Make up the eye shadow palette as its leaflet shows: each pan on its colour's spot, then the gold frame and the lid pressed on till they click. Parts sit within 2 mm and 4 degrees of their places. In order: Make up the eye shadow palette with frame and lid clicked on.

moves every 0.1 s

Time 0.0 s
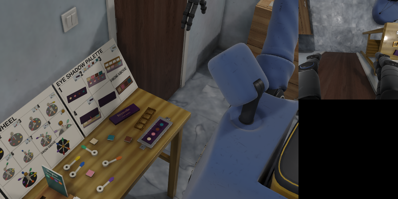C545 R561752655499600500442500418153t500408677i515590678m485590678e642644579

R500498498
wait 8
Rt500501500i500499500m500499500
R501498499500502500500t500509500i500491500m500491500e496499501
R501498499500504499500t500512500i500488500m500488500e493496499
R500498498501507499500t500511499i500489499m500489499e493495499
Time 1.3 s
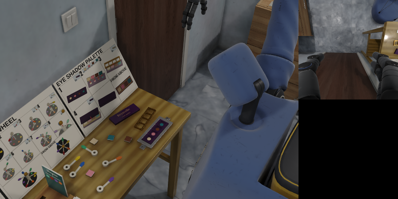C545 R561752655500600500439500421139t500418677i515580679m485580679e640643579

R499498498501508500500t500508499i500490499m500490499e494496499
R500498498500507500500t500507500i500489500m500489500
R501499498500505500500t500506500i500488500m500488500
Rt500506500i500488500m500488500
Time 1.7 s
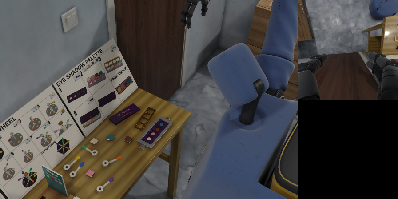C545 R561753655500600501432501427117t500427677i515566678m485566678e639641578

R500498498500501501500t500507500i500488500m500488500
Rt500508500i500488500m500488500
R500498498500500500500t500508500i500488500m500488500
Rt500509500i500488498m500488498
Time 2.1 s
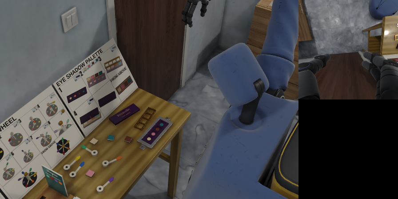C545 R561753655500600500431500427093t500436677i515552678m485552678e640642578

Rt500509500i500488493m500488493
Rt500510500i500488488m500488488
Rt500510500i500487485m500487485 B500504501
Rt500510499i500489489m500489489 B501512503
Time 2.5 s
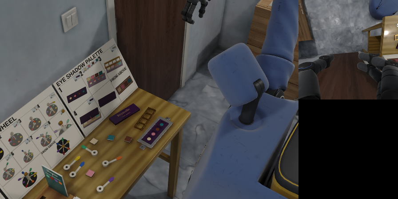C545 R560753654500600500432500427064t500448677i515535664m485535664e639642578

Rt500512491i500490494m500490494 B502522506
R498496496t500512486i500498498m500498498 B502533509
Rt500511484i500496499m500496499 B502542512
Rt500510490 B503551515
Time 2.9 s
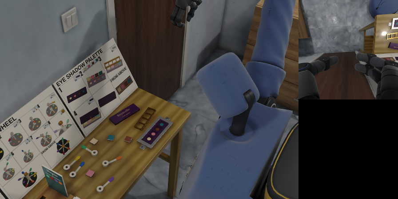C545 R543752641500600500434500425043t500464661i515529660m485529660e627641568

Rt500508495 B503558517
Rt500505500i500499500m500499500 B503563518
Rt500501502i500494498m500494498 B503566519
Rt500498500i500499500m500499500 B504568519
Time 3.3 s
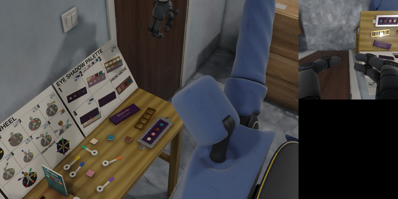C545 R514752617500600500438500422034t500469660i515525659m485525659e603641550

Rt500502499i500501500m500501500 B504568519
B503566519
B503562518
B503556516
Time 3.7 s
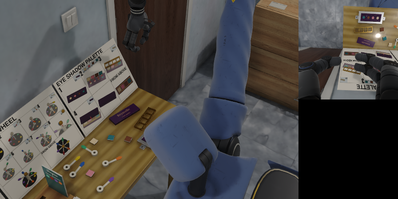C545 R487752591500600500442500418034t500471659i515527660m485527660e578642529

B503548514
B502539511
B502530508
B501519506
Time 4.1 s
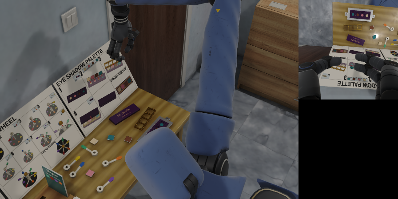C545 R472752576500600500445500417034t500471659i515527660m485527660e563642515

hold
hold
hold
hold
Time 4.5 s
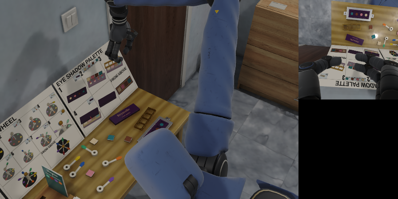C545 R471753576500600500445500416034t500471659i515527660m485527660e562642514

hold
hold
hold
hold
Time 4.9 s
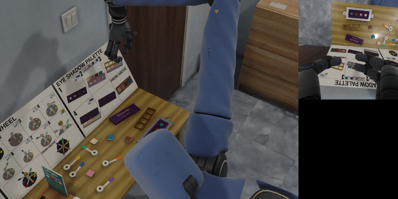C545 R471752575500600500445500416034t500471659i515527660m485527660e562641514

R499501496
R497504493
R495509488
R492514483
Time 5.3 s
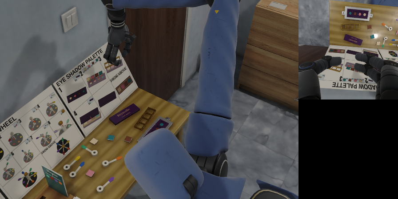C545 R469756572500600500445500416034t500471659i515527660m485527660e562642514

R489520478
R486525473
R485529469
R483531467
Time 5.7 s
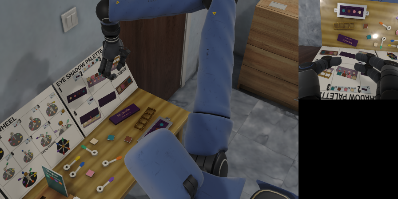C545 R463768561500600501445501417034t500471659i515527660m485527660e560647518

R482532467
R483532467
R483532466
R483532466
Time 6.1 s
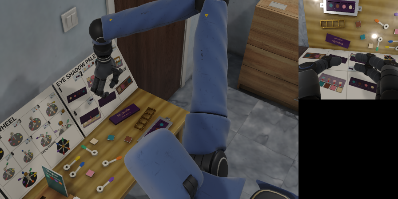C545 R455782547501600501445501417034t500471659i515527660m485527660e554651522

R483532467
R483532467
R482532467
R482532466
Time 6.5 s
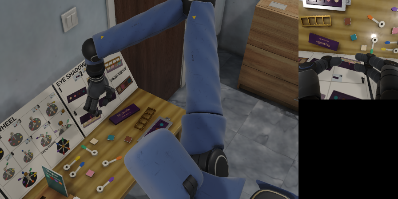C545 R447797533501600501445501417034t500471659i515527660m485527660e543656525

R483532467
R483531468
R485528472
R489524477
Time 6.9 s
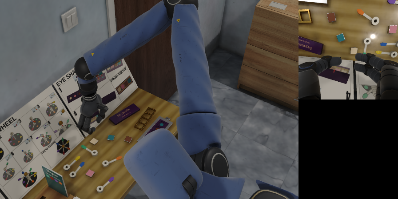C545 R440811521501600500445501417034t500471659i515527660m485527660e530660527

R492518483
R495514489
R498508494
R500505497
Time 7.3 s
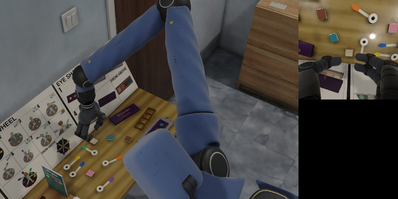C545 R438817517500600500445500417034t500471659i515527660m485527660e524663528

hold
hold
hold
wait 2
R500498497
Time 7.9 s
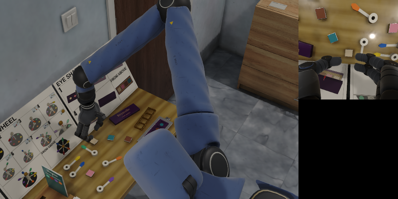C545 R438817517500600500445500417034t500471659i515527660m485527660e524663528

R500497497
hold
hold
hold
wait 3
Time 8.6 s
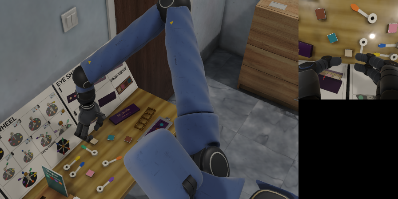C545 R438817517500600500445500417034t500471659i515527660m485527660e524663528

R501504499
R501510498500500499500
R500519498500501499500
R500524498
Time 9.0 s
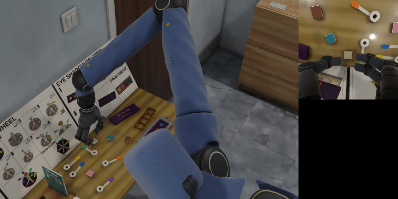C545 R437823516501600500444500417034t500471659i515527660m485527660e520666528

R501523499
R501517499
R501511498
R501506499
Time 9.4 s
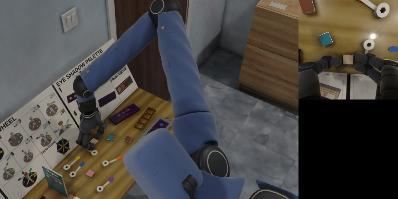C545 R438831516501600500444500417034t500471659i515527660m485527660e517670530

hold
hold
R500498498t500504500i500496500m500496500
Rt500505500
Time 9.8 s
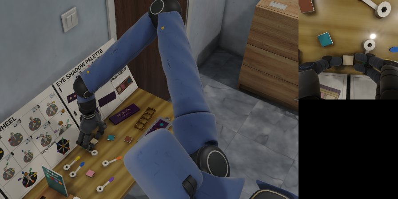C545 R438831516501600500444500417030t500473659i515525660m485525660e517671530

Ri500495500m500495500
Rt500503500i500495500m500495500
Rt500503500i500496500m500496500
Ri500496501m500496501
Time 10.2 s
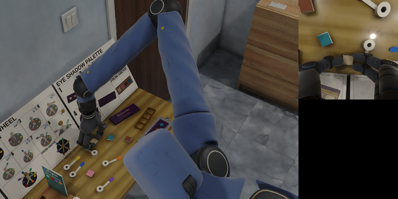C545 R438831516501600500444500417023t500476659i515521660m485521660e517671530

Rt500500499i500499500m500499500
Rt500502498i500498499m500498499
Rt500503497i500498498m500498498
Rt500505497i500496498m500496498
Rt500506497
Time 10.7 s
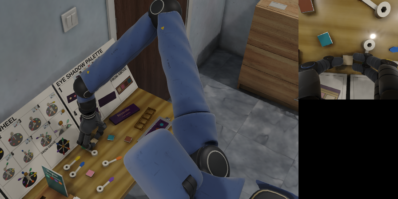C545 R438831516501600500444500417023t500476659i515521660m485521660e517671530

Rt500506498
hold
hold
R501498499
R501497499
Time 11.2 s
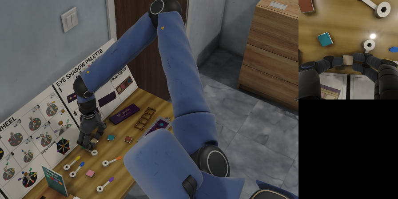C545 R438831516501600500444500417022t500476659i515521660m485521660e517671530

R500493499
R500488499500499500500
R501482498500495500500
R504477499500489500500
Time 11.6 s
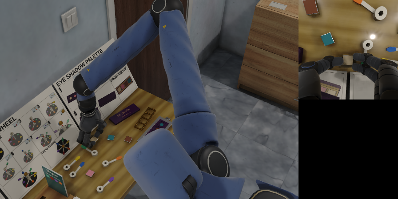C545 R438827516501600500447500415022t500476659i515521660m485521660e519668529

R514475500500482500500
R527477500500477500500
R538484500500474500500
R544490501500472500500
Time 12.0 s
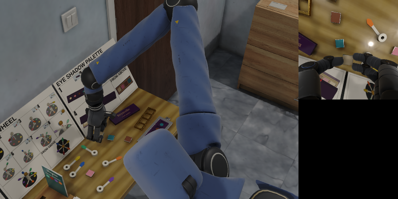C545 R448818517500600500476500403022t500476659i515521660m485521660e532662528

R546495502500471499500
R546498501500471499500
R545499501500471499500
R546498501500472499500
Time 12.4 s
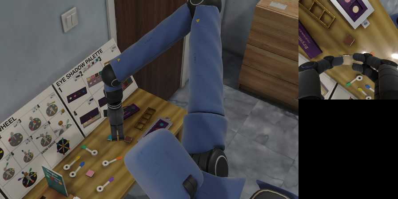C545 R468817518499600500520500402022t500476659i515521660m485521660e552662528

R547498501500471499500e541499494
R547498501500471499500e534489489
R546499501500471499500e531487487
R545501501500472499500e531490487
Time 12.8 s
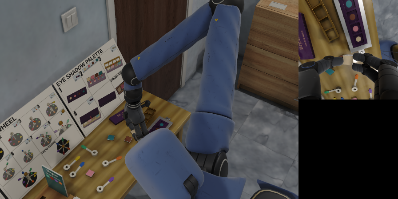C545 R488817519500600500559500419022t500476659i515521660m485521660e570659523

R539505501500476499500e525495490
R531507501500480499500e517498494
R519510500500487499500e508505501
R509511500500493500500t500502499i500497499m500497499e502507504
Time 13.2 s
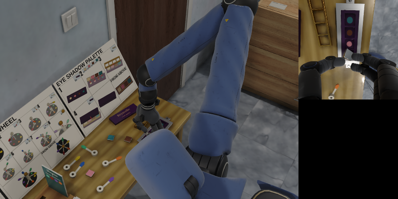C545 R501821519500600500580500441014t500481657i515517659m485517658e578657520

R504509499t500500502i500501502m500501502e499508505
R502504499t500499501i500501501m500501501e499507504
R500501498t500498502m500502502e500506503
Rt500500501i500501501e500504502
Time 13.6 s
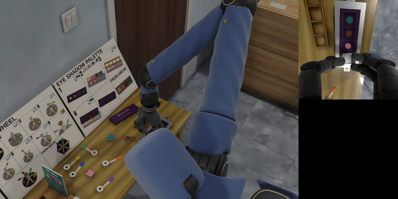C545 R502824519500600500582500442014t500481658i515517660m485517660e578659521

hold
hold
R500499499501492500500t500496500i500504500m500504500
R499498499502483499500t500491500i500509500m500509500
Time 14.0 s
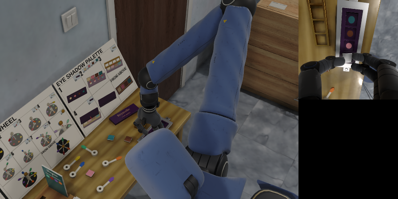C545 R502824519500600500584500446016t500480659i515519660m485519660e577659521

R499498500502476499500
R498498500503470499500
R498498500504464500500e491495499
R498498500504460500500t500499500
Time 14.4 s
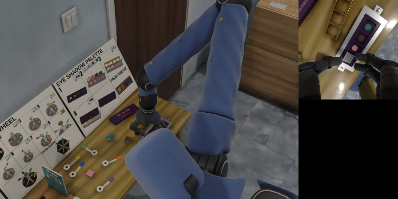C545 R501824520500600505599500487032t500472659i515527660m485527660e573657521

R498498500504458500500
R498498500504458501500
R498498501504460502500e509498496
R499498500503463502500
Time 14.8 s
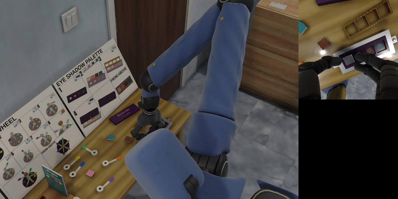C545 R500824521494599510585500553033t500472659i515527660m485527660e574655520

R499497500502469502500
R499498500502475502500
R499499500501481502500
R500499499501485501500
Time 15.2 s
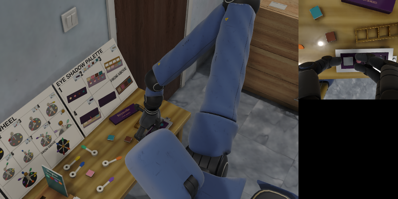C545 R499824521488599509562500579033t500472659i515527660m485527660e578654518

R500498499501492501500
hold
hold
R501499499500500500500
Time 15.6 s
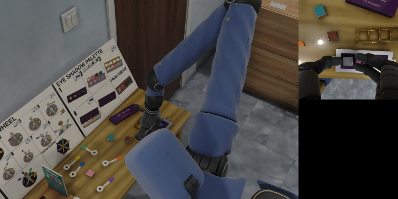C545 R499824521487599509558500582033t500472659i515527660m485527660e579654518

hold
hold
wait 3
R500502499
R499505499500499500500e498507505
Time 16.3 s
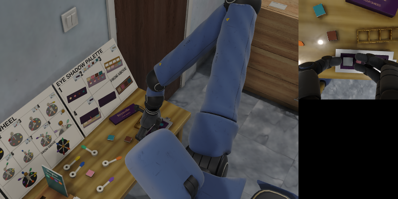C545 R499825521487599509558500582033t500472659i515527660m485527660e579654518

R499506499e498508506
R499505500e500508505
R500504499e501509505
R500503499e501506504
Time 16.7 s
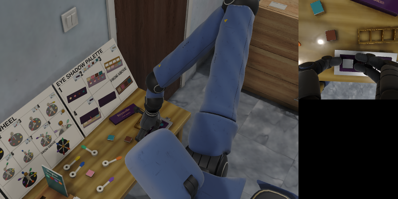C545 R499827522487599509557500582033t500472659i515527660m485527660e579657520

hold
hold
Rt500505500i500495500m500495500
Rt500506500
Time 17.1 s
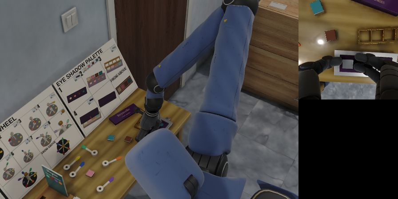C545 R499828522487599509557500582029t500474659i515525661m485525660e578657520

Ri500494500m500495500
Rt500503500i500494500m500495500
Rt500497500i500499500m500499500
Rt500499499i500499499m500498499
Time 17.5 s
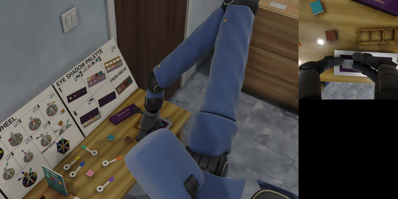C545 R499828522487599509557500582023t500476659i515520660m485521661e578657520

Rt500501498
Rt500504498i500497498m500496498
Ri500497499
hold
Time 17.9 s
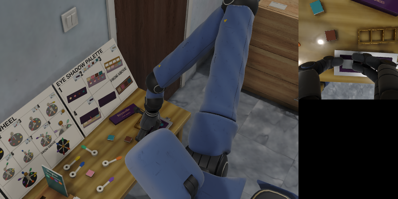C545 R499828522487599509557500582021t500476658i515517659m485521660e578657520

Rt500505498i500498499m500495498
hold
R500498499i500498500m500494498
R500497499t500505498
R500494499
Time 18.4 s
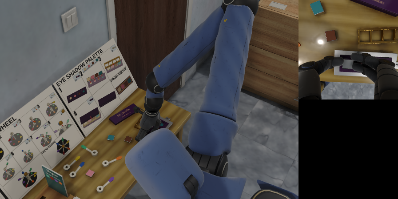C545 R499827522487599509557500582019t500477658i515515659m485521661e578657520

R500492498
R501491498
R501491499
R500494499
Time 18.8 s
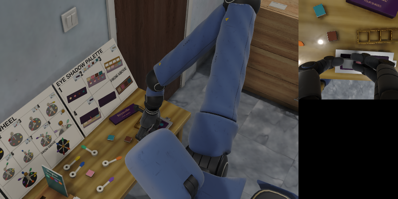C545 R499824522487599509557500582019t500477658i515515659m485522661e579654518

R500497499
hold
hold
Rt500505498i500499500m500492497
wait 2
R500494499
R500489499
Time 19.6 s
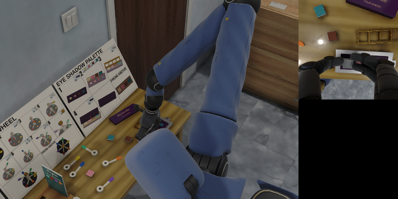C545 R499824522487599509557500582019t500477659i515514659m485521661e579653518

R500483502500500502500
R500481506501500504500
R500484513502501508500
R500490519502501513500
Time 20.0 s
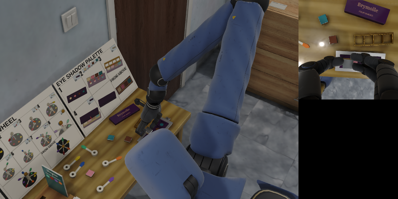C545 R498817525481598510557502582019t500477659i515514659m485521661e585649512

R500494523500499516500
R500497524499497517500
R499499524498495517500
R499499524497494517500
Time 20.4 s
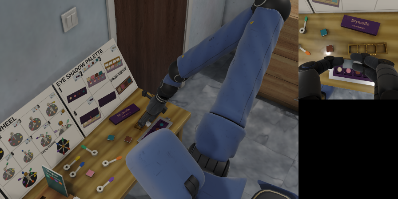C545 R497816535459591508552516584018t500477659i515514659m485521661e602653507

R499499525497492517500
R500500525496491517500
R500500526496489517500
R499500525496488516500
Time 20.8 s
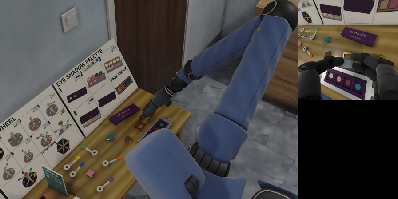C545 R497816545440580497537531588018t500477659i515514659m485521661e610663508

R498500525496487516500
R497500525497486516500
R498501526498484516500
R498501526499484517500
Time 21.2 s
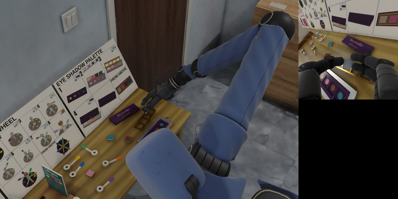C545 R496816557425562477506541591018t500477659i515514659m485521661e612678515

R498500526500484518500
R498500525501484518500e490555523
R497501525502484519500e485561524
R497502524503485520500e484567521
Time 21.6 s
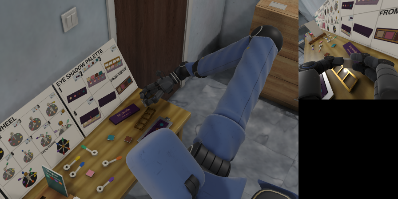C545 R495816568419542459473537589018t500477659i515514659m485521661e608698524

R497502519504488517500e486562518
R497501514504491514500e485555515
R497501511503493513500
R497502511503494512500
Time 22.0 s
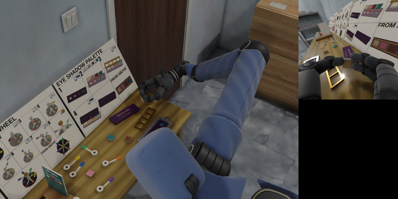C545 R494817576419527448453523585018t500477659i515514659m485521661e603719529

R496501507502496509500
R496499502501498505500
R496498499500499503500
R496497498500499503500
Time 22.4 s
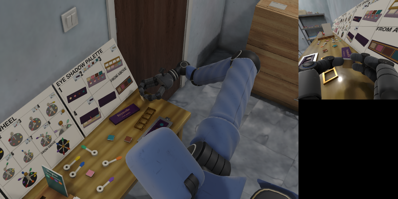C545 R494818579419522445447517583018t500477659i515514659m485521661e598731532

R496499497500499503500
R497499496
R494499495500499502500
R491496495501498503500e488527502
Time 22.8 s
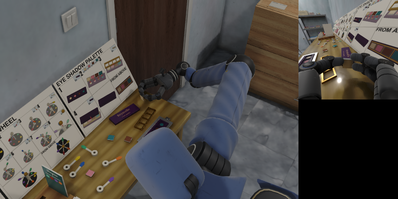C545 R494818580420520444446515583018t500477659i515514659m485521661e594737533

R491498495501498503500e492528500
R495498496501499503500e495529498
R499499497501499503500e496532497
R502500499e498532496
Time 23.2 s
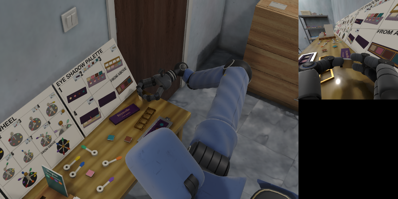C545 R493819580420517442443511582018t500477659i515514659m485521661e593744533

R500499499500499502500e499534495
R495498496500499503500
R494499496501498503500
R495498497501498503500
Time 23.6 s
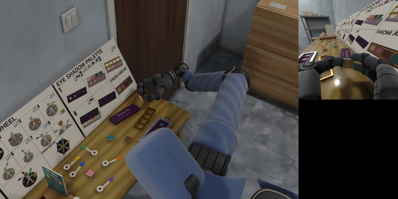C545 R493819580421515441442509581018t500477659i515514659m485521661e593753531

R497499498501499503500
R500500498501500502500e500530492
R500503499502499504500t500504499m500491496e501534490
R499506499502498506500
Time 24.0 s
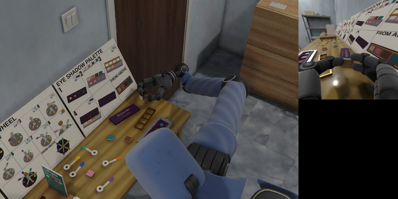C545 R493820581421513441441504580018t500477659i515514659m485521661e593763528

R499507498502498506500e502534488
R499505499e500518494
R499501499
hold
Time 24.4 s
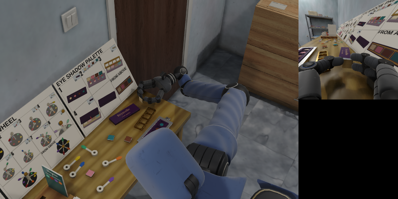C545 R493823581421510439439500579019t500476660i515514659m485520661e594770526

hold
hold
hold
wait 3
R500500498501500501500
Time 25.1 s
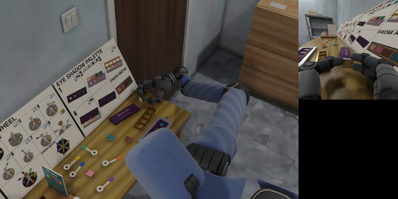C545 R493823581421510439439500579019t500476660i515514659m485520661e594769526

R500502498502500501500e498509497
R500503498502500501500e498506499
R499502498502500501500e498506498
R500502498e498510497
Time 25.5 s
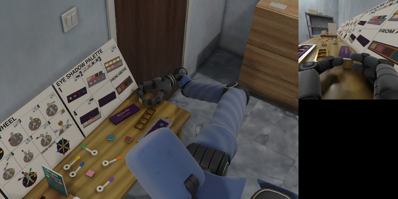C545 R493825581421510439439497579019t500476660i515514659m485520661e594769526

R500501498
R500500498501500500500
Rt500504498m500495497
Rt500501499m500498499
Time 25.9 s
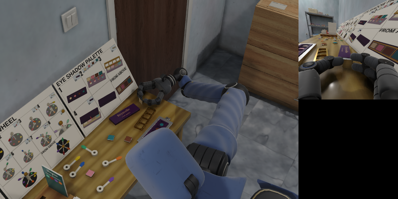C545 R493826581421510440439496579019t500476660i515514659m485520661e594769526

Rt500499500i500501500m500501500
Rt500497500i500502500m500502500
Rt500496500i500504500m500504500
Rt500492500i500512501m500509500
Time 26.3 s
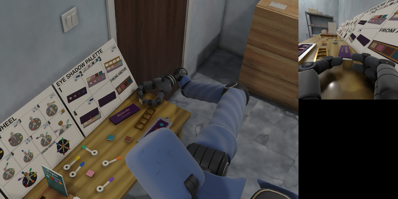C545 R493826581421510440439496579025t500473660i515517659m485523661e594769526

Rt500495499i500512501m500507499
Rt500498499
hold
hold
hold
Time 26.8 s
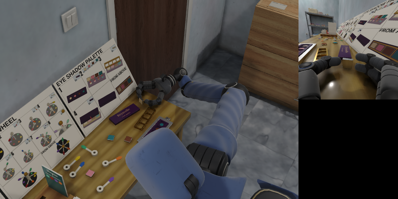C545 R493826581421510440439496579036t500470659i515528660m485528660e594769526

Rm500499500
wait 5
R498494497
R496491495
R491490492
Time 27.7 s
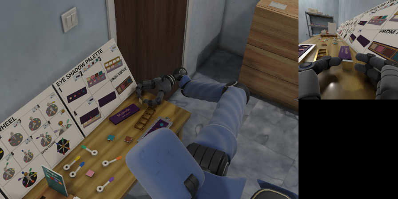C545 R492825581421510440439496579036t500470659i515528660m485528660e594767527

R487492488e497487505
R488495486e500482505
R491496485
R496497484
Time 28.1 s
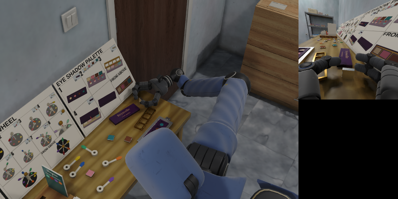C545 R488823576421510439439496579036t500470659i515528660m485528660e594756530

R502498484
R505499486
R506498490
R506498495
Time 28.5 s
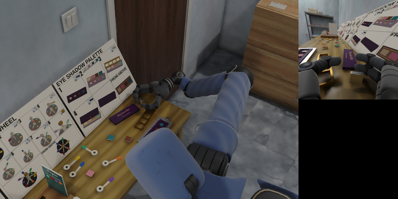C545 R490823571421510440439496579036t500470659i515528660m485528660e596749531

R506497500
R506498501e504524493
R505498502e504525493
R505498502e505526492
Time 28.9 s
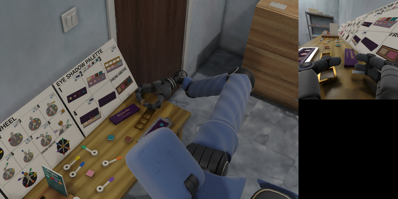C545 R493823572421510440439496579036t500470659i515528660m485528660e597751530

R505497503
R505496502
R504495501
hold
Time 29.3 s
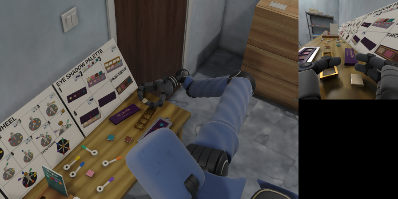C545 R495822574421511440439496579036t500470659i515528660m485528660e598755528

hold
hold
hold
hold
R498497498
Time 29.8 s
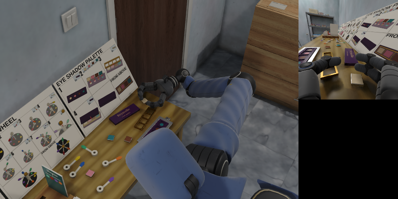C545 R495822574421510440439496579036t500470659i515528660m485528660e598756528

hold
R499497497
hold
hold
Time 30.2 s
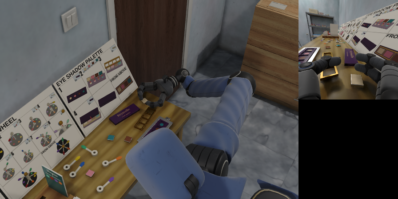C545 R495822574421510440439496579036t500470659i515528660m485528660e598755528

hold
hold
R499498498
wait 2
R500494497t500501500e504503498
R501490497500500498500t500503499i500499500m500499500
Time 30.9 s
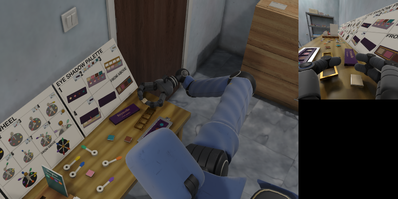C545 R495822574421510440439496579036t500470659i515528660m485528660e599754528

R502490497500501494500t500501500i500500501m500500501
R501493498499501491500t500502499i500499500m500499500
R501493498498502486500t500503499i500497499m500497499
R501494499496503482500t500500501i500499500m500499500
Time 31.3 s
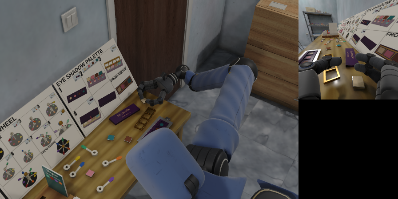C545 R495819574422519440440506580032t500473658i515527660m485527660e597735532

R502492501495505479500t500499501
R502493501493506477500e477446507
R502493502493507476500
R501495503492509476500
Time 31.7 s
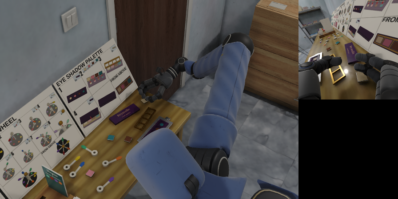C545 R496817575425535443451529582033t500472659i515526660m485527660e587708535

R501494503491511476500
R501494503491512475500
R500495503491513475500
R500496502491515475500e476464496
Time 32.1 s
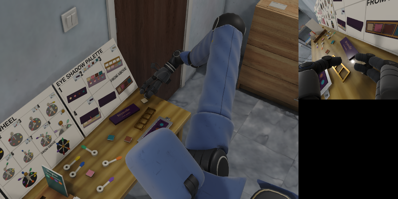C545 R496816577433555449485556581033t500472659i515526660m485527660e575688534

R500496503491517475500e478466494
R501496503492518475500e477468494
R501497503492520475500e476472494
R500497503492522475500
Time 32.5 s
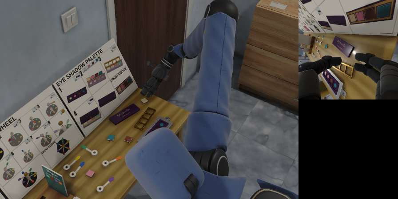C545 R496816579443571457528565570033t500472659i515526660m485527660e565672531

R500497503493523476500
R500497503494524477500
R500498502494526478500
R500499502495527478500
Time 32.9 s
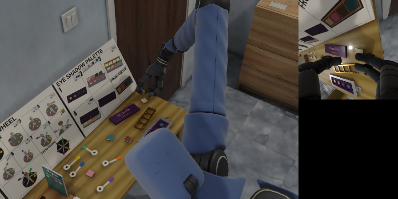C545 R496817581454582466566557548033t500472659i515526660m485527660e556660526

R499500502496528479500
R499500501496530479500
R500501501498531480500
R499501500499532481500e476491496
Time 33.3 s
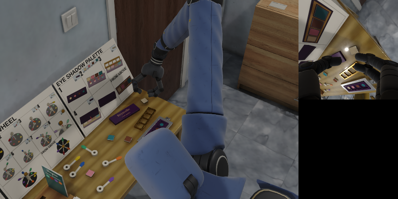C545 R496818583468592476593535508033t500472659i515526660m485527660e548653523

R499502499500533482500
R499502499501535483500
R499502499503536484500
R499502499504535485500
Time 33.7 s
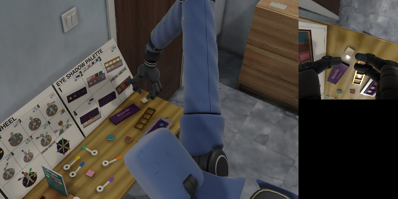C545 R496820583485598489588508453033t500472659i515526660m485527660e541649521

R499502498504531487500
R499502498504526490500e482503501
R500501498504520493500
R500500498504514495500
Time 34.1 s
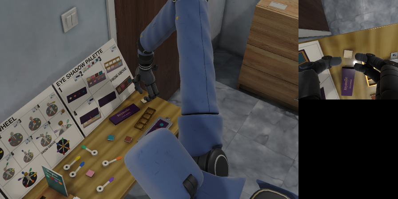C545 R496822583497600498564500423033t500472659i515526660m485527660e536648520

R501501498502508497500
R500503499501503499500
hold
hold
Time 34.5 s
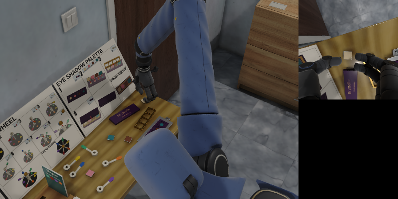C545 R496823583500600500557500418033t500472659i515526660m485527660e534649520

hold
hold
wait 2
R502499500
hold
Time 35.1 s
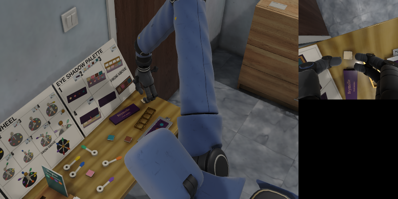C545 R496823583500600500558500418033t500472659i515526660m485527660e534649520

hold
hold
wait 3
R500501499
R500505499
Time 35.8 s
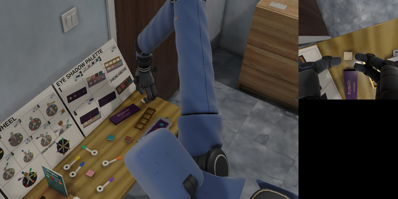C545 R496824584500600500558500418033t500472659i515526660m485527660e534649521

R500510499500499500500
R500513499
R500512499
R500509499
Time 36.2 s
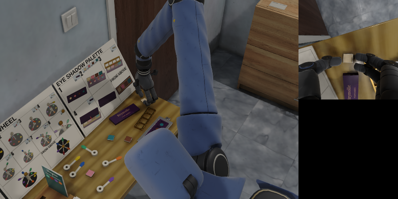C545 R496829584500600499558500419033t500472659i515526660m485527660e533653523

R501505499
R501502498
R500500498
hold
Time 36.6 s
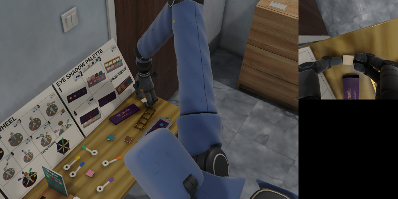C545 R496831584500600500558500419033t500472659i515526660m485527660e533655524

hold
Rt500504500i500496500m500496500
Rt500505500i500495500m500495500
Ri500495500m500495500
Rt500503500i500495500m500495500
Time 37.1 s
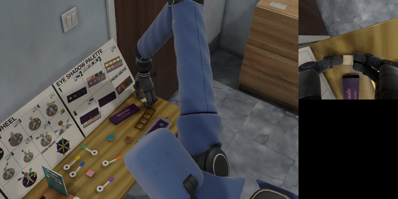C545 R496831584500600500558500419024t500476659i515522660m485523660e533655524

Rt500503500i500495500m500495500
Rt500499499i500500499m500499499
Rt500501498i500499499m500499499
Rt500502497
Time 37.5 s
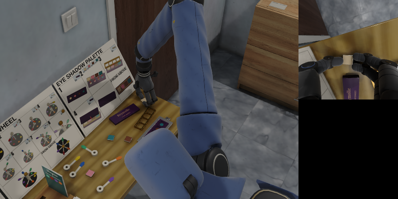C545 R496831584500600500558500419023t500476659i515521660m485521660e533655524

Rt500504498i500496499m500497499
Rt500505498
Rm500496499
Ri500495498
hold
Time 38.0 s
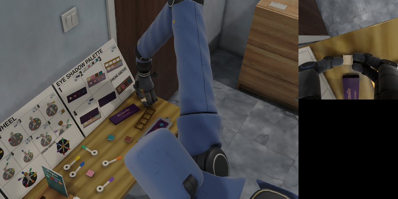C545 R496831584500600500558500419023t500476658i515521660m485521660e533655524

hold
hold
R500496499
R500492499
R501487498
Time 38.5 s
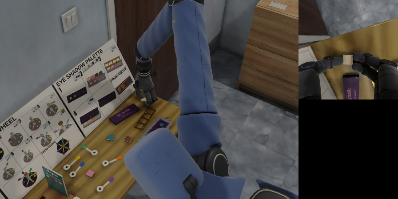C545 R496830584500600500558500419023t500476658i515521660m485521660e533654524

R501480496500499500500
R501475493500497500500
R502474480500495500500e510484490
R503478465500494500500e520484490
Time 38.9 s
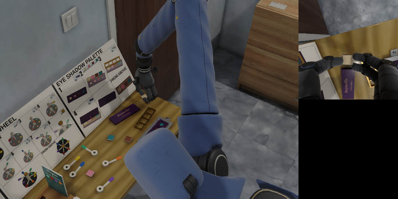C545 R496821580500600500562500421023t500476658i515520660m485520660e537646519

R505486454500494500500e529490493
R505493449500493499500e529495496
R505498446500492499500e519495496
R505498446499493500500e519497497
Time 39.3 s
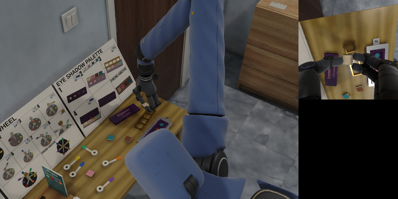C545 R498818559500600501570501428023t500476658i515520660m485520660e548641515

R505498445499493500500e524501499
R505499446499493500500e518500498
R505500446499493499500
R505501447499493499500
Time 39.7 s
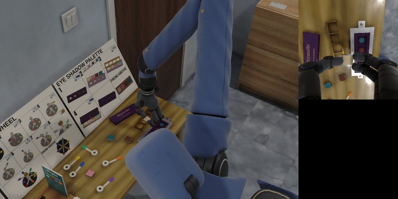C545 R500818536500600500577500436023t500476658i515520660m485520660e555638512

R504503454500493500500
R504507464500495500500
R503511477499497500500
R502512487499498500500e495512510
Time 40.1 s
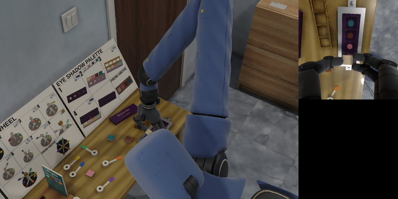C545 R502821521500600501581500441023t500476658i515520660m485520660e555639513

R500509495e495510508
R500505497
hold
R501499499
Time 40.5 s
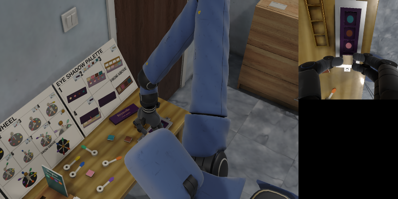C545 R502825519500600500582500443023t500476658i515520660m485520660e553641515

hold
hold
hold
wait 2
R500502499
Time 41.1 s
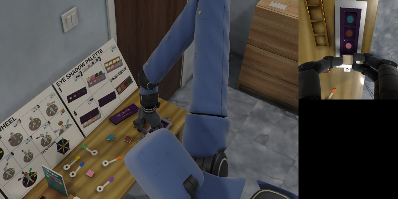C545 R502825519500600500582500443023t500476658i515520660m485520660e554641515

R500505499
R500505499
R500503499
R501502498
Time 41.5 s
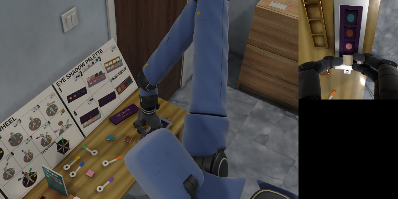C545 R502827519500600500582500442023t500476658i515520660m485520660e553644516

R501502498
R501502499
R500501499
R500500499
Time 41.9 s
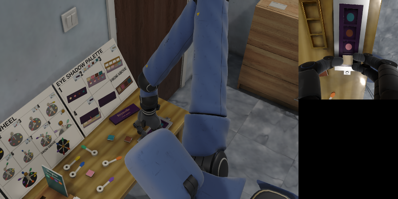C545 R502829519500600500582500443023t500476658i515520660m485520660e553645517

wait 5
Rt500502499i500497499m500498499
Rt500501500i500499500m500499500
Rt500498500i500502500m500502500
Rt500497500i500503500m500503500
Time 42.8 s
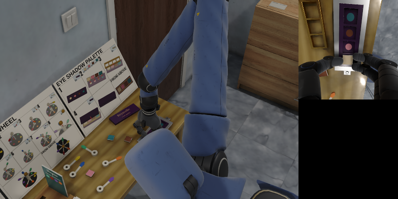C545 R502829519500600500582500442024t500475659i515521660m485521660e553645517

Rt500495500i500506500m500506500
Rt500497500m500505500
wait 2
Ri500501500
hold
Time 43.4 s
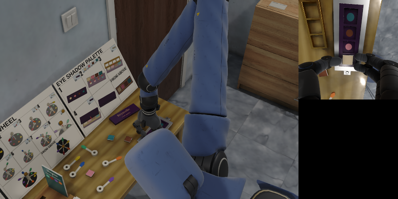C545 R502829519500600500582500442033t500471659i515526660m485526660e553645517

R500496499
R500492499
R499486497
R497479496e500486489
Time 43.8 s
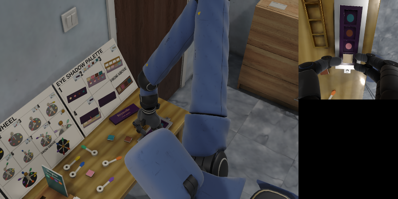C545 R502826519500600500582500442033t500471659i515527660m485527660e554643516

R488477490500499500500e507493494
R476480481500498500500e508504503
R467488475500498500500
R461494471500498500500
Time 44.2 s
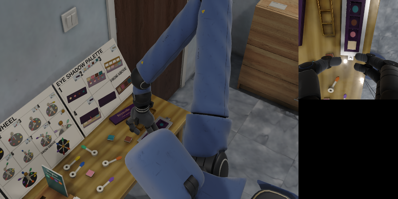C545 R492818513500600500583501444033t500471659i515527660m485527660e553641514

R457497468500497499500e474518515
R456498466500497500500e472519514
R458499467e463513509
R458498467500498501500e464516510
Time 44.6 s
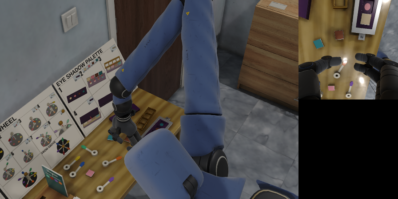C545 R474818499501600501585500447033t500471659i515527660m485527660e537645518

R457499467499497501500e470525514
R457499467e469527513
R457499468500498500500e465527512
R458499468500497500500e460520505
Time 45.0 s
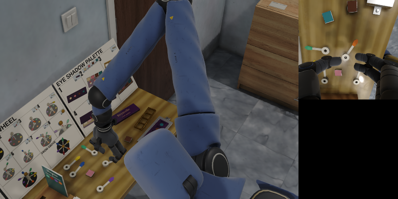C545 R455818485501600500586500450033t500471659i515527660m485527660e521654522

R460502469e461521504
R466504474500498501500e466519502
R476508481e473514501
R486510488e479510499
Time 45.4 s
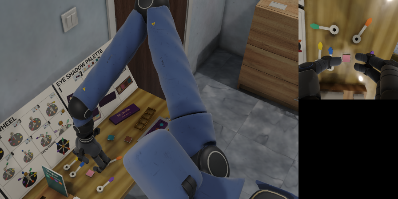C545 R440820475501600501588499452033t500471659i515527660m485527660e504660521

R493510493e488509501
R498508497499499501500e497508503
R500505499e501506504
R501501499
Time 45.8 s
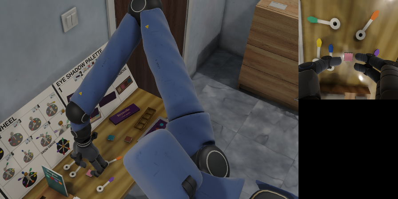C545 R438824473500600500588500453033t500471659i515527660m485527660e499662521

hold
hold
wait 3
R501503499
R501508499
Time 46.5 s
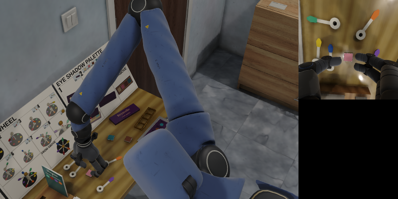C545 R438825473500600500588500453033t500471659i515527660m485527660e499663522

R501512499501501501500
R500513499
R500510498500500500500
R501506498
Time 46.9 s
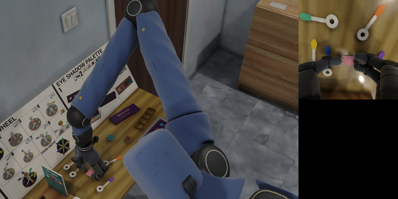C545 R438831473500600500588500453033t500471659i515527660m485527660e496666522

hold
hold
Rt500505500i500496500m500496500
Rt500506500i500495500m500495500
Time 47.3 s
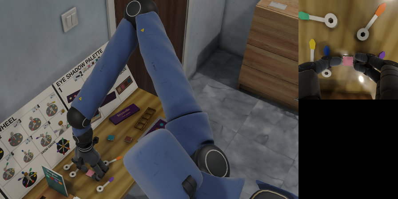C545 R439831473500600500588500453032t500472659i515526660m485526660e496667522

Ri500495500m500495500
Rt500503500i500495500m500495500
Rt500502500i500495500m500495500
R500499499t500499499i500499499m500499499
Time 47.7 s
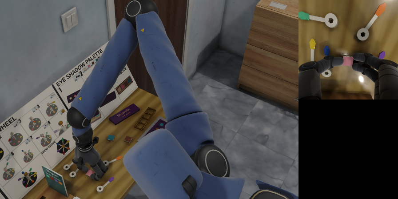C545 R439831473500600500588500453023t500476659i515521661m485521661e496667522

Rt500501498i500498498m500498498
Rt500503497i500498498m500498498
hold
Rt500505498i500496499m500496499
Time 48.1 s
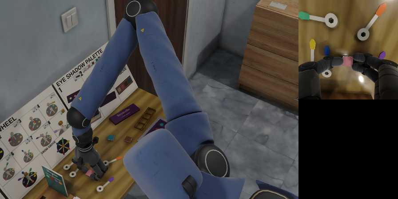C545 R438831473500600500588500453023t500476658i515521660m485521659e496667522

hold
hold
R501498499
R500497499
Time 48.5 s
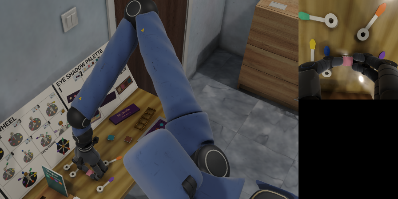C545 R439831473500600500588500453023t500476658i515521660m485521660e496667522

R500493499
R501488499
R502481500500501500500
R505475503
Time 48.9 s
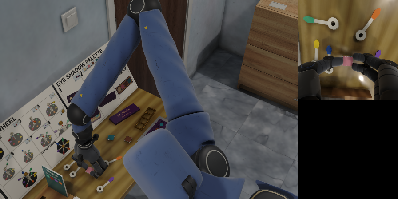C545 R439825474500600500588500452023t500476658i515521660m485521660e499664522

R515474511500501500500
R528478520500502500500
R537486527e560504516
R541493530500502500500e562512516
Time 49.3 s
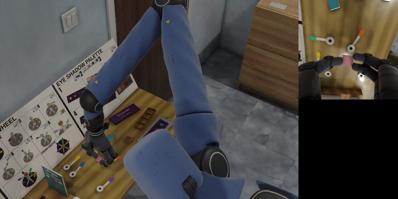C545 R451818483499600500587501450023t500476658i515521660m485521660e519661526

R542498532501502499500e563515515
R542499532501502499500e563517512
R541499531501502499500
R540498530501502499500
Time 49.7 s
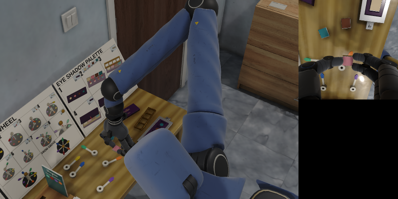C545 R469818497499600499585501447023t500476658i515521660m485521660e548668531

R535499526
R530499522501501499500
R527499521501502499500
R527499520e534505494
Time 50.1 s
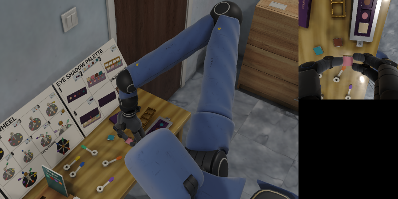C545 R482818507499600499584501446023t500476658i515521660m485521660e571676531

R527499520e522485488
R527498520502501499500e512471484
R530498522501502499500e509463481
R536499528e516469480
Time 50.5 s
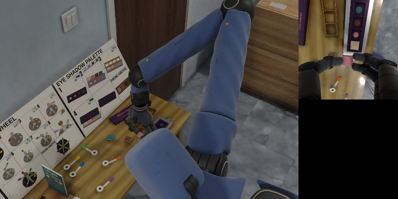C545 R494818517500600500583500444023t500476658i515521660m485521660e578665524

R538502529500502500500e523483483
R534506525
R524509518501502500500
R513512510
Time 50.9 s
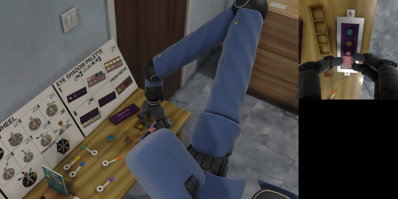C545 R507822527499600500581501442023t500476658i515521660m485521660e587660519

R506512503
R501508500
R500504498
hold
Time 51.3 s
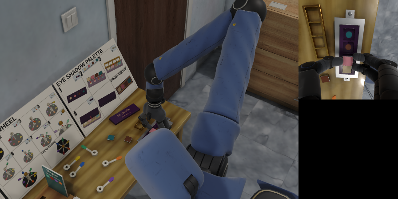C545 R508826527500600500581501442023t500476658i515521660m485521660e587663521

hold
hold
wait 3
R500501499500499500500
R500503500
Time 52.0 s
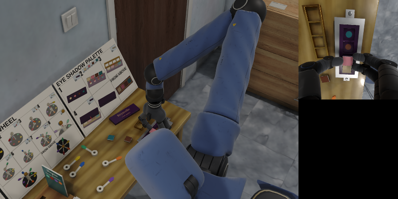C545 R508826527500600500582501442023t500476658i515521660m485521660e586664521

R500503500500499500500
R500502499
R500501499
R500501499
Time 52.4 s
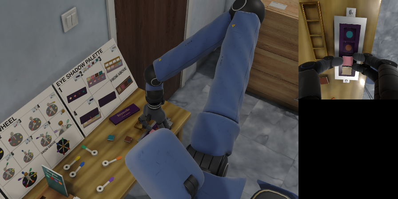C545 R507828527500600500582500443023t500476658i515521660m485521660e586665522

R500502499
R500502499
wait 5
Rt500503499i500498499m500498500
Rt500501500i500499500m500499500
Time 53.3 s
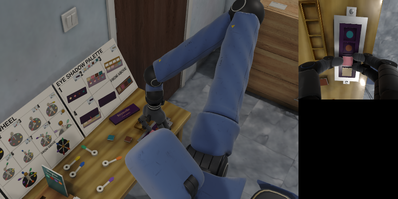C545 R507829528500600500582500443023t500476658i515521660m485521660e586667522

Rt500498500i500502500m500502500
Rt500497500i500503500m500503500
Rt500495500i500505500m500505500
hold
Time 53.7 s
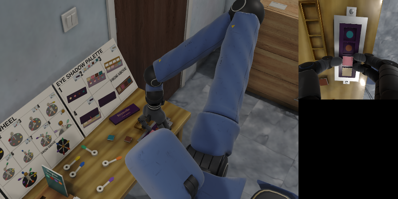C545 R507829528500600500582500443029t500472658i515524660m485524660e586667522

Rt500497500i500504500m500503500
Rt500499500m500502500
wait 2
R501496499
R501493499
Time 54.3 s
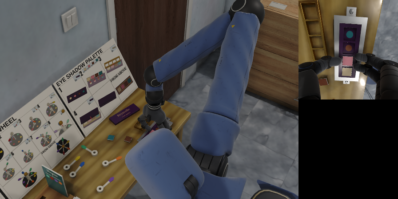C545 R507829528500600500582500443034t500470658i515527660m485526660e586666522

R500488499500502499500t500501500m500501500
R499484499500507499500
R495482498500513500500
R490482496500519500500
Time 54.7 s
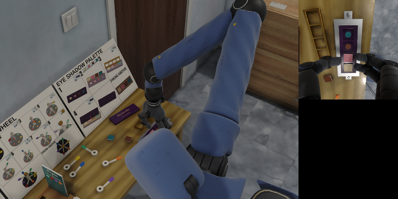C545 R507823527500600500576500435033t500471658i515527660m485527660e587663520

R485485494500524500500e496501502
R479489492500527500500
R475493491500529500500
R474496491500529500500
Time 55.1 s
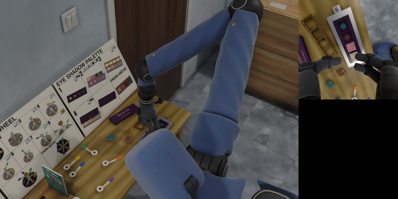C545 R498818525500600500545500411033t500471658i515527660m485527660e584665522

R475497492501529500500
R474498491501529500500e482516513
R474500491500529500500e479514512
R474502491500529500500e478513512
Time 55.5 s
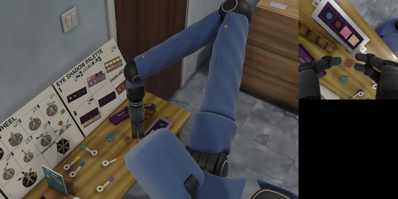C545 R487818522501600500504500400033t500471658i515527660m485527660e576671528

R477504492500527500500e478511510
R481506493500523501500
R488508495500518501500
R494507496500514501500
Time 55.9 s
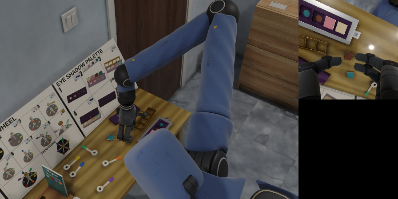C545 R479821519501600500472500404033t500471658i515527660m485527660e567674531

R497507498500508501500
R499506499500503500500
R500503499
hold
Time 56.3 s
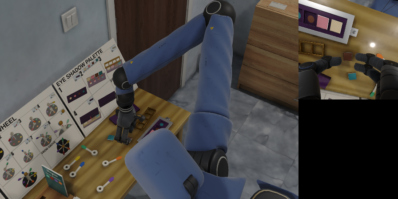C545 R478824519501600500462500408033t500471658i515527660m485527660e565676532

hold
hold
hold
hold
hold
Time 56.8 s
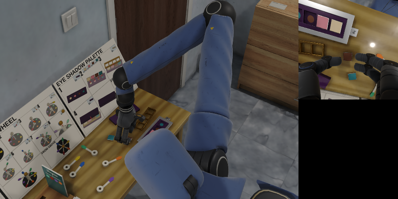C545 R478824519501600500462500408033t500471658i515527660m485527660e565676532

R501504499501500501500
R502509499
R502513499
R500513500
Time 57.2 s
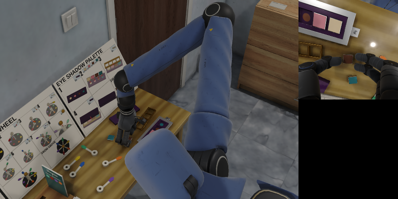C545 R478829519500600500462500408033t500471658i515527660m485527660e565678533

R500510499
R500505499
hold
R500499499
Rt500504500i500496500m500496500
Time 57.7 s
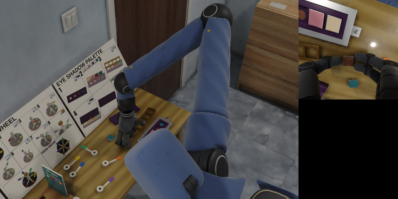C545 R478832519500600500462500408033t500471658i515527660m485527660e563680534

Rt500505500i500495500m500495500
Rt500505500i500495500m500495500
R501498499500501500500t500503500i500495500m500495500
Rt500498500i500499500m500499500
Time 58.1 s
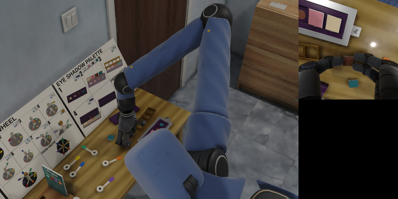C545 R478832519500600500462500408024t500476659i515522660m485523660e564680534

Rt500499499
Rt500501498i500499499m500499499
Rt500504499i500497499m500497499
Rt500503499
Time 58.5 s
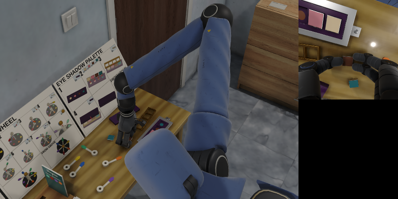C545 R478832519500600500461500408024t500475658i515521660m485521660e564680534

hold
Rt500504499i500496499m500497499
hold
Rt500505498m500496499
R500497499
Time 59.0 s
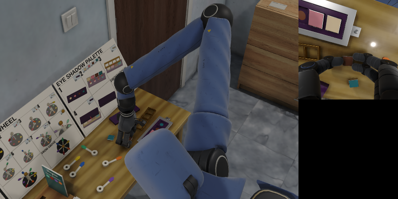C545 R478831519500600500461500408023t500476658i515521660m485520660e564680534

R501493499
R501489499500499500500
R501484499500494500500
R501481499500488500500
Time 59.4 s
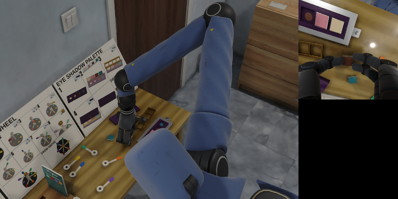C545 R478827519500600500467500406023t500476658i515521660m485520660e566678533

R507478502500482500500
R514479505500477500500e520487491
R523483509500473500500e521479487
R528488511500471500500e521478485
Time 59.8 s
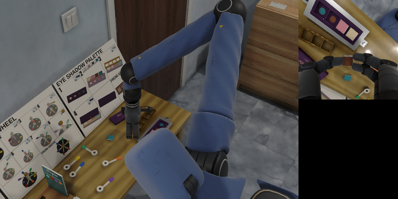C545 R486819523499600500502500400023t500476658i515521660m485520660e573671529

R530492512500471500500e524485486
R531495513500471499500e522489488
R531498513501471499500e518486488
R531500513501471500500e514484487
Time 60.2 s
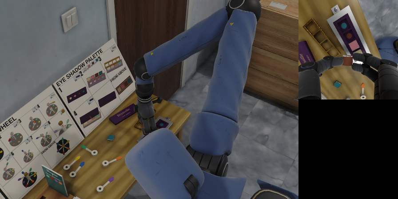C545 R499818529499600500544501410023t500476658i515521660m485520660e583664522

R531501513500470500500
R530503512500471499500
R525506510500475499500
R519508507500480500500
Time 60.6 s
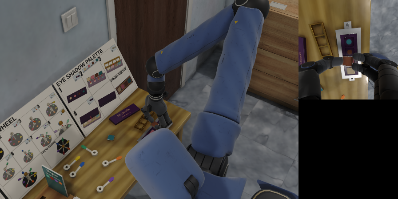C545 R510821534500600500576500435023t500476658i515521660m485520660e587658518

R512510504501486500500
R506510502501493500500
R502508500500497500500
R501505499
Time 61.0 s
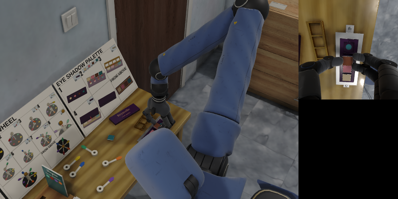C545 R513825535500600500582500443023t500476658i515521660m485520660e587660518

hold
hold
hold
R500499499
R500499499
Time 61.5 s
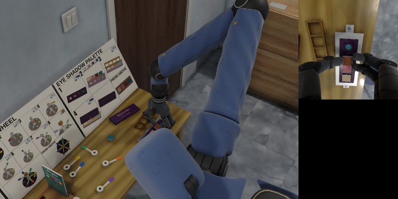C545 R513826535500600500582500443023t500476658i515521660m485520660e587660519

hold
hold
R500500499
R500501499501499500500
R501502499
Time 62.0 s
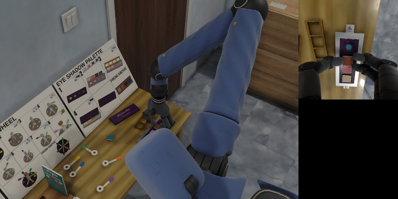C545 R512826535500600500582501443023t500476658i515521660m485520660e587661519

R501502499500499500500
R500502499
R500502499
R501502498
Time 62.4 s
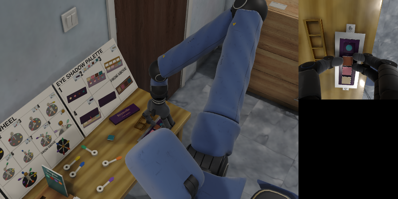C545 R512828535500600500583500444023t500476658i515521660m485520660e587662520

R501501498
R500500499
R500499499
hold
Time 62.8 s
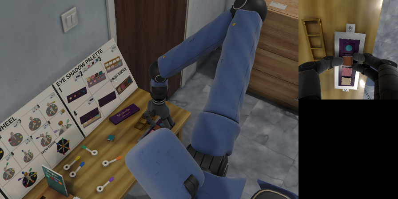C545 R512829535500600500583500444023t500476658i515521660m485520660e587663520

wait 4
Rt500503499i500498499m500498500
Rt500501500i500499500m500499500
Rt500498500i500502500m500502500
Rt500497500i500503500m500503500
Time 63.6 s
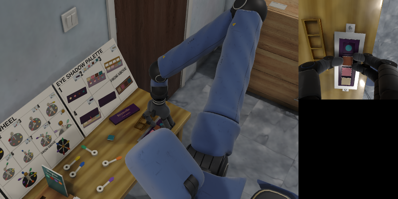C545 R513829535500600500583500444023t500475659i515521660m485521660e587663520

Rt500495500i500505500m500505500
Rt500497500i500505500m500505500
hold
hold
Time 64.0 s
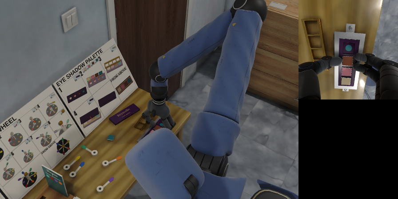C545 R513829535500600500583500444033t500471659i515526660m485526660e587663520

hold
hold
R500496499
R500492499
R499486498500499500500
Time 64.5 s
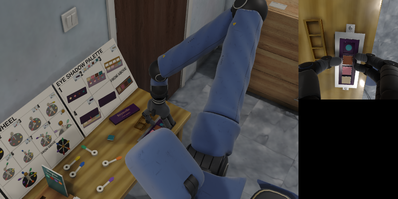C545 R512828535500600500583500444033t500471659i515527660m485526660e587662520

R496479498500498500500
R485476496500496500500
R470480492500493500500e484497504
R460487490500491500500
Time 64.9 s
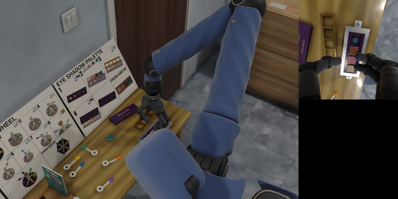C545 R504819533500600500587500451033t500471659i515527660m485527660e584657518

R456494490500491499500e477518518
R456497490500492500500e477524520
R457498489500492500500
R459498489500492501500
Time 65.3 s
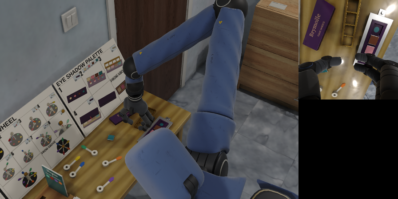C545 R485818529501600500593499462033t500471659i515527660m485527660e572663525

R458499489500492501500
R459499490500492501500
R459499490500492501500
R461502490500492501500
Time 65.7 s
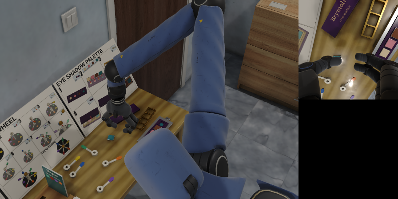C545 R467818525501600500596500473033t500471659i515527660m485527660e553663528

R466505491500493501500
R476509493500495501500
R487511496500496501500
R495509498
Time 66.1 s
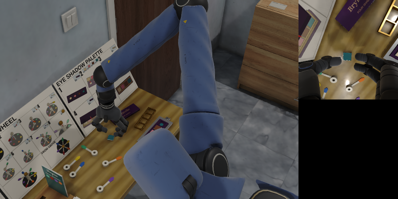C545 R457823523501600501598499481033t500471659i515527660m485527660e539663529

R499505499
R501502499
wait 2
R500498499
hold
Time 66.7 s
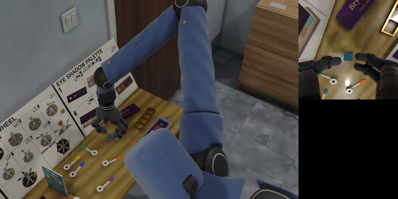C545 R457824523500600500598500481033t500471659i515527660m485527660e538664529

hold
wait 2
R500503498
R500508498
R500512499
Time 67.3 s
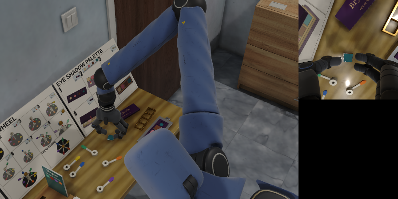C545 R457826523500600500598500481033t500471659i515527660m485527660e537665530

R501513499499500500500
R501510499
R501506499
hold
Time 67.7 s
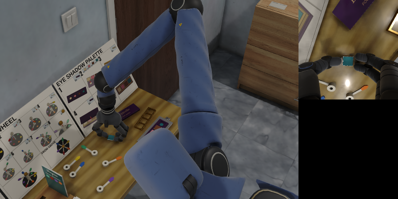C545 R457831523500600499598500481033t500471659i515527660m485527660e535668531

hold
Rt500506500i500495500m500495500
Rt500507500
Ri500495500m500495500
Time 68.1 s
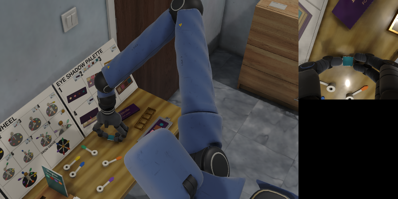C545 R457831523500600499598500481026t500475659i515523660m485523660e535668531

Rt500503500i500495500m500495500
Rt500498499i500499499m500499499
Rt500500498i500498498m500498498
Rt500503498i500497498m500497498
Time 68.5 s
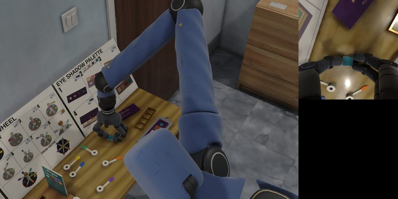C545 R457831523500600499598500481023t500476658i515521660m485521660e535668531

hold
Rt500505499i500496499m500497500
Rm500496499
Ri500495498
hold
Rt500505498
hold
R500498499
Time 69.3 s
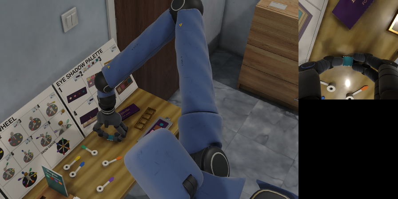C545 R457831523500600499598500481023t500476659i515521660m485521660e535668531

R501496499
R501492499
R501488498
R502481499501502500500
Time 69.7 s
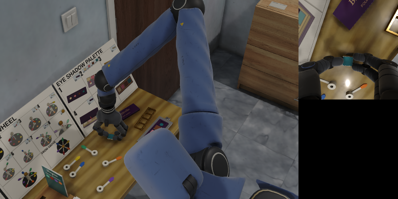C545 R458829523500600499598500481023t500476659i515521660m485521660e537667531

R506475501501504500500
R518475504500506500500
R532479509500507499500
R541486513500508500500e542492493
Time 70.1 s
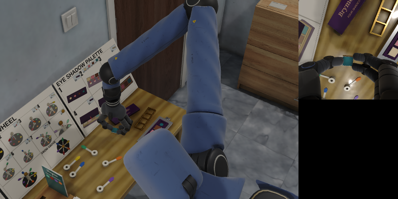C545 R463820524500600500597500474023t500476659i515521660m485521660e550664529

R546493514500508500500e536487489
R548497514500508499500e532485488
R548498514500509499500e532489489
R550498515500509499500e536494489
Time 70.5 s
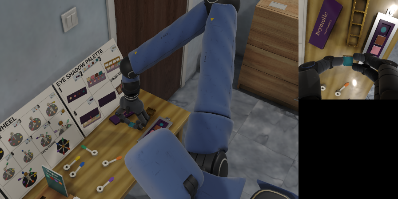C545 R485818532499600500592501461023t500476659i515521660m485521660e566657523

R551498515500509499500e537496488
R551499515501509499500e533495487
R549500515501509499500e528494487
R543504513500508499500e521497491
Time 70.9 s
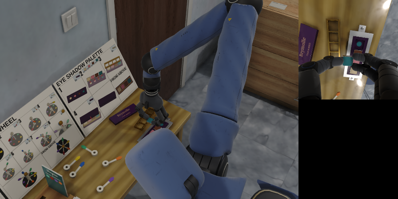C545 R507818539499600500586501449023t500476659i515521660m485521660e582654517

R536508511500507499500
R523511507501504499500
R512512503501502499500
R504510500
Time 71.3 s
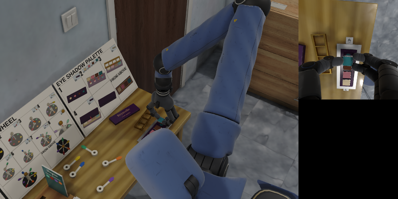C545 R517823542500600500582500443023t500476659i515521660m485521660e586655516

R501506499
R500502499
hold
hold
hold
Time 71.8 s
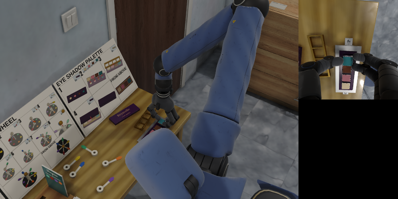C545 R518825542500600500582500443023t500476659i515521660m485521660e586657517

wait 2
R500500499
R500501499500499500500
R500502499
R500502499500499500500
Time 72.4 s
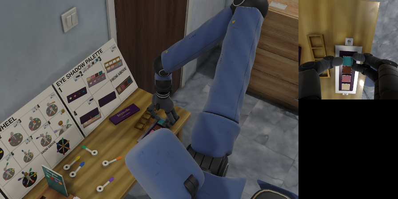C545 R518826543500600500583499444023t500476659i515521660m485521660e586657518

R500502498
R500501498
R500501499
R500502499
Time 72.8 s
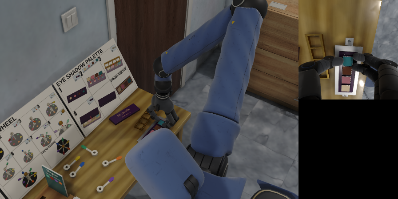C545 R518828542501600500583499444023t500476659i515521660m485521660e586659518

R501502499
R501502499
R500500498
hold
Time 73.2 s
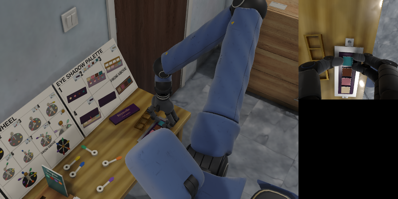C545 R518829543500600500583500444023t500476659i515521660m485521660e586659519

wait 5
Rt500502499i500498499m500498499
Rt500500499i500499500m500499500
Rt500498500i500502500m500502500
Rt500497500i500503500m500503500
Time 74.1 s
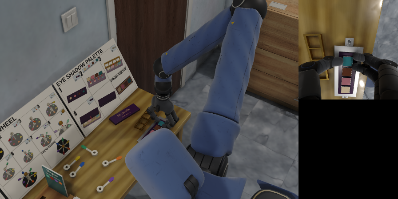C545 R518829542500600500583500444023t500476658i515521660m485521660e586660519

Rt500495500i500505500m500505500
Rt500491502i500509500m500509500
Rt500489502i500509500m500509500
Rt500490502i500508500
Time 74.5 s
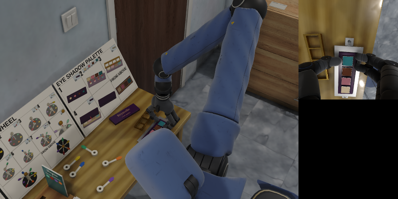C545 R518829542500600500583499444038t500469658i515529660m485529660e586660519

Rt500492501i500504500
Ri500501500
R500497499t500501499
R500492499500500501500t500504499
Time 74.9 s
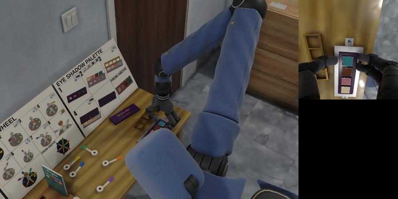C545 R518829542500600500583499444048t500462659i515533660m485532660e586659519

R498486501
R495481504500499500500t500503500
R486482512500497500500
R475487520500496500500
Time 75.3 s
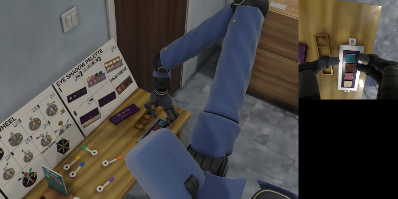C545 R514822545499600500584500446044t500466659i515533660m485532660e585656517

R470494525500496500500e480513514
R470499524500496500500
R476501519501496500500
R483503513501497501500
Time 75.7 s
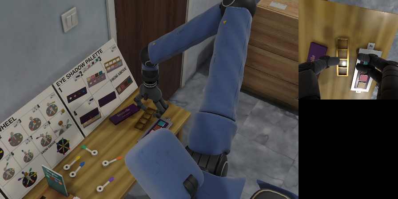C545 R502822555500600499587500451044t500466659i515533660m485532660e577661522

R490504508
R496504503
R499503500
hold
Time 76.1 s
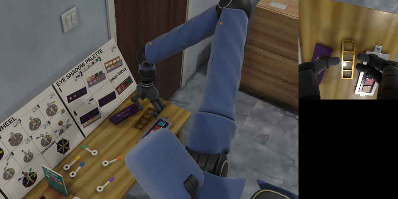C545 R500824558499600500588500452044t500466659i515533660m485532660e575664524

hold
hold
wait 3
R501503498500499499500
R502508498
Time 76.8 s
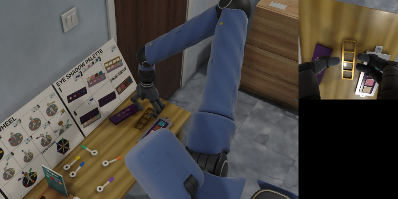C545 R499825558499600500588501452044t500466659i515533660m485532660e575664525

R501512498
R501513498
R501509499
R501504499
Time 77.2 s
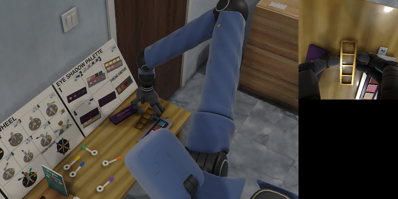C545 R500831558500600500588500453044t500466659i515533660m485532660e574668527

R500501499
hold
hold
Rt500505500i500496500m500496500
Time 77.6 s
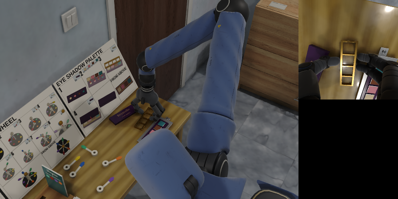C545 R500831558500600500588500453043t500467658i515533660m485532660e574669527

Rt500506500i500495500m500495500
Ri500495500m500495500
Rt500504500i500495500m500495500
Rt500501499i500498499m500498499
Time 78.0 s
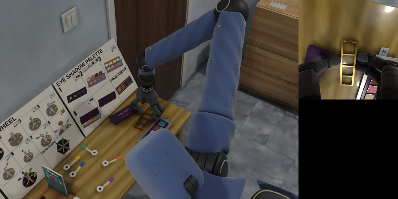C545 R499831558500600500588501453037t500470659i515529660m485529660e574669527

Rt500505498i500496498m500496498
Rt500508496i500493497m500493497
Rt500509496
Rt500510496i500492497m500492497
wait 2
R501499499
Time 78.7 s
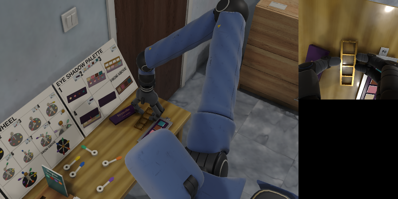C545 R500831558500600500588500453037t500470659i515529660m485529660e574669527

R501497499
R501494499
R501490498
R501483496
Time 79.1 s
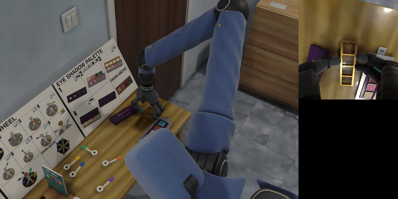C545 R500829558500600500588500453037t500470659i515529660m485529660e574667526

R503479493500501500500
R509480484500503500500
R515485474500504500500e512486489
R519490467500505500500
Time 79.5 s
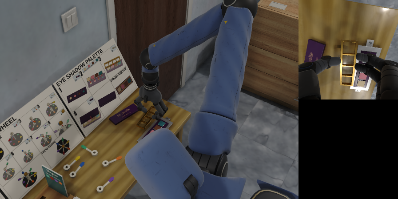C545 R504822550500600500586500449037t500470659i515529660m485529660e579660522

R519495464500505500500
R518500467500504499500
R515502474499503499500
R511504482499502500500
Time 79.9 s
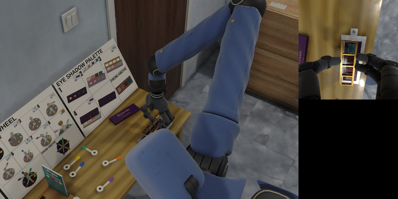C545 R511822537500600500583500444037t500470659i515529660m485529660e584656518

R507505487
R503505493
R501503497
hold
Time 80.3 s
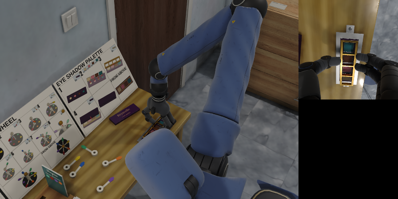C545 R512824535500600500582500443037t500470659i515529660m485529660e585658518

hold
hold
hold
R500499499
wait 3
R500500499500501500500
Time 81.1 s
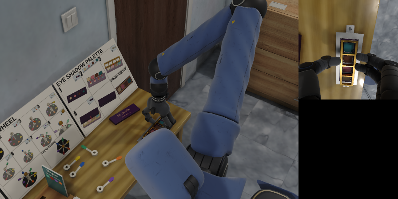C545 R512825535500600500582500443037t500470659i515529660m485529660e585658518

R500501499
R500502498
R500502498
R500502499
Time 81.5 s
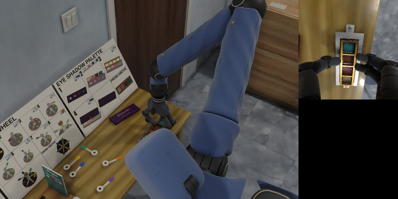C545 R512826535500600500582500443037t500470659i515529660m485529660e585659519

R500501499
R500501498
R500501498
hold
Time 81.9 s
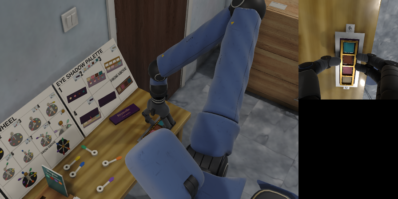C545 R512827535500600500582500443037t500470659i515529660m485529660e585660519

R500500499
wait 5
R500503499
R500506499
R501509499
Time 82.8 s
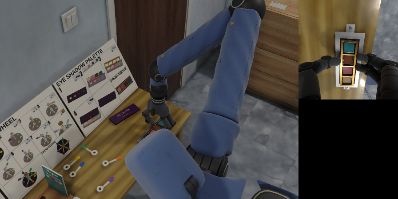C545 R512827535500600500582500443037t500470658i515529660m485529660e585661520

R501511499
hold
hold
R500506499
R500502499
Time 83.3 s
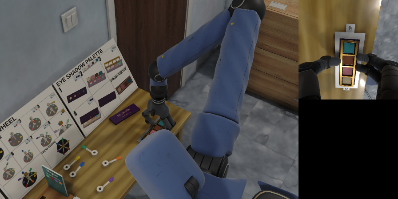C545 R512828535500600500582500443038t500469658i515529659m485529659e585661520

R500500499
R500499498
hold
R500499498
hold
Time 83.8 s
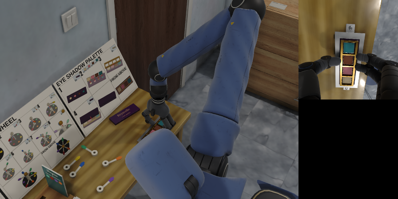C545 R512828535500600500582500443037t500470659i515529660m485529660e585661520

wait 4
Rt500505498i500496499m500496499
Rt500500499i500499500m500499500
R500499499t500498500i500502500m500502500
Rt500497500i500503500m500503500
Rt500495500i500505500m500505500
Rt500495500
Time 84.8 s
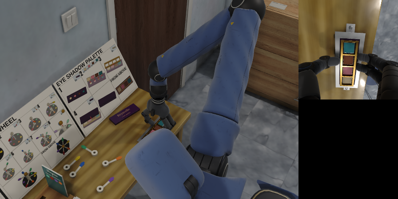C545 R512828535500600500582500443043t500467658i515532660m485532660e585661520

hold
Ri500502501m500502501
R501496499t500500501
R501493499
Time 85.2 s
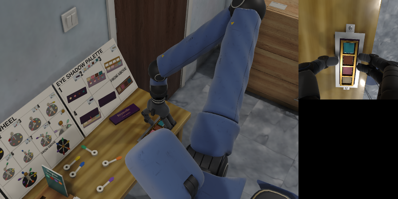C545 R512827535500600500582500443049t500464659i515535660m485535660e585660520

R497488501501501500500e497494498
R492483504501502500500
R483483511500504500500
R474488520500505500500
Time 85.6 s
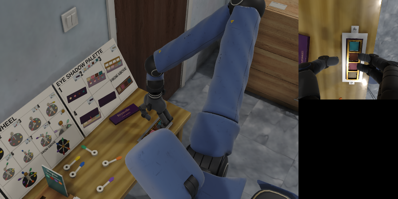C545 R507821539500600500580500439049t500464659i515535661m485535661e584657519

R466494527500506500500
R462497530500507500500e475520518
R460498530500508500500e470519518
R459499529501508500500e474527520
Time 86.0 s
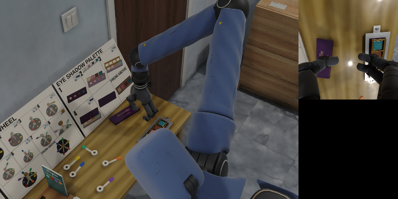C545 R493820550501600499574499432049t500464659i515535661m485535661e573664525

R462500527501507500500e482533520
R468501524501506501500e480525515
R475502520501505501500e477513510
R482504513501503501500e479508507
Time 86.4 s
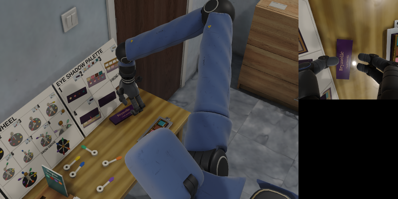C545 R477822562501600499567499425049t500464659i515535661m485535661e564673531

R489505507501502501500e486508505
R495505502e493508504
R499503500e497507503
R501501499e499505502
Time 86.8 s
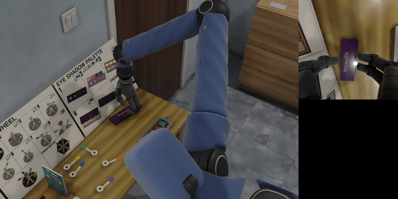C545 R475824564500600500566500424049t500464659i515535661m485535661e560674532

Re499505502
hold
hold
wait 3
R502502499
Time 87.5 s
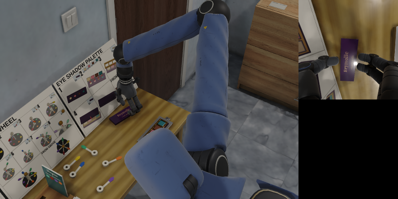C545 R475825564500600500566500425049t500464659i515535661m485535661e560674533

R503506500
R503509500
R502509499500500500500
R501507499
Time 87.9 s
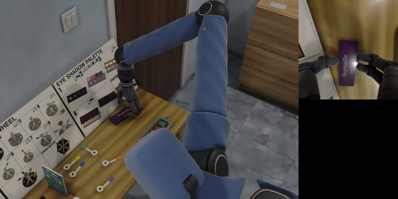C545 R476829564500600500566500425049t500464659i515535661m485535661e560677533

R500504499
hold
hold
Rt500504499i500496499m500496499
Rt500505499i500495499m500495499
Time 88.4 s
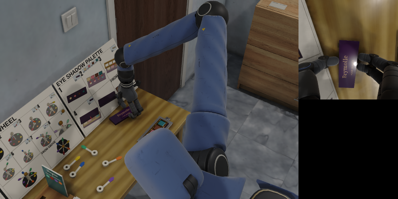C545 R476830564500600500566500425048t500464659i515535661m485535661e559677534

hold
Ri500499500m500499500
Rt500505498i500498499m500498499
hold
Rm500497499
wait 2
R501498499
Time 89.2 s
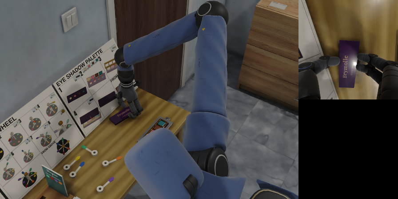C545 R476830564500600500566500425044t500467659i515532660m485532660e559677534

R501496499
R501492499
R501488498t500506498i500496499m500496499
R504482496500498500500
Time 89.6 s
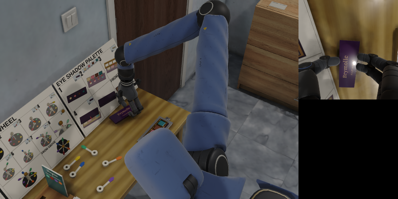C545 R477827564500600500566500425044t500467659i515533660m485533660e560676533

R509477492500497500500
R520478484500495500500t500507498i500495499m500495499e508472487
R531484475500494499500e502457480
R538489470500493499500t500508497i500494498m500494498e511464480
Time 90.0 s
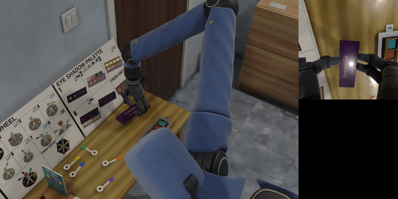C545 R486819556500600501572500430043t500467659i515533660m485533661e565664527

R542495467499492500500e526480484
R544498467499492500500t500509496i500492497m500492497e531487486
R543499468499493500500e527487485
R537499471499493500500e521489486
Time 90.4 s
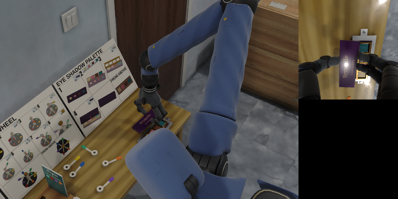C545 R504819543499600500579501439043t500467659i515533660m485533660e577655519

R530499476500494499500
R522501482500496499500t500510496i500491497m500491497
R515504487
R508505493
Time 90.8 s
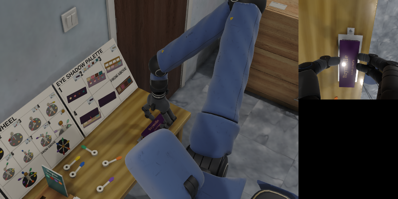C545 R513821536500600500582500443043t500467659i515533660m485533661e582652515

R503503497
R501501499
hold
hold
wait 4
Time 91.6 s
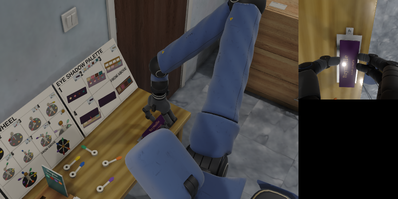C545 R513822536500600500582500443043t500467659i515533660m485533661e582652516

R500500498
R499502498
R499502498500499500500
R499502499
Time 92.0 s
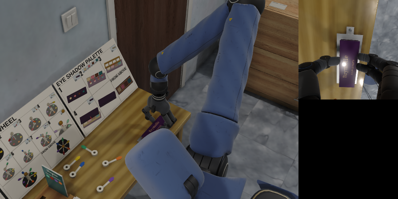C545 R513823536500600500582500443043t500467659i515533660m485533661e582653516

R500502499
R500502499
R500502498
R500502498
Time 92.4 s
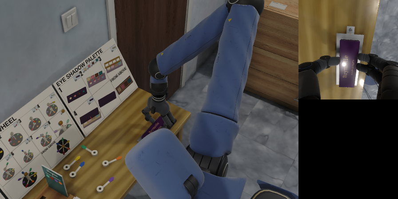C545 R512825536500600500582500443043t500467659i515533660m485533661e582655517

R500502499
R500502499
R501501499
R501501499
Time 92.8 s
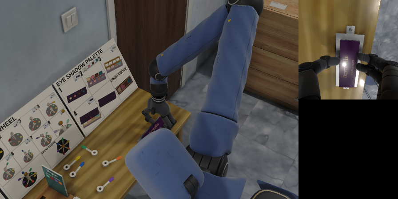C545 R513826536500600500582500443043t500467659i515533660m485533660e582656518

hold
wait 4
R500503499
R500506499
R500509499
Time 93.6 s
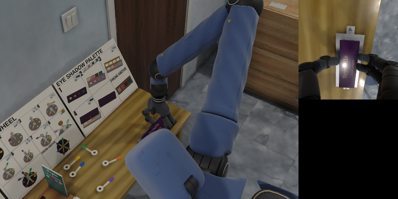C545 R513826536500600500582500443043t500467659i515533660m485533660e582657519

R500511499
R500511499
R501510499
R501507499
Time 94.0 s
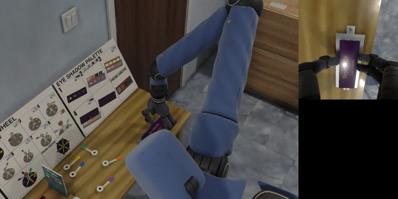C545 R513827536501600500582499443044t500467658i515533659m485533659e582658519

R501503498
R500501498
R500500499
hold
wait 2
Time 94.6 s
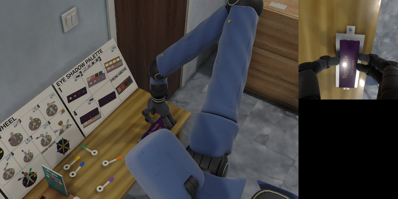C545 R513827536500600500582500443044t500467659i515533660m485533660e582657519

hold
hold
Rt500506498i500495499m500495499
Rt500501500i500499500m500499500
R500500499t500498500i500502500m500502500
Rt500497500i500503502m500503502
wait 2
R501497498t500499500i500501502m500501502
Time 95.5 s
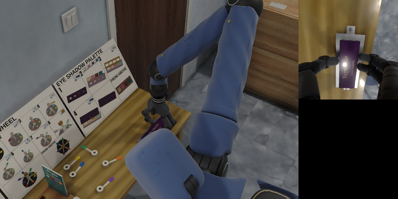C545 R512827536500600500582500443049t500464659i515536661m485536661e582657519

R501493498i500501502m500501502
R500486499t500498501i500500501m500499500
R500480499t500499501i500499498
R500474498i500499498m500499498e501482488
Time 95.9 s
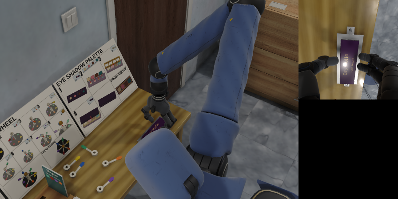C545 R512822536500600500582500443051t500463659i515536663m485536662e583653516

R500467499e502477484
R500464499e504476482
R501464499e505478482
R501469499e505483484
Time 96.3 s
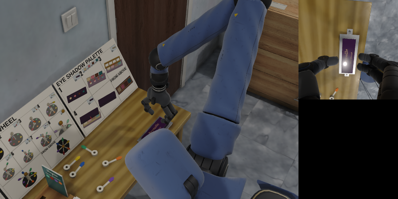C545 R513808536500600500582500443050t500463660i515536661m485535661e584642508

R500475499e503487488
R500482499
R500487499
R500492499
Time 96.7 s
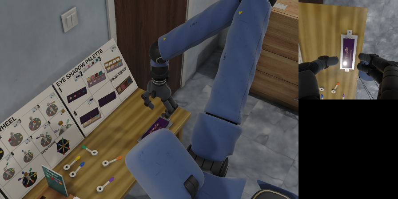C545 R512800536500600500582500443050t500463660i515536661m485535661e585637502

hold
hold
hold
hold
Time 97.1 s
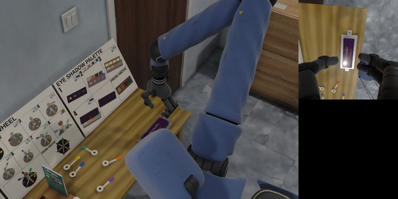C545 R512799536500600500582500443050t500463660i515536661m485535661e585636502

hold
hold
hold
R501498499
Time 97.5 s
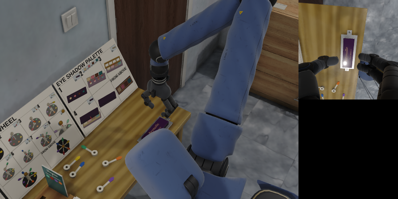C545 R512799536500600500582500443050t500463660i515536661m485535661e585636502

done
